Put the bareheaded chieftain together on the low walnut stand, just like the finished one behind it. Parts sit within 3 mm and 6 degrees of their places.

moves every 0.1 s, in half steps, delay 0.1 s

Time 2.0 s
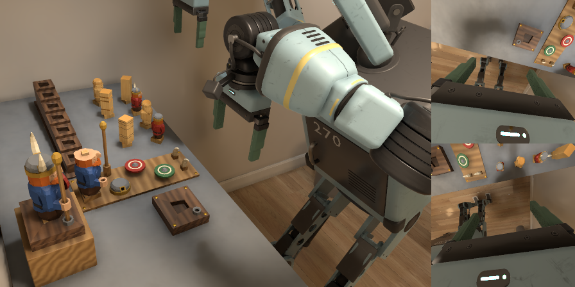C535 R490597506500600500444500583110e544549560 L519607403499600500445499583110e574568350

hold
B500501500
B500505500
B500509500
B500514500
B501518500
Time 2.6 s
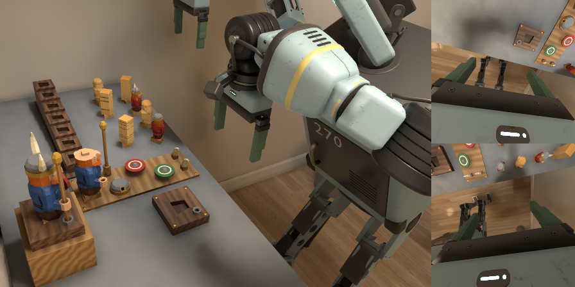C535 R491597505501600500444501583110e545549559 L520607402500600500445499583110e575568348

B501522500
B501526500
B501529500
B501531499
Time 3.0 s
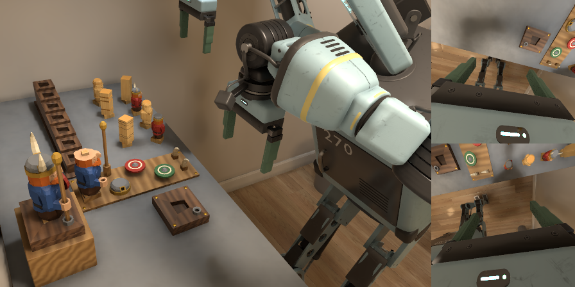C535 R495597497501600500444501583110e550549551 L525607394500600500445499583110e580568340

B501533499
B501535500
B501537500
B501538500
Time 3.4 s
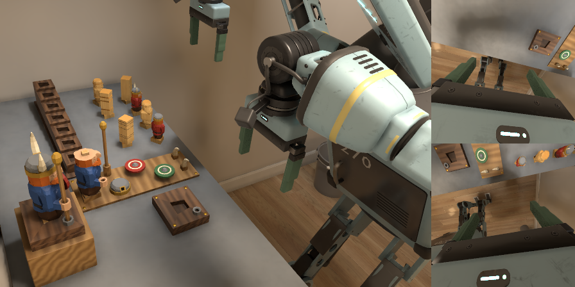C535 R503597484500600500444501583110e558549539 L533607381499600500445499583110e588568328

B501537500
B501536500
B501535499
B500534499
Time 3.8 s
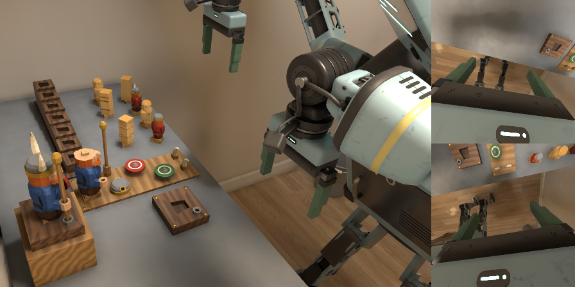C535 R512597470500600500444500583110e566549525 L542607367499600500445499583110e596568314

B500531500
B501528500
B501525500
B501522500
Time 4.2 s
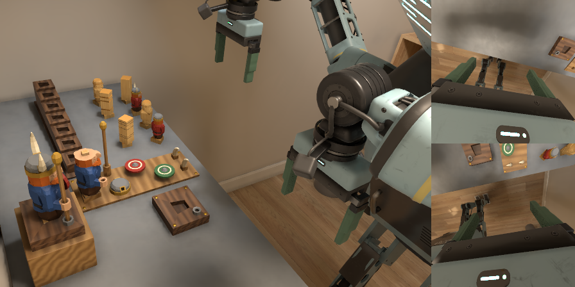C535 R520597458500600500444500583110e574549513 L550607355499600501445499584110e604568302

B501518500
B500514500
B500509500
B500505500
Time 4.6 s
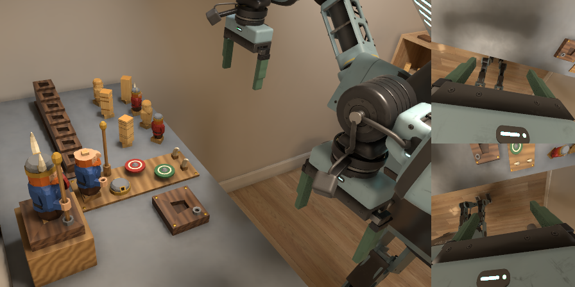C535 R524597451500600500444500583110e578549506 L554607348499600501445499584110e608568295

hold
hold
hold
R475508493499500504496
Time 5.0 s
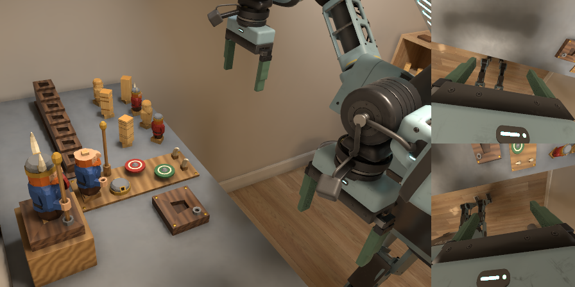C535 R525597450500600500444500583110e579549505 L554607347499600500445499584110e609568294

R444518485496500507470
R421526476494500509500
R408530473494502509472
R405530470493502511500
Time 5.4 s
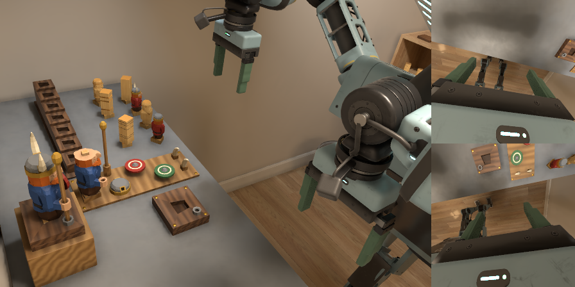C535 R515600448496600497444500583080e572550502 L554607347499600500445499584110e609568294

R403530467492500512500e444502464
R404530465494500513500
R404530463494502513500
R404530463492502512500
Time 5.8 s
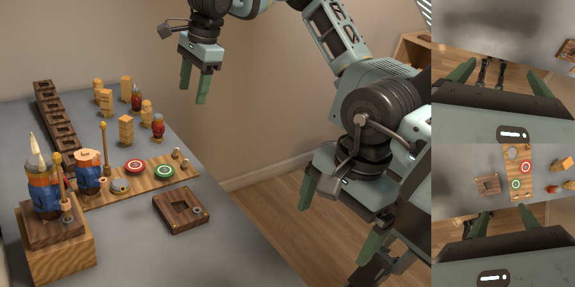C535 R494607441489599493445500584064e559551494 L554607347499600500445499584110e609568294

R404530465492500512500
R406534466492500512500
R406536466492500512500
R407542468492502512500e451522451
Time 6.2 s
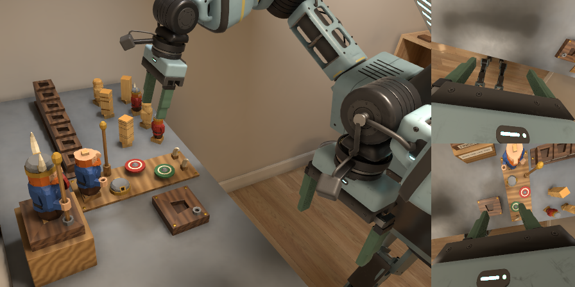C535 R473614433481597488446500584064e546554484 L554607347499600500445499584110e609568294

R410546473490502514500e452528454
R414552483492500514500e455536461
R418560490492500512500
R424564498492500512500
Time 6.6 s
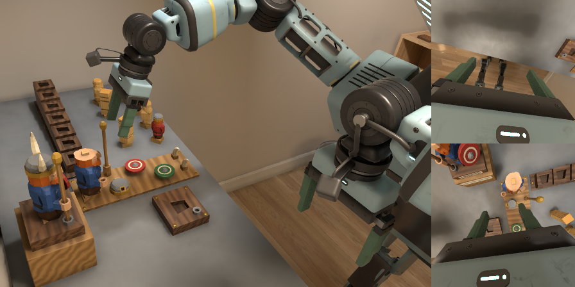C535 R453625428472594483447500585064e535561474 L554607347499600500445499584110e609568294

R434566505493502511500
R455548506494502509500
R473532507496500507500
R489514503
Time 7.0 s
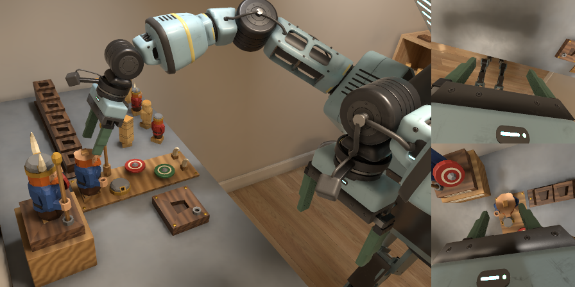C535 R439638429465591479448500585064e528571469 L554607347499600500445499584110e609568294

hold
hold
R500500500
R498502499
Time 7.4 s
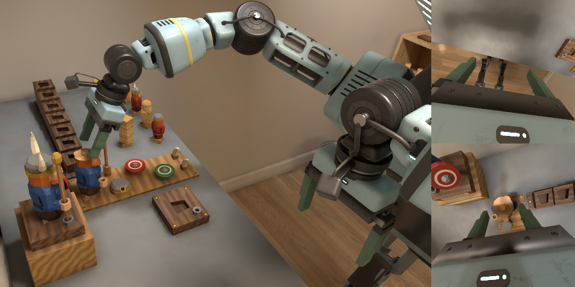C535 R438639429464591478448500585064e528573469 L554607347499600500445499584110e609567294

R495514496
R491526494
R489534493
R488532492
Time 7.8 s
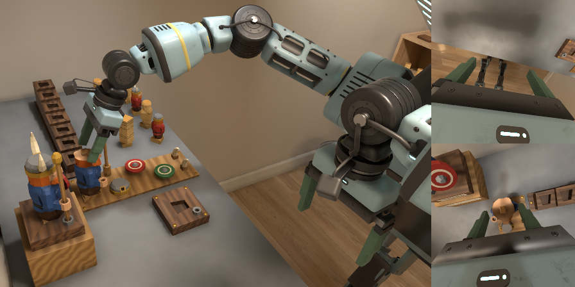C535 R437643428464591478448500585064e526574468 L554607347499600500445499584110e609568294

R491524495
R495512496
R498504499
hold
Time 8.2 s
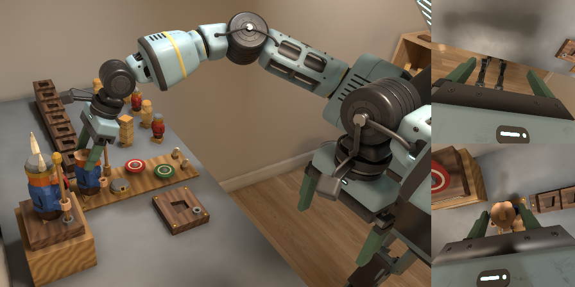C535 R435648427464591478448500585064e524578465 L554607347499600500445499584110e609568294

R500500500501500498469
R500500500
hold
hold
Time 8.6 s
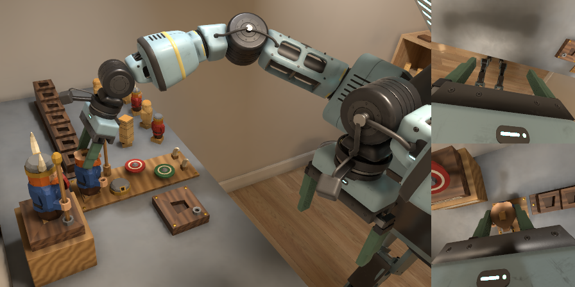C535 R435648427465591478448500585048e524578465 L554607347499600500445499584110e609568294

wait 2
R500488500
R502474501
R509456498
R519446497
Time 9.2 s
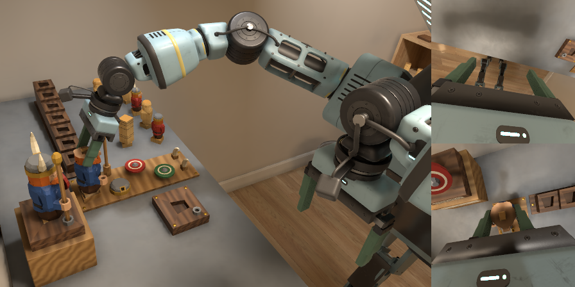C535 R435645428465591478448500585048e525577465 L554607347500600500445499584110e609568294

R541450495e528454528
R567462491e540446542
R588480491e546448550
R599494488e550452551
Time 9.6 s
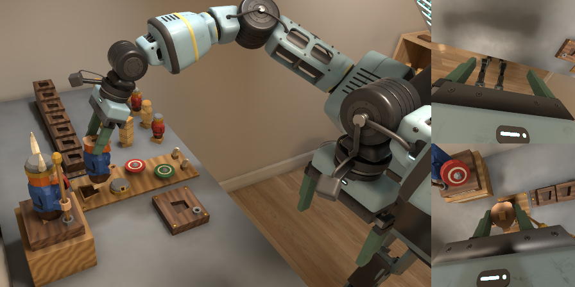C535 R444635426464591478448500585048e531567471 L554607347500600501445499584110e609568294

R601502486500500500500e547456542
R602508484e545460533
R602514484e544462522
R601514486e542460514
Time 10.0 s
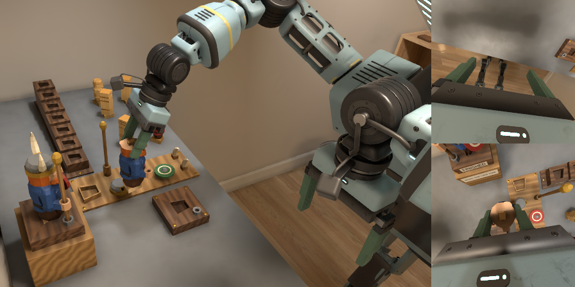C535 R466635423464591478448500585048e541557481 L554607347499600500445499584110e609568294

R597514487e538458504
R589516487e531470507
R567514489e519492514
R543510493e509500511
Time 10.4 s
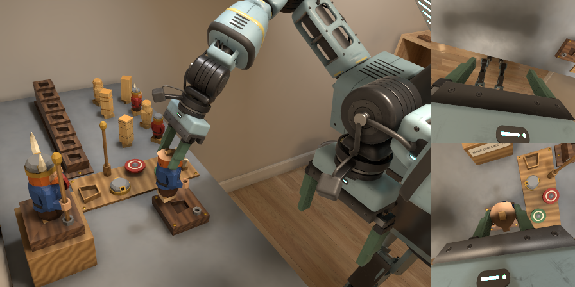C535 R487638420464591478448500585048e550549483 L554607347499600500445499584110e609568294

R519504497
hold
hold
R501506498
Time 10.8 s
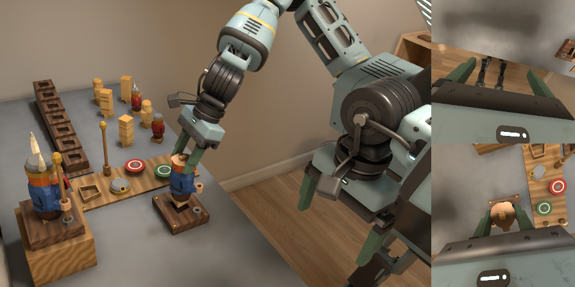C535 R493640419465591478447500585048e551549484 L554607347499600500445499584110e609568294

R504512495
R504518495
R501520496
R501522498
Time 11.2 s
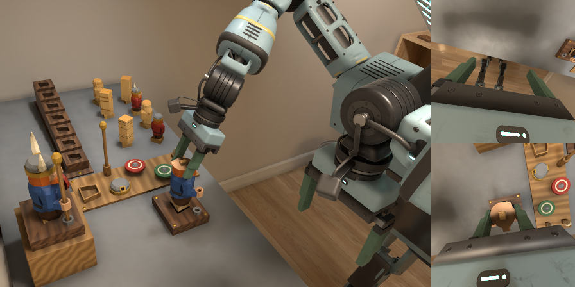C535 R493643418464591478447500585048e550549483 L554607347499600500445499584110e609568294

R500520500e488518507
R500514500e491522516
R500508500e494518515
hold
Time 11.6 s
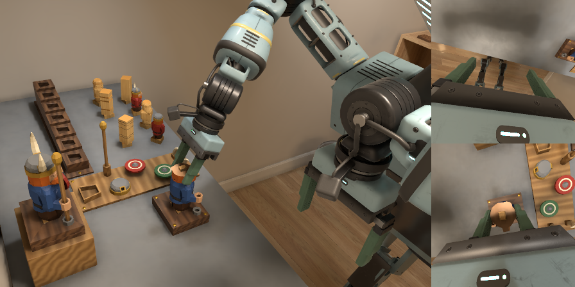C535 R493647418464591478447500585048e547552483 L554607347500600500445499584110e609568294

R500502500
hold
hold
R500502500500500500518
hold
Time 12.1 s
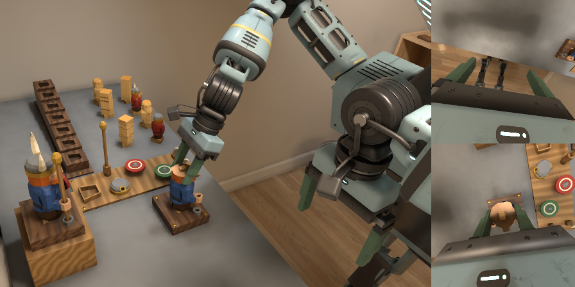C535 R493647418464591478447500585048e547553484 L554607347499600500445499584110e609568294

hold
R500500500
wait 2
R505486504
R510468509
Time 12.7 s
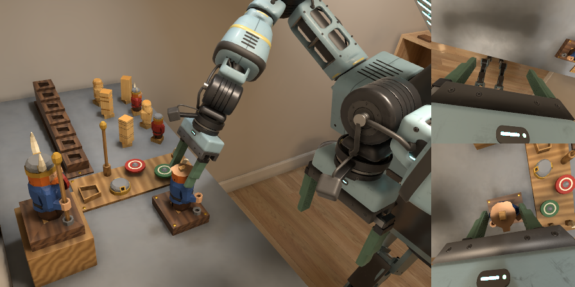C535 R493647418464591478447500585066e547553484 L554607347499600500445499584110e609568294

R506452514
R495446519
R468454525
R442472530500500500500
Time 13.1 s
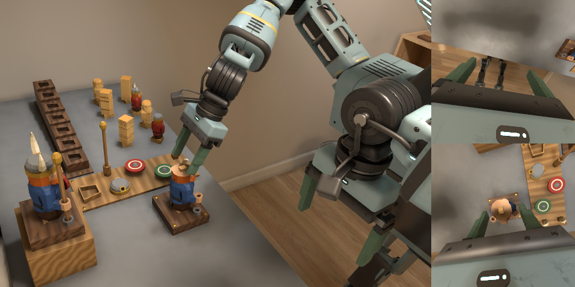C535 R494638421464591478447500585066e553552489 L554607347499600500445499584110e609568294

R425502533
R414530535
R415550531e456542488
R420560528499500502500e455540482
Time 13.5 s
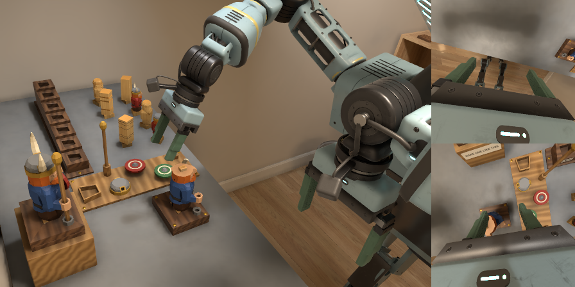C535 R479637428465591478447500585066e548559492 L554607347499600500445499584110e609568294

R427568524
R434576521
R446582516
R458580511
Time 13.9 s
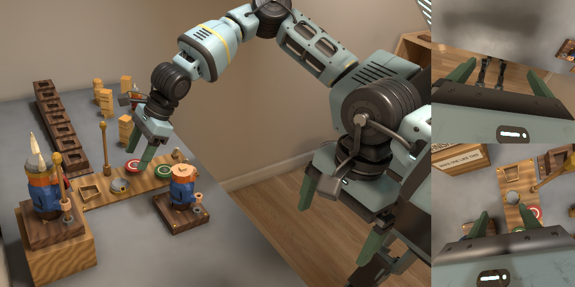C535 R463652434464591477447500585066e538569488 L554607347499600500445499584110e609567294

R473564507
R487542503
R496520499
hold
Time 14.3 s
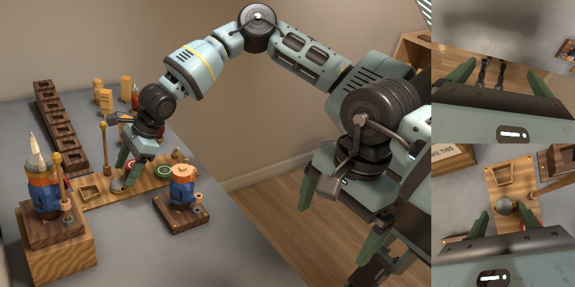C535 R456666436464591478447500585066e532577484 L554607347499600500445499584110e609567294

R500500500
hold
R500502500
R494512498
R489524495
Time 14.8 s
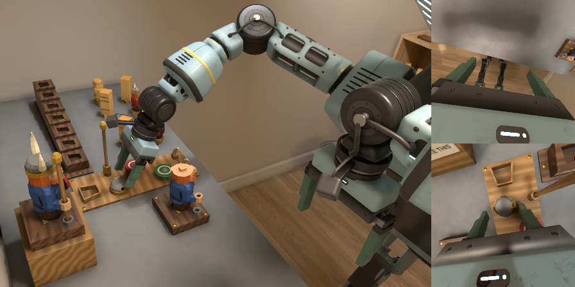C535 R456667436464590477447500585066e532578483 L554607347499600500445499584110e609567294

R487532494
R489532495
R491522495
R495512496
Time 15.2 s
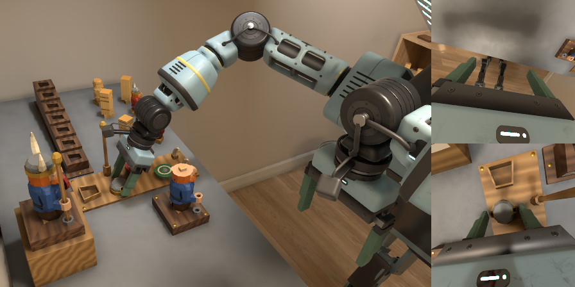C535 R453673435464591478447500585066e529581480 L554607347499600500445499584110e609567294

hold
hold
R500500500500500500475
hold
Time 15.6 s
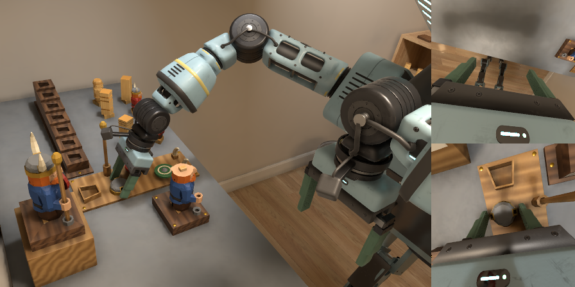C535 R453674434464590478448500585065e528582479 L554607347499600500445499584110e609567294

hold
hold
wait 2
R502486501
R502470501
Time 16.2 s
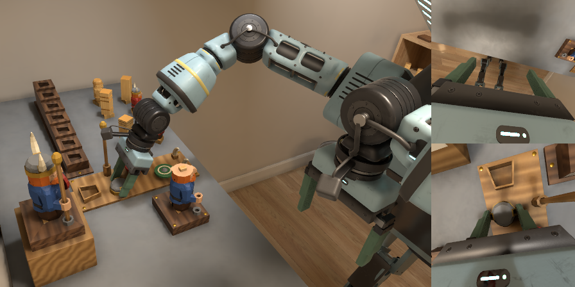C535 R453674434464590478448500585055e528582479 L554607347499600500445499584110e609567294

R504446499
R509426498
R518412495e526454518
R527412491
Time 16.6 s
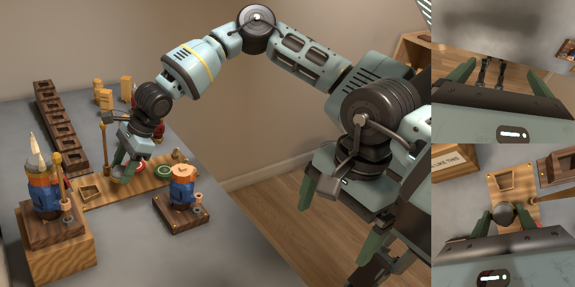C535 R454661434463590477448500585056e532577482 L554607347499600500445499584110e609567294

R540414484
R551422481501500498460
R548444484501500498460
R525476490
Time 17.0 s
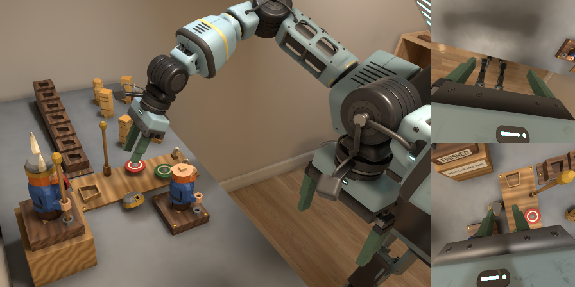C535 R464643430464590477447500585031e539567487 L554607347499600501445499584110e609568294

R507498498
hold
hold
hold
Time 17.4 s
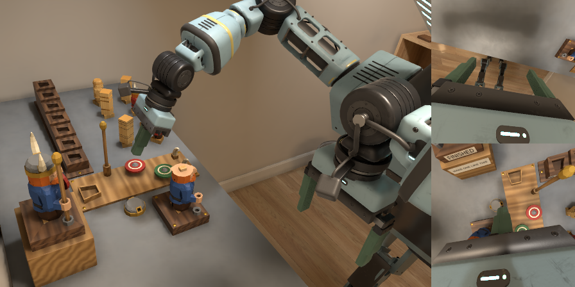C535 R466642430464591478447500585000e541565488 L554607347500600500445499584110e609568294

R502518494503488497521
R501538490507474496540
R501554488510464492540
R502562484511458491540
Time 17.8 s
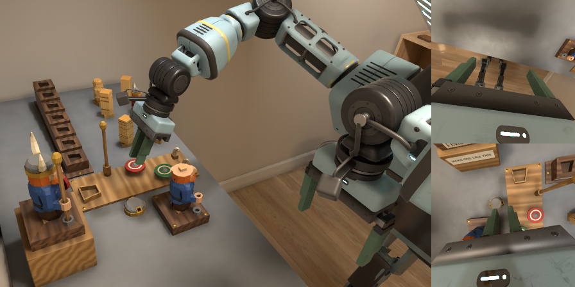C535 R466647428469592477437499577028e539568487 L554607347499600500445499584110e609568294

R504564485510456492532
R505564483508454492500
R503560480506454491500
R502554478504458493500
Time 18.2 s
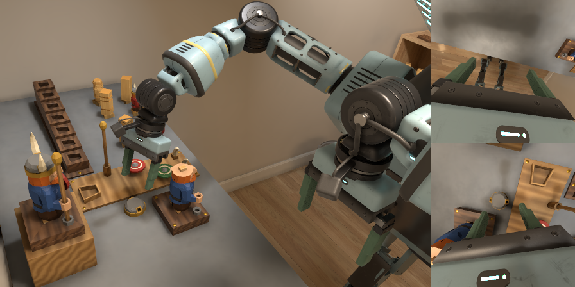C535 R467661425484596476414499552067e532576482 L554607347499600500445499584110e609568294

R501538480503468497500
R500524485502480499500
R500510492501490498500
hold
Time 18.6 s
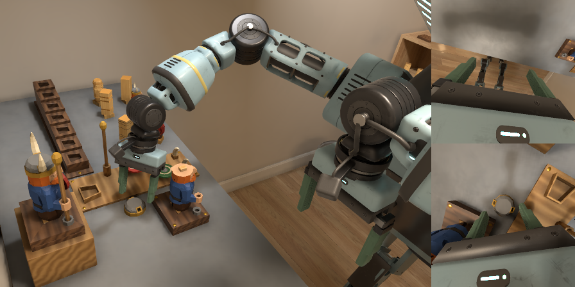C535 R467668421492597475405501533067e527582476 L554607347499600500445499584110e609568294

hold
R497514497501502502500
R495528495
R496534493
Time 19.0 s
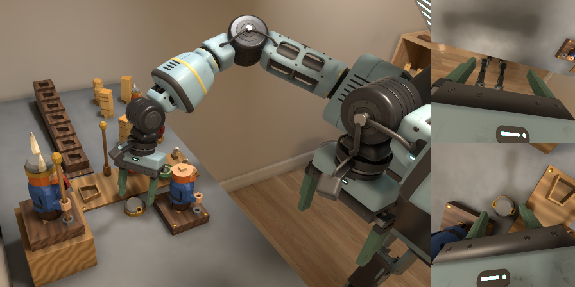C535 R467671420492597476405500533067e527582475 L554607347499600500445499584110e609568294

R496532493499502502500
R497522495
R499512498
hold
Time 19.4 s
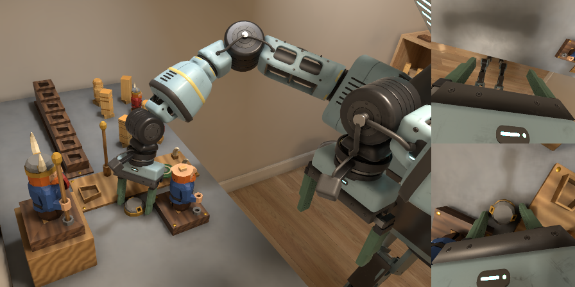C535 R466676419491597476406500534067e525585472 L554607347499600500445499584110e609568294

hold
R498500499500500500474
R500500500
hold
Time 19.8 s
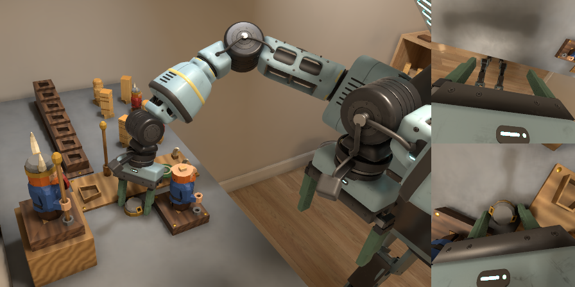C535 R466677419491597476406500534055e525585472 L554607347499600500445499584110e609568294

hold
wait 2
R500484500
R500466500
R502440501500502500500
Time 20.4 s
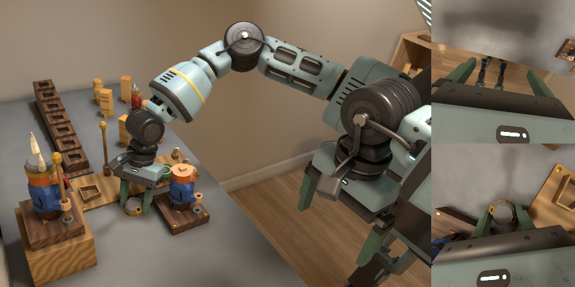C535 R466675419491597476406500534052e525585472 L554607347499600500445499584110e609568294

R504418501
R506404500501504498500e521452514
R513400499501506498500
R521400499501506498500
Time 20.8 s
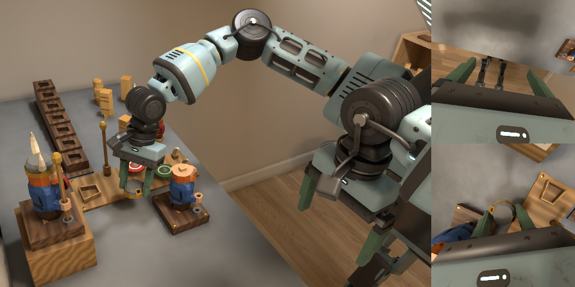C535 R466659419491597476407500535052e528577476 L554607347499600500445499584110e609568294

R533408501501506498500
R552424498500504500500
R571446499500504500500
R583474498501506498500
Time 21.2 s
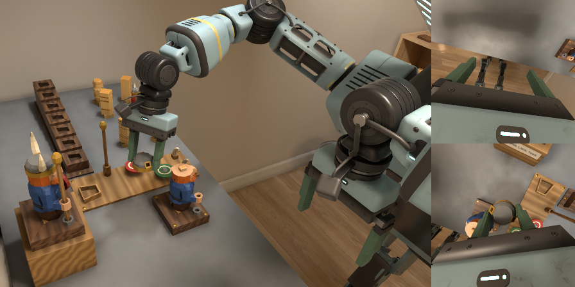C535 R474639419490597476408500539052e535568482 L554607347500600501445499584110e609568294

R583498498
R565508499499502498500
R544508499
R521506499500502500500
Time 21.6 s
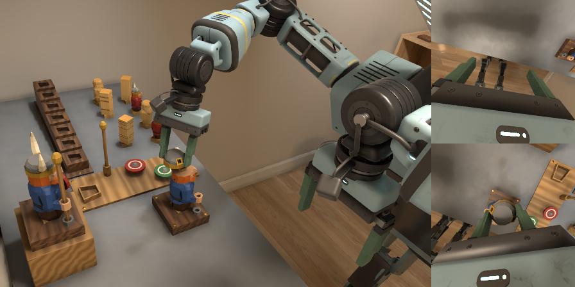C535 R491636418490597476409501542052e542568491 L554607347499600501445499584110e609568294

hold
hold
hold
R501504502500496500500
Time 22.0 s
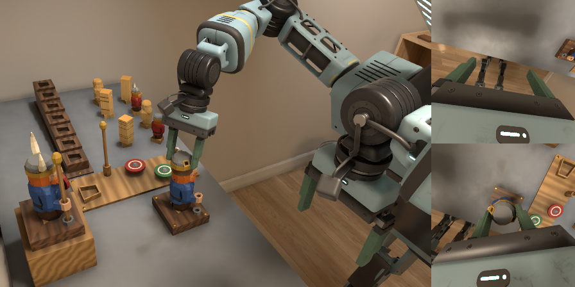C535 R494637418490597476410501543052e543568493 L554607347499600500445499584110e609568294

R501508502500492500500
R501512502502492501500
R502512501501494502500
R502514501499496502500
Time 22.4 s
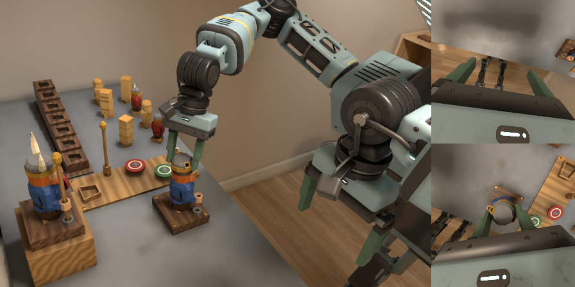C535 R494639419490597476408500538052e543569493 L554607347499600500445499584110e609568294

R502514501
R499512502
hold
R500504500
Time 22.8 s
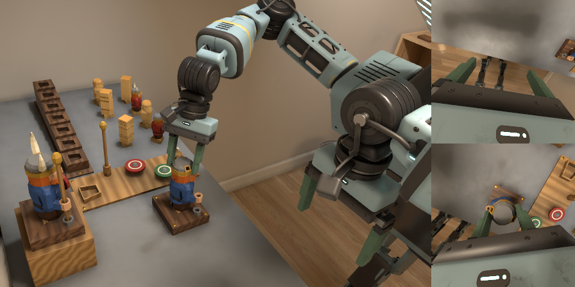C535 R494641419490596476407500537052e542570493 L554607347499600500445499584110e609568294

hold
hold
hold
R500502500500500500517
hold
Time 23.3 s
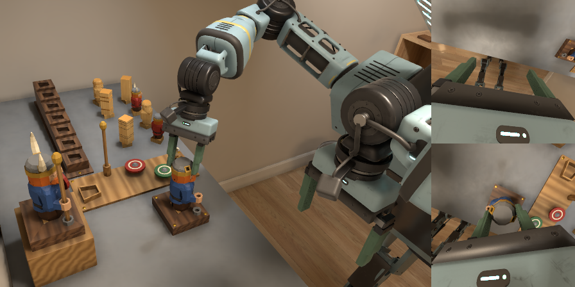C535 R494641419490596476407500537052e542570493 L554607347499600500445499584110e609568294

hold
hold
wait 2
R501486504
R502472509502498501500
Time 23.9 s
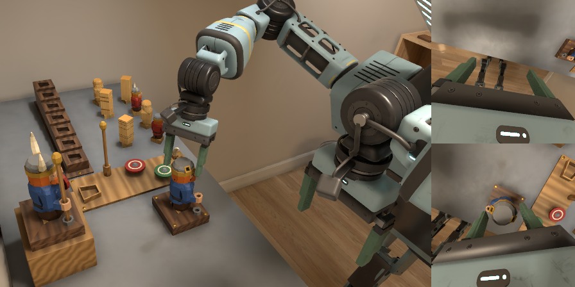C535 R494642419490596476407500537069e542570493 L554607347499600500445499584110e609568294

R502462521508492502500
R505462536514484504500
R504478555521474508500
R501496573528466510500e519504522
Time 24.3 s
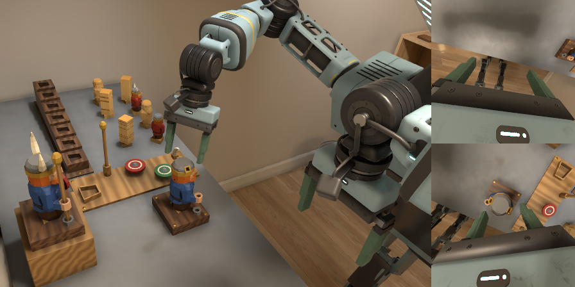C535 R495634423490597480405496531069e545569496 L554607347499600500445499584110e609568294

R499516581533462509500e517508521
R496532582535460508489
R495546578536460506500
R495552573536460504467
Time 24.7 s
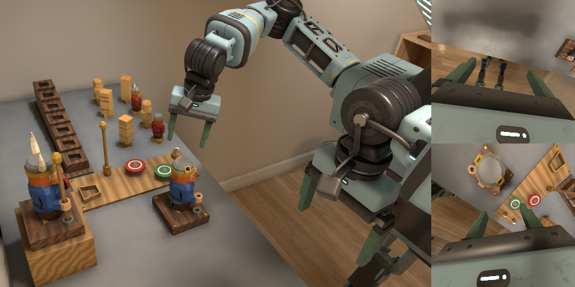C535 R495637440486599499401486501063e549572501 L554607347499600501445499584110e609568294

R497556565537460502500
R496562559537460500481
R497564549536462497500
R498562537532466496500
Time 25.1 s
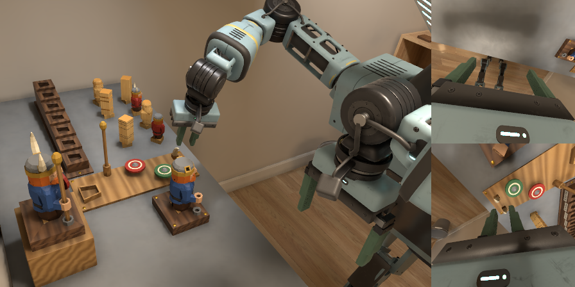C535 R494650455481596521406489467025e548575502 L554607347499600500445499584110e609568294

R498550524526476497500
R499534512518484497500
R499516504
R500504500502498501500
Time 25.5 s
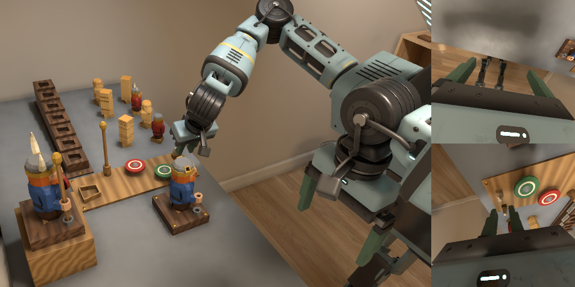C535 R493661460478591535415500448025e544574497 L554607347499600500445499584110e609568294

hold
hold
R500510500
R502522501
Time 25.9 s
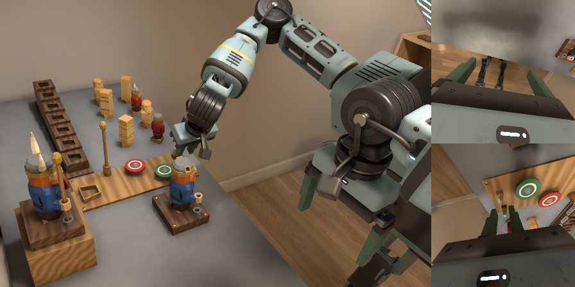C535 R493661461478591536415500447025e543574497 L554607347499600500445499584110e609568294

R504532501
R502534499498500499500
R501530498
R500524500
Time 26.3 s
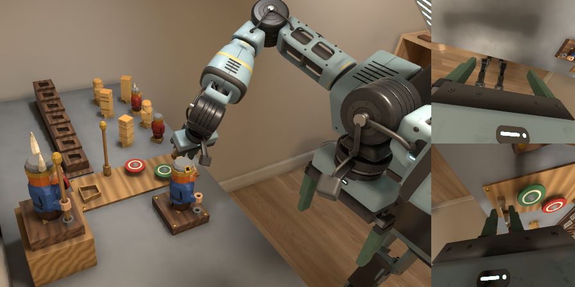C535 R494667461478591536415500447025e542577496 L554607347499600500445499584110e609568294

R500516500
R500508500
R500504500
hold
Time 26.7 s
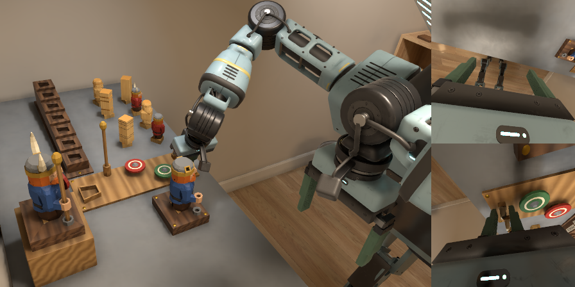C535 R494671461478591536415500448025e540578495 L554607347499600500445499584110e609568294

R500500500
R500500500500500500475
hold
hold
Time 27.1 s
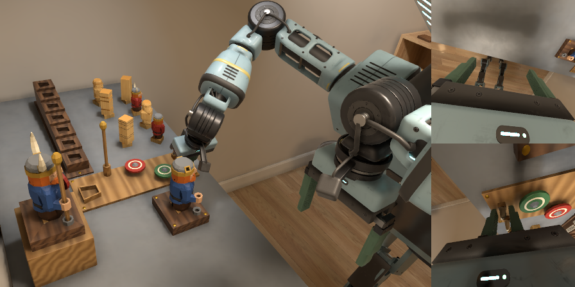C535 R494671461478591535415500448018e540578495 L554607347499600500445499584110e609568294

hold
hold
hold
R500488500
R501474498499500498500
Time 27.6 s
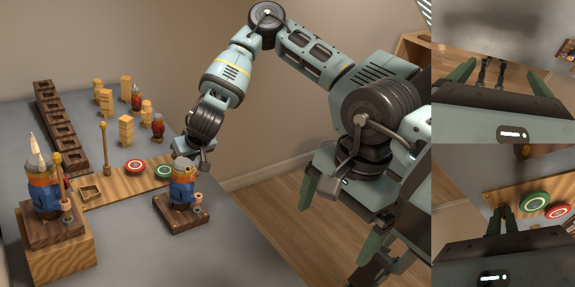C535 R494671461478591535415500448012e540578495 L554607347499600500445499584110e609568294

R502454494491500494500
R501436490482500489500
R499422479472500482500
R498414468465500478500
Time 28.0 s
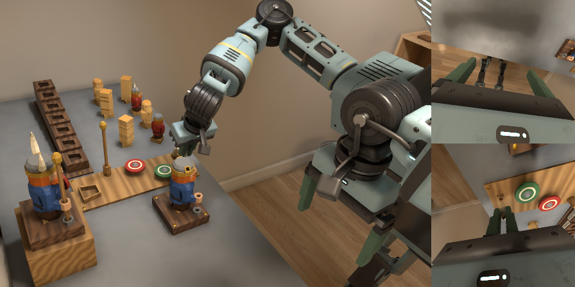C535 R494660459484595526415500447012e545577499 L554607347499600501445499584110e609568294

R498414456461500475500
R496416445459500474500
R493422434459500474500
R490432425459500474500
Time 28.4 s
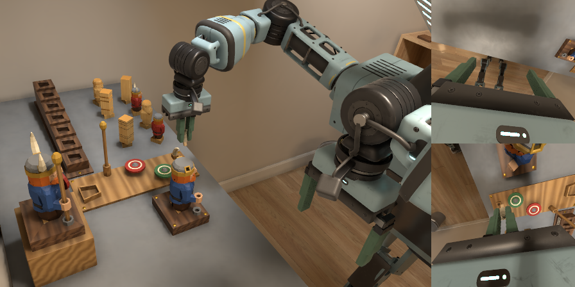C535 R493641448502600497415500447012e548577503 L554607347499600500445499584110e609568294

R487448418459500474500
R488466416463500477500
R489482433472500482500
R491492456482500489500
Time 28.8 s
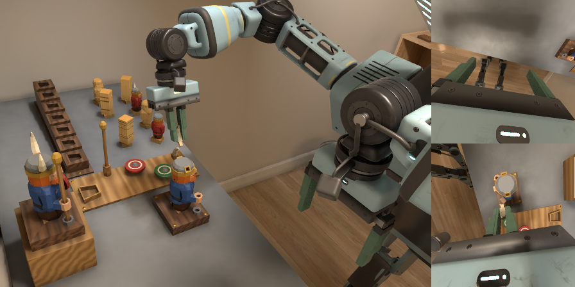C535 R490631431520593470415501447012e542573494 L554607347499600500445499584110e609568294

R496498478491500495500
hold
hold
hold
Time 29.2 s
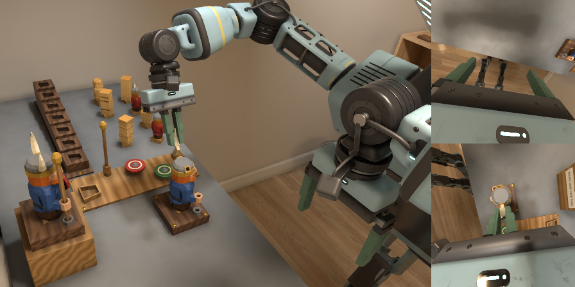C535 R490630427523591464415501447012e539572491 L554607347499600500445499584110e609568294

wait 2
R499506502500502500500
R499514502
R501518502499502502500
R502518501499502502500
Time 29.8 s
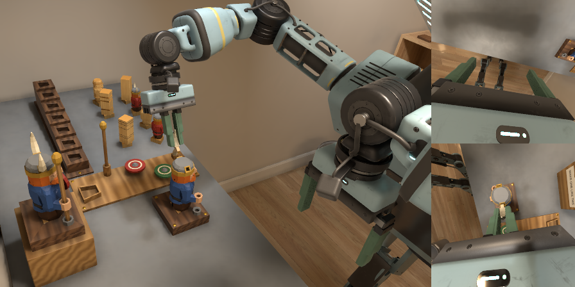C535 R490631427523591464415501448012e539573491 L554607347499600500445499584110e609568294

R501516496
R504514493
R505512491
R504510493
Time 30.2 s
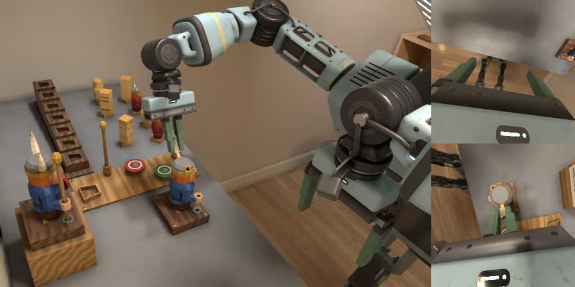C535 R490635426522591464414500448012e539575492 L554607347499600500445499584110e609568294

R504506495
R503504497
hold
hold
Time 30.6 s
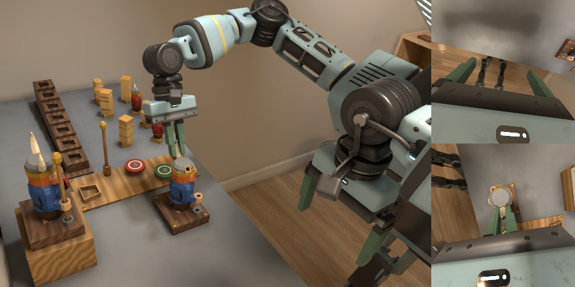C535 R491637425522591464414500448012e539575492 L554607347499600500445499584110e609568294

hold
R500500500500502500512
hold
hold
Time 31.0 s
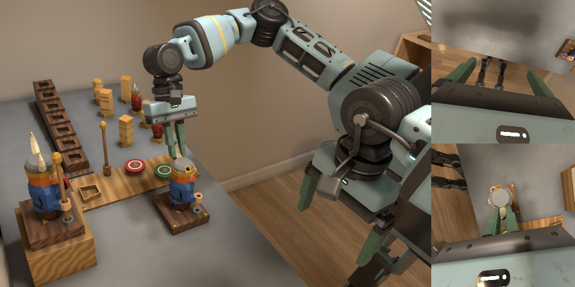C535 R491637425521591463414500449021e539575492 L554607347499600500445499584110e609568294

hold
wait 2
R496486505
R492472512
R490466528507498504500
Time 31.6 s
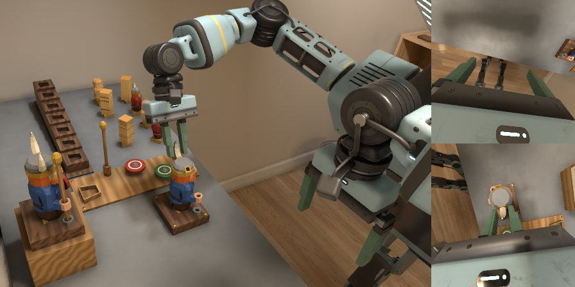C535 R491636426521591463414500449024e539575492 L554607347499600500445499584110e609568294

R489472549518500511500
R489498572532500519500e522484516
R490528591545500527500e525488521
R492550597552500531500e524498525
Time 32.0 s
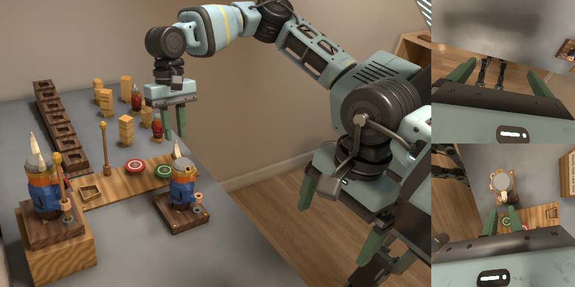C535 R488631436514596476414499449024e543572495 L554607347499600501445499584110e609568294

R494562598554500531500e521500522
R495572594555500534500e515494512
R495574588557500534500e505486497
R495574579556498532500e490486483
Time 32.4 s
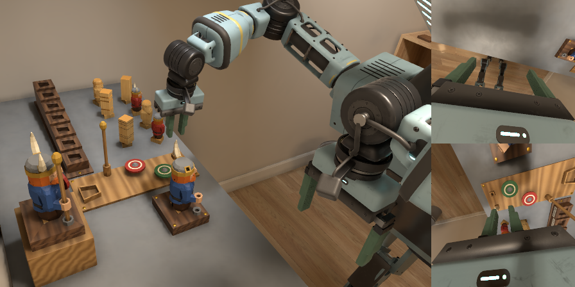C535 R487644457490598515414499448024e547572499 L554607347499600500445499584110e609568294

R496570567550498528500
R498554545537500523500
R499536527523500515500
R499516512511498507500
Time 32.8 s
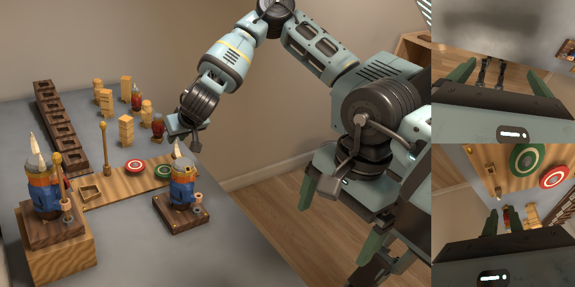C535 R486659471471583548415500448024e543570494 L554607347499600500445499584110e609568294

hold
hold
R500500500
R500502500
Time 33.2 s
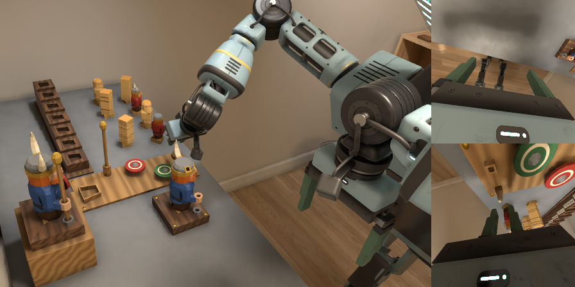C535 R486661473468579552415500447024e542571493 L554607347499600500445499584110e609568294

R502512501500502500500
R501522502
R499530502
R500536500
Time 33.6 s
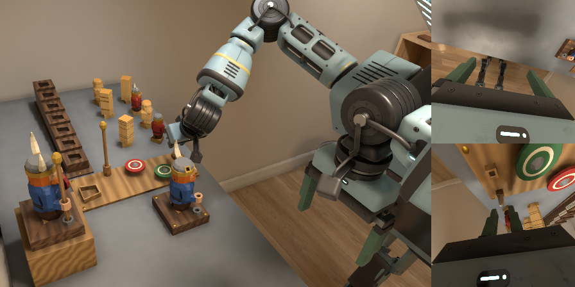C535 R486664473468579552415500448024e541572493 L554607347499600500445499584110e609568294

R502532501501500498500
R500524500
R500516500
R501508498
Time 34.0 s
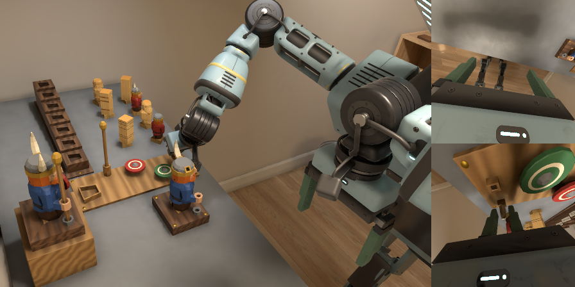C535 R486670473469579552415501448024e538575491 L554607347499600500445499584110e609568294

hold
R500500500
R499500502500500500476
hold
R500500500
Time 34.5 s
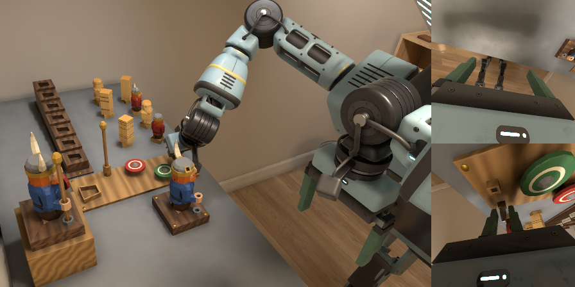C535 R486671473469579552415501448024e538576491 L554607347499600500445499584110e609568294

hold
hold
hold
hold
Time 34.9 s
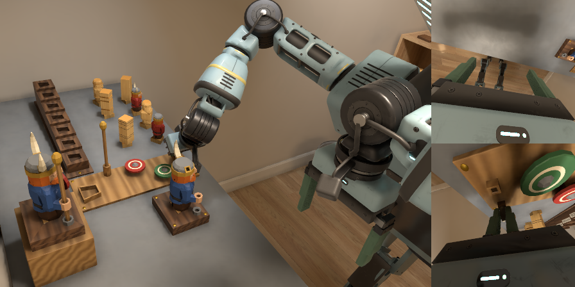C535 R486671473469579552415501448012e538576491 L554607347499600500445499584110e609568294

hold
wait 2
R500488500
R500474500499504504500
R503458497492516508500
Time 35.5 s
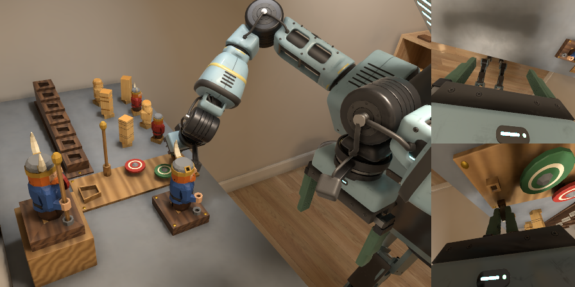C535 R486669473469579552414500448012e538576491 L554607347499600500445499584110e609568294

R505446495486530515500
R505438489477544523500
R509438484472554528500
R513438477469560531500
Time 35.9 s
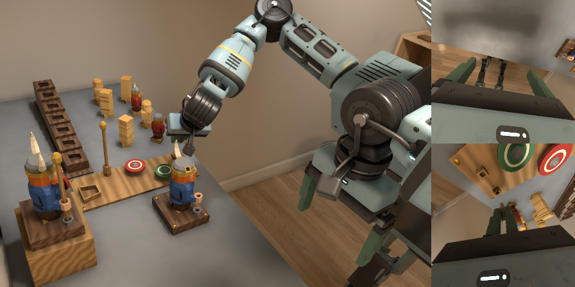C535 R487657471471582549405482474012e543573496 L554607347499600501445499584110e609568294

R515442469471564529500
R517446461472566528500
R516450457470566527500
R519456451470566527500
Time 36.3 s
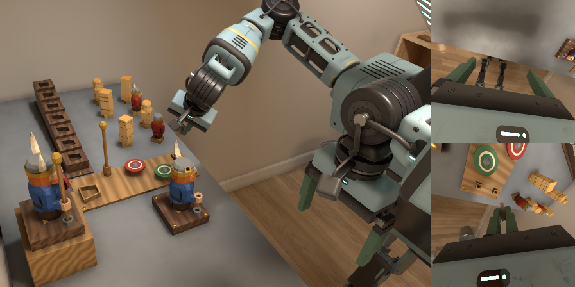C535 R491645464475587543412461526012e547572499 L554607347499600500445499584110e609568294

R521460448472566526500
R522462444473568524500
R520466441473568524500
R521470439475568522500
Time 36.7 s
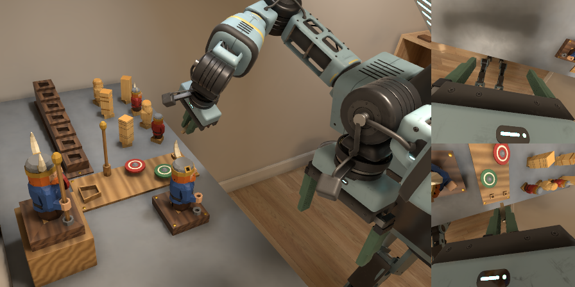C535 R495636452478590537446457573012e546568496 L554607347499600500445499584110e609568294

R521474437474570520500
R519478437474570518500
R516480434474570518500
R515482431477572516500
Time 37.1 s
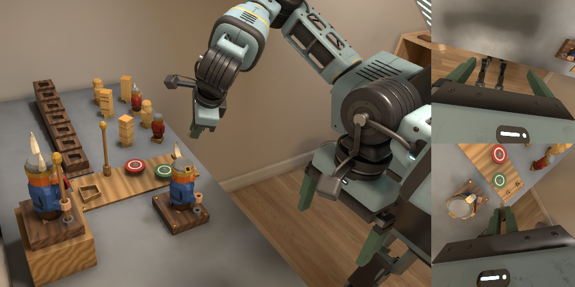C535 R500630438482594530497469595012e544561489 L554607347499600500445499584110e609568294

R515486431477572515500
R511494430477572515500
R504498431480572513500
R497506435480570511500
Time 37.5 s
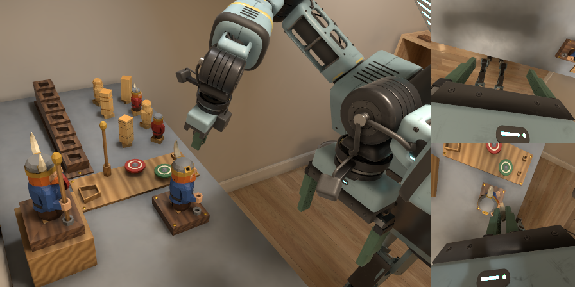C535 R502627423486596523552487585012e542554478 L554607347499600500445499584110e609568294

R492510440481564509500e479504461
R489512456486550506500e480512476
R490510475491532504500e488506482
R495504488495516503500e496500491
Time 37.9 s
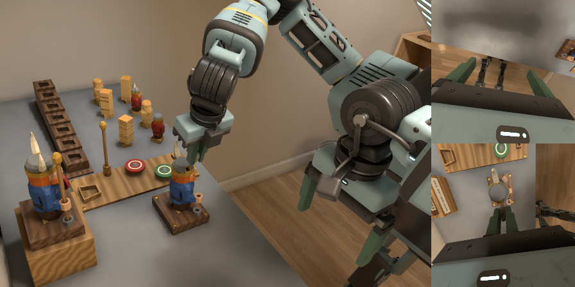C535 R501629412489598518583499556012e538553469 L554607347499600500445499584110e609568294

Re499500498
hold
hold
R500508500e496508501
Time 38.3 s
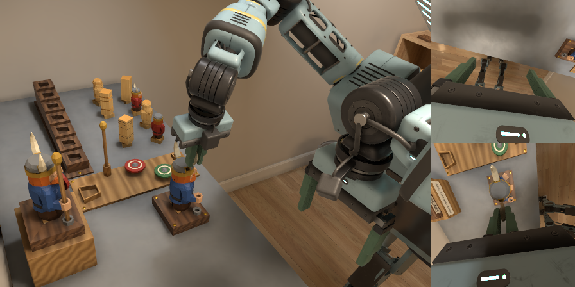C535 R500630411489598517585500553012e538553467 L554607347499600500445499584110e609568294

R498514499502502501500e489516501
R496518501e487518503
R495516503e490516506
R495516505500502500500e494514509
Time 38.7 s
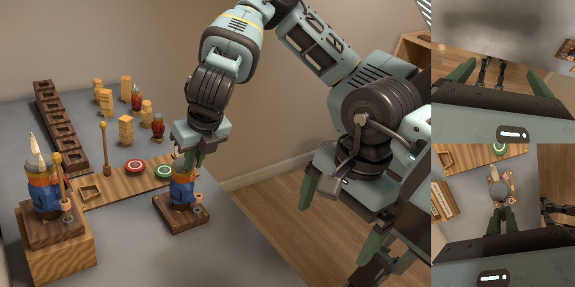C535 R500633411489598518586500552012e536555468 L554607347499600500445499584110e609568294

R494514507e496510505
R494512509
R496510507
R496508505
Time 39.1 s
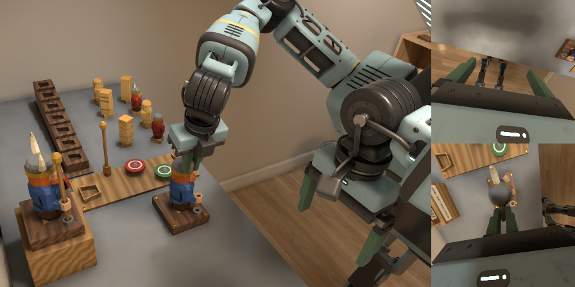C535 R498636412489598518586500551012e535558469 L554607347499600500445499583110e609568294

R498506506
hold
hold
hold
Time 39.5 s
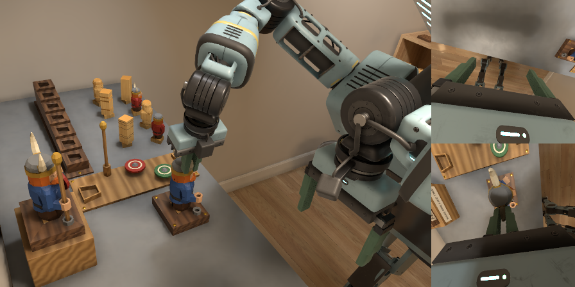C535 R498636413489598518586500551012e535559469 L554607347499600500445499584110e609568294

R498500499500500500512
hold
hold
hold
hold
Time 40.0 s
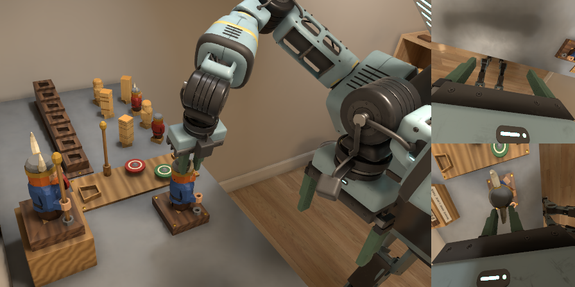C535 R498637413489598518586500551024e535559469 L554607347499600500445499584110e609568294

hold
R503486497
R504468495500498500500
R502450494498492499500
R494442498498482499505
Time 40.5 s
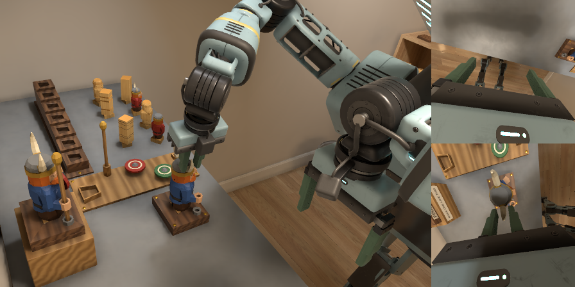C535 R498633413489598518586500552024e536557469 L554607347499600500445499584110e609568294

R474444512496464499500
R453454527496450499500
R434474544496442501500
R421496553498438501500
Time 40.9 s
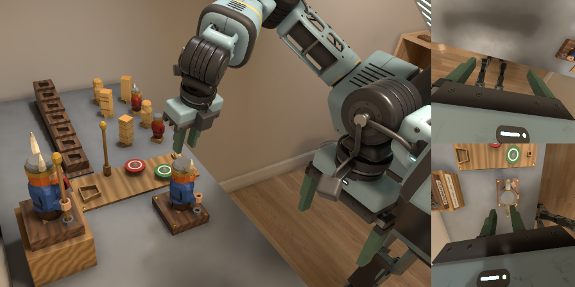C535 R493621415486598512570501571029e538557475 L554607347499600501445499584110e609568294

R418510558499434504500
R415516560498434506500
R415520560500434508500
R418522558501434511500
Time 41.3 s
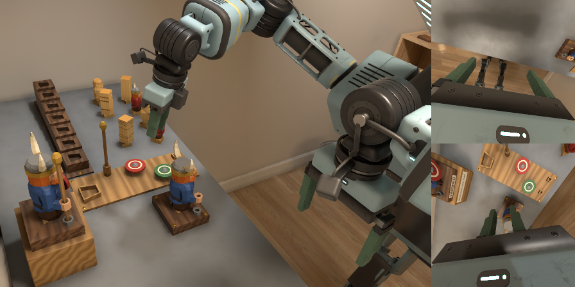C535 R475622427480598501529505596029e537566484 L554607347499600501445499584110e609568294

R418522558501434511500
R418520558503436513500
R421518555502440515500
R427516548503444513500
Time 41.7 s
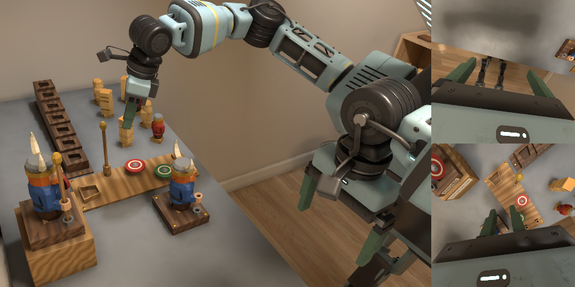C535 R457627440475596490480504598029e536575487 L554607347499600500445499584110e609568294

R444512537503456511500
R465506523504472509500
R483502510502486507500
hold
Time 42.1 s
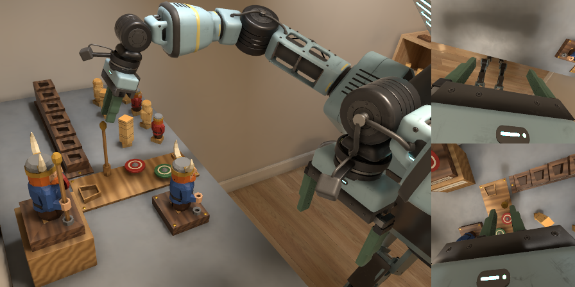C535 R445630449471594483449500586029e533579485 L554607347499600500445499584110e609568294

hold
hold
R495514496501500498500
R491528495
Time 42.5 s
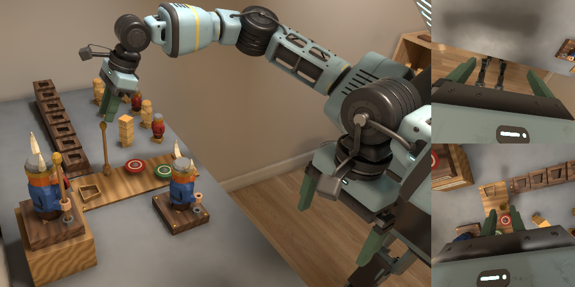C535 R444630449470594483447499585029e533579485 L554607347499600500445499584110e609568294

R489536493
R489534493
R493524496
R497514497
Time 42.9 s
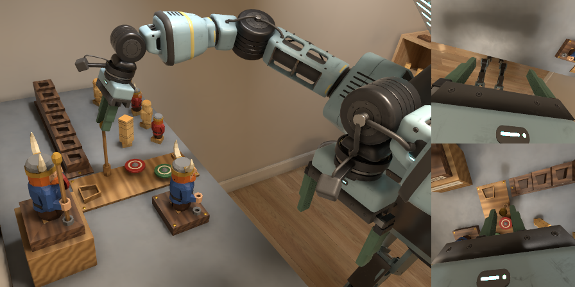C535 R442637448471594483447499585029e530581482 L554607347499600500445499584110e609568294

hold
hold
R500500500498500499471
hold
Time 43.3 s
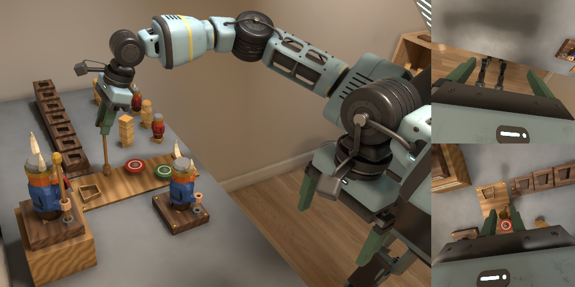C535 R441639448471594483447499585029e530581481 L554607347499600500445499584110e609568294

R499500502500500500500
hold
hold
hold
R500488500
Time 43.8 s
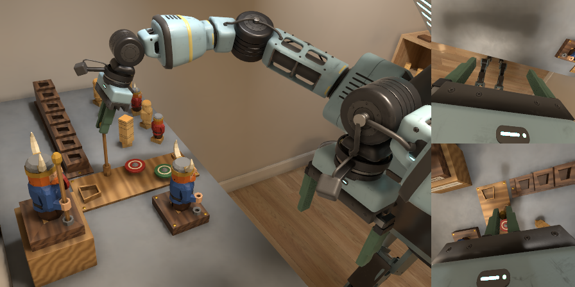C535 R441639448471594483447500585015e530582481 L554607347499600500445499584110e609568294

R500474500
R500456500
R502444501
R512434503
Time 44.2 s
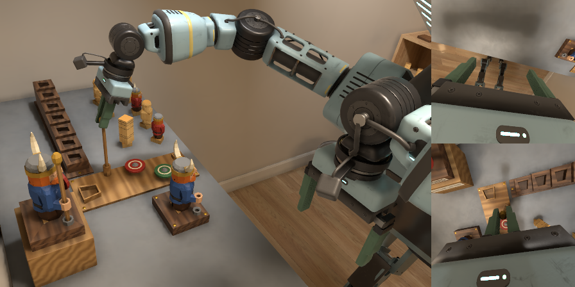C535 R441633448471594483447500585015e530580481 L554607347499600500445499584110e609568294

R526430505
R548432505
R570440502
R585448494
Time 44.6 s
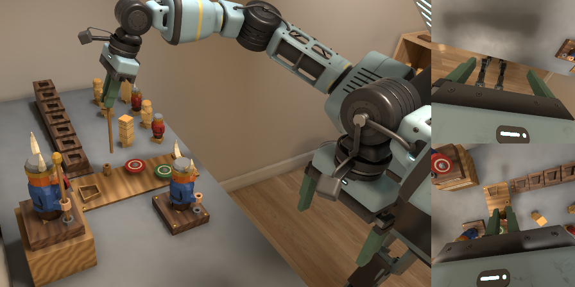C535 R447618449471594483447499585015e534575485 L554607347500600501445499584110e609568294

R594460488
R599472479
R599478473
R598484469e518534532
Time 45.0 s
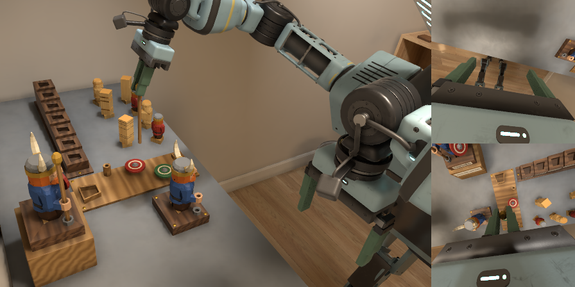C535 R467609446470594482447499585015e544577498 L554607347500600501445499584110e609568294

R599490463
R595498455
R591504448
R583514438
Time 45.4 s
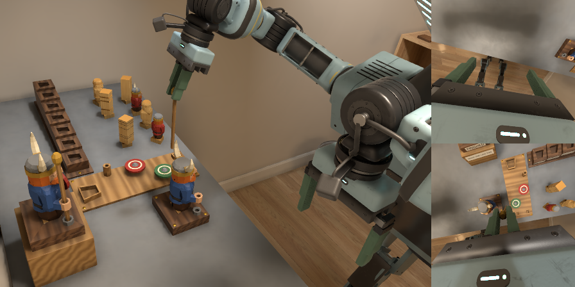C535 R488606438470594483447499585015e547583504 L554607347499600500445499584110e609568294

R571522430499500498500
R548532424
R525538424
R509536438
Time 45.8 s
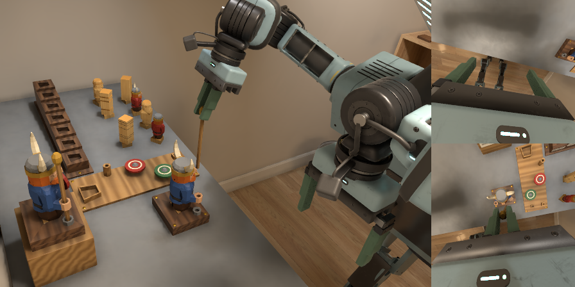C535 R503610423471594483448499585015e547578502 L554607347499600500445499584110e609568294

R498526460
R497512481
hold
hold
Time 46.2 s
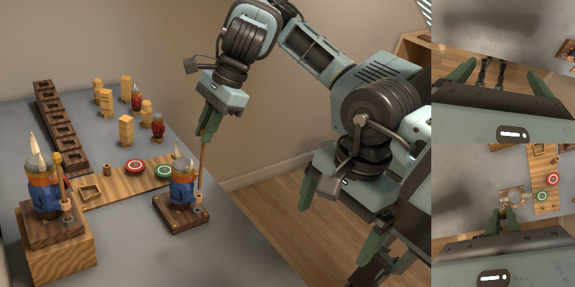C535 R504616414471594482448500585015e544572496 L554607347499600500445499584110e609568294

hold
R501506498
R499512496
R499518496
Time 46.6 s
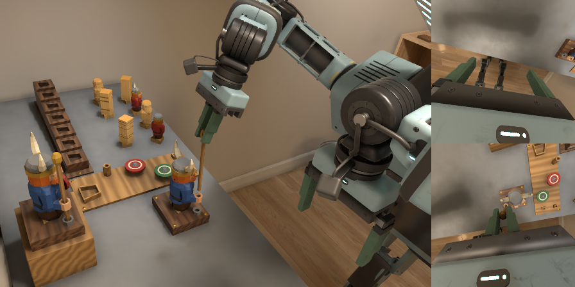C535 R504617414471594482447500585015e544572496 L554607347499600500445499584110e609568294

R501522498498502499500
R500526500
R500530500500500500500
R500536500
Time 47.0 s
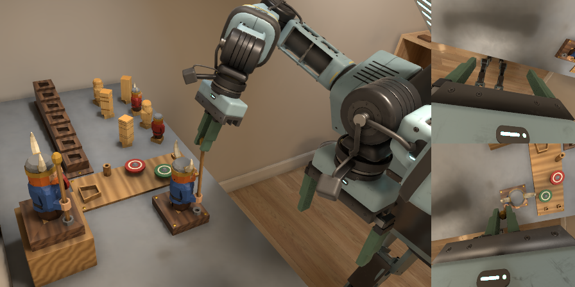C535 R504622413471594482448501586015e543574496 L554607347499600500445499584110e609568294

R500540500e493520502
R500540500
R500534500
R500528500
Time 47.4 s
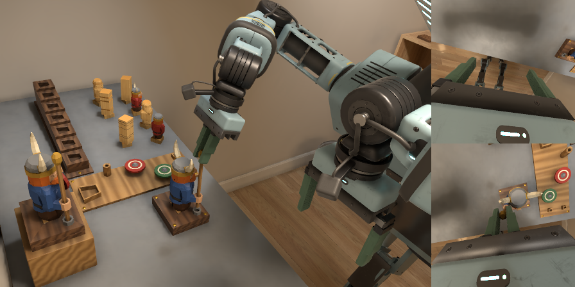C535 R504630413471594482448501585015e542577497 L554607347499600500445499584110e609567294

R500520500
R500514500
R500510500
hold
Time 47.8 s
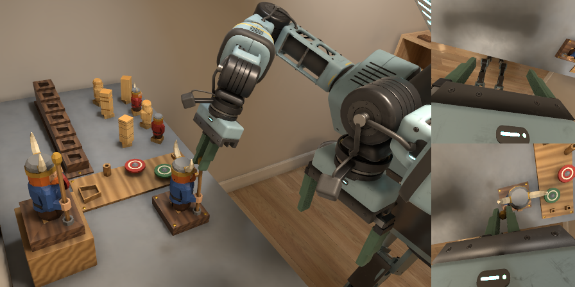C535 R504634413471594482448501585015e541578497 L554607347499600500445499584110e609568294

hold
hold
R498504501500500500513
hold
hold
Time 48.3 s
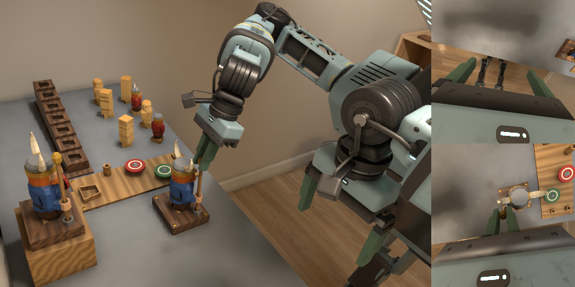C535 R504634413471594482448500585022e541579497 L554607347499600500445499584110e609568294

hold
hold
hold
R505486504
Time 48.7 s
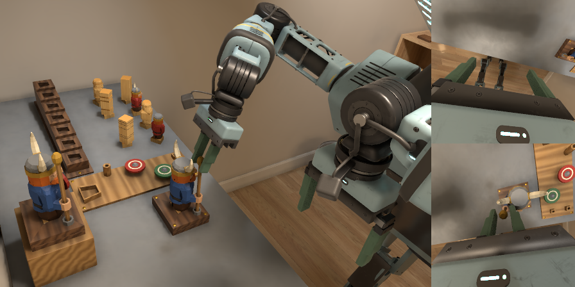C535 R504634413471594482448500585028e541579497 L554607347499600500445499584110e609568294

R511472507501500498500
R514458518503498497500
R513454535505496495500
R502468554508492494500
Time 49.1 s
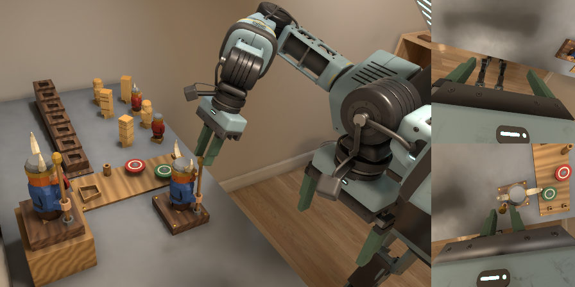C535 R505629415472594482447500585028e543579498 L554607347499600500445499584110e609568294

R483486570513490491500
R463510575516488488500
R447530573514486487515
R437544564514488487500
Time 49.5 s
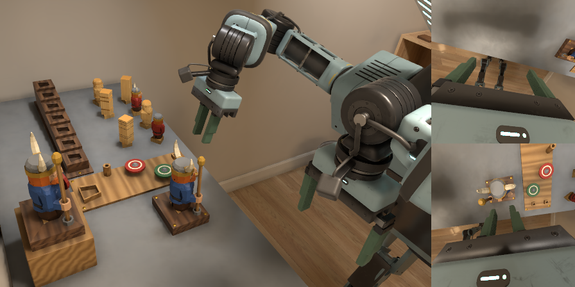C535 R502625429480597488441497581028e546585504 L554607347499600500445499584110e609568294

R435550557516488488537
R434554552514486487500e479492478
R431558548514486487511e475486470
R431564541513486489500e468476458
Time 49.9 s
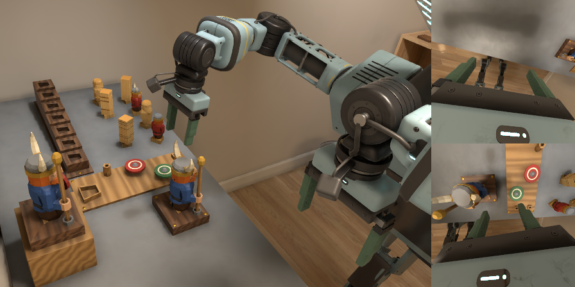C535 R488636442491600497433496574065e544586502 L554607347499600500445499584110e609568294

R432564537511488489500
R433566532512488487500
R433570525512486487500
R437570518511486489500
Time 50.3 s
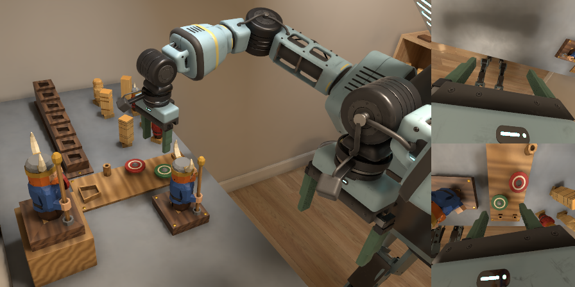C535 R474650451501600506426497567067e536581490 L554607347499600500445499584110e609568294

R443568511509488488500
R459554505506490491500
R475536501504494495500
R488516499502498499500
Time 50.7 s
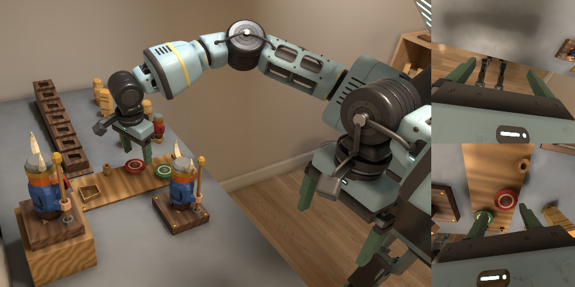C535 R462664455510599513420500559067e525586473 L554607347499600500445499584110e609568294

hold
hold
hold
R499514504
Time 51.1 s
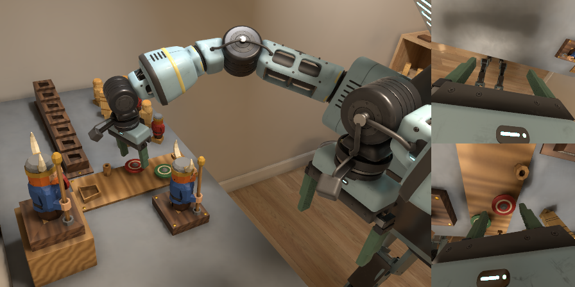C535 R460666455511598514419500559067e524588470 L554607347499600500445499584110e609568294

R499526504
R501532504
R501530502
R499522502
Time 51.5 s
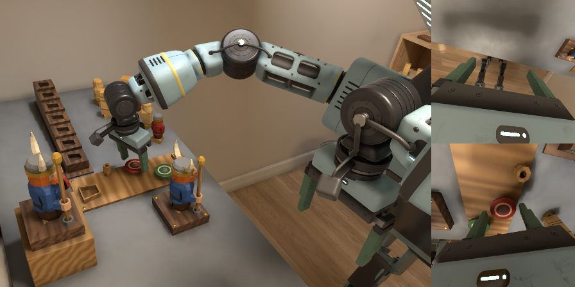C535 R460670455511598514419500559067e523590470 L554607347499600500445499584110e609568294

R500512500
R501506498
hold
hold
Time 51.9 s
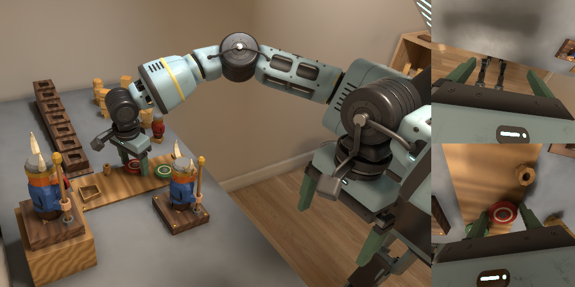C535 R461674456511598514419500559067e523591469 L554607347499600500445499584110e609568294

R500500500500500500474
hold
hold
hold
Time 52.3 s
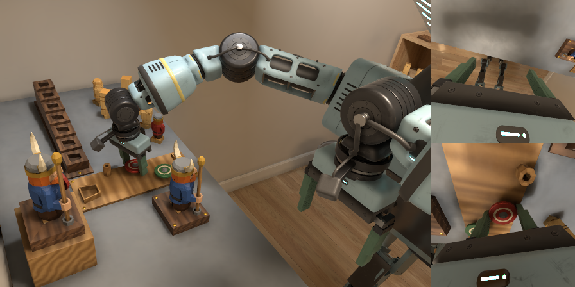C535 R460674455510598514419500559055e523591469 L554607347499600500445499584110e609568294

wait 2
R500488500
R500474500498500499500
R503460497491496504500
R508450494482494512500
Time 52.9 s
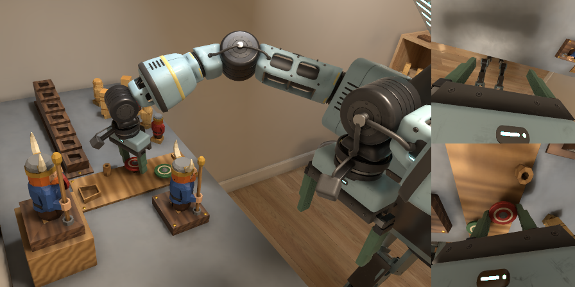C535 R460671455510599514419501559055e523590470 L554607347499600500445499584110e609568294

R522448489469490521500
R534452480457484528500
R547462473451480534500
R552472469449480536500
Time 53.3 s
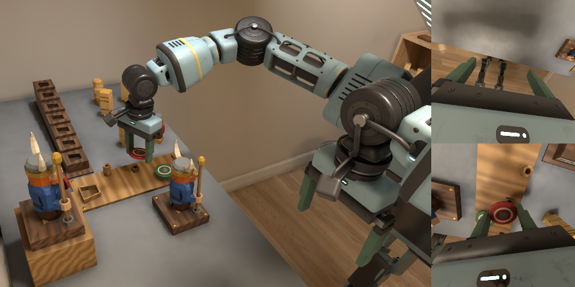C535 R465660452495600492414500552055e534587490 L554607347499600501445499584110e609568294

R557478466451480536500
R557482466452482539500e606626577
R561484467453484543500e610624553
R566484470452484545500e619624535
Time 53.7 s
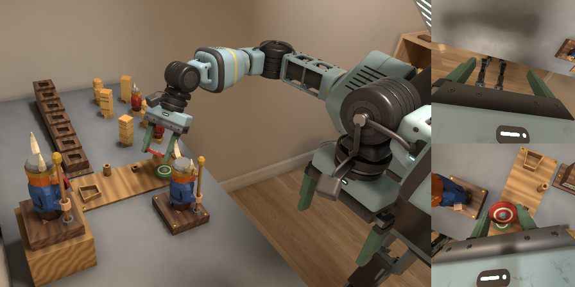C535 R477655444472584454409491540055e556610513 L554607347499600501445499584110e609568294

R567482468451486549500e623626513
R566484470453488549500e622622492
R556486476461490543500
R540490484473494530500
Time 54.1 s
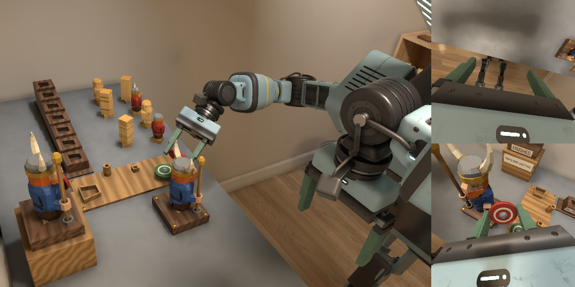C535 R491651438453549426412471537055e582637516 L554607347499600501445499584110e609568294

R524494490483496516500
R510498494492498506500
hold
hold
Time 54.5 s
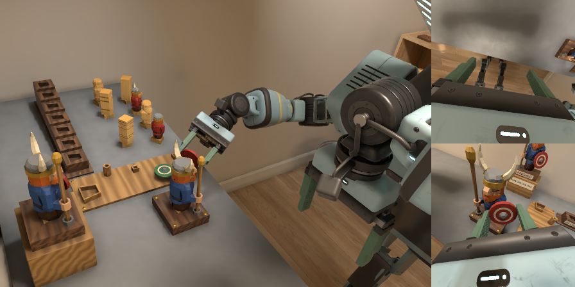C535 R497649435449529419416463539055e593648512 L554607347499600500445499583110e609568294

hold
hold
R501514498499500502500
R501526496
R500530494
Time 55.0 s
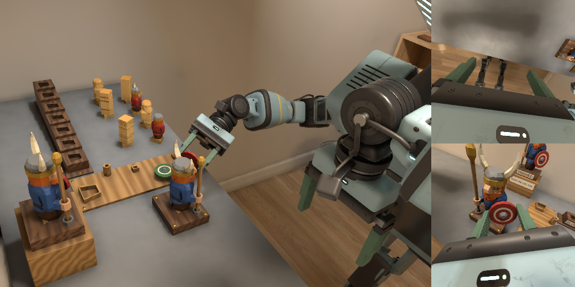C535 R497651435449529419416462539055e593649511 L554607347499600500445499584110e609568294

R498532491500498500500
R497528489
R495520488
R492512485
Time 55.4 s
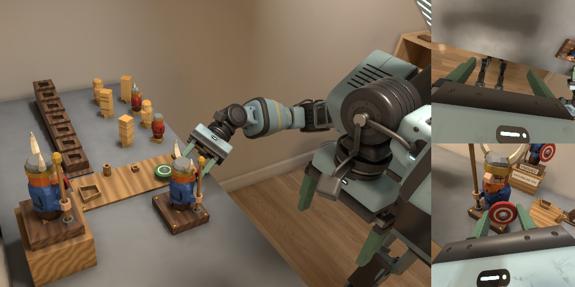C535 R497657433450529418416462539055e594652509 L554607347499600500445499584110e609568294

R492506485
R492504485
R494504486
R494504490
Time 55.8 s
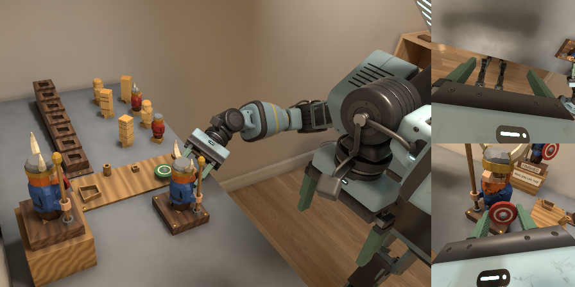C535 R495658429450529418416462538055e591652508 L554607347499600500445499584110e609568294

R497502495
R499502498
hold
hold
R501500498500500500513
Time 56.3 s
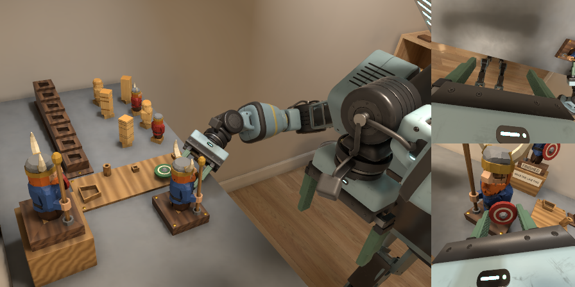C535 R494659428450529419416462539055e590653508 L554607347499600500445499584110e609568294

hold
R498500499
hold
R500500500
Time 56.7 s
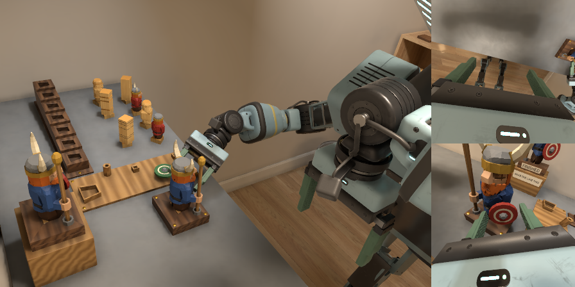C535 R494659428450529419416462539068e590653508 L554607347499600500445499584110e609568294

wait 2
R509496513
R517490528
R529488539
R537486545e552494508
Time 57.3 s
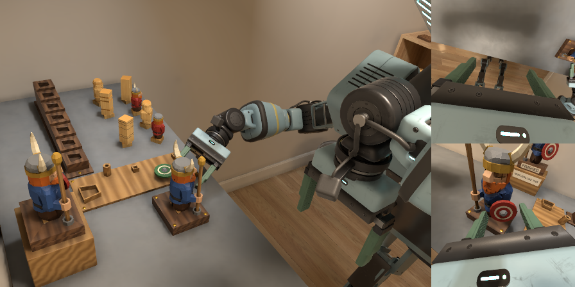C535 R496658431450529419416462539068e593653509 L554607347499600500445499584110e609568294

R545488549e561494506
R546490546e560498502
R536494535e548500499
R525494521e532500498
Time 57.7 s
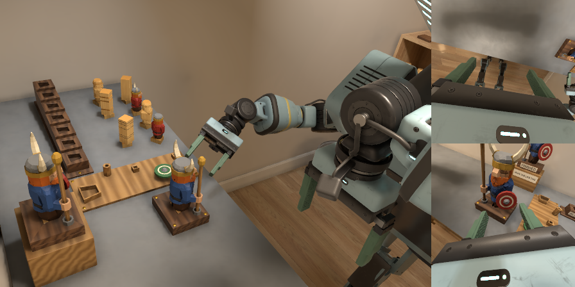C535 R505655442449529419416462539068e605652510 L554607347499600501445499584110e609568294

R511498511e515500500
hold
hold
hold
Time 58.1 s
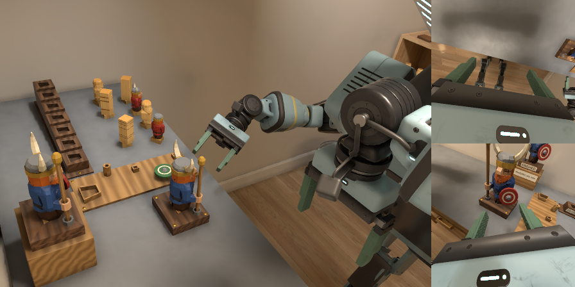C535 R509655445449529419416462539068e609652510 L554607347499600500445499584110e609568294

hold
hold
hold
hold
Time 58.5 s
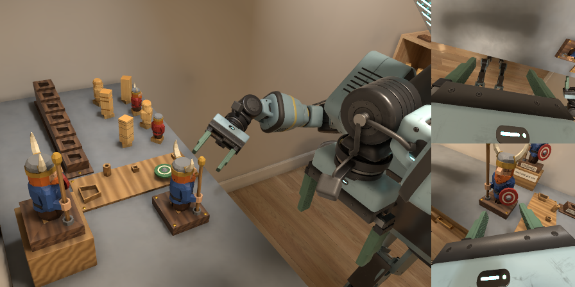C535 R508655445450529419416462539068e609652510 L554607347499600500445499584110e609568294

hold
hold
hold
hold
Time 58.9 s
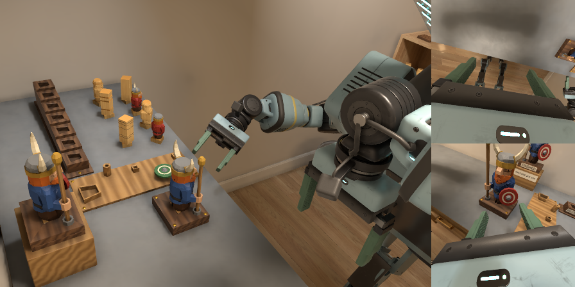C535 R508655445450529419416462539068e609652510 L554607347499600500445499584110e609568294

done
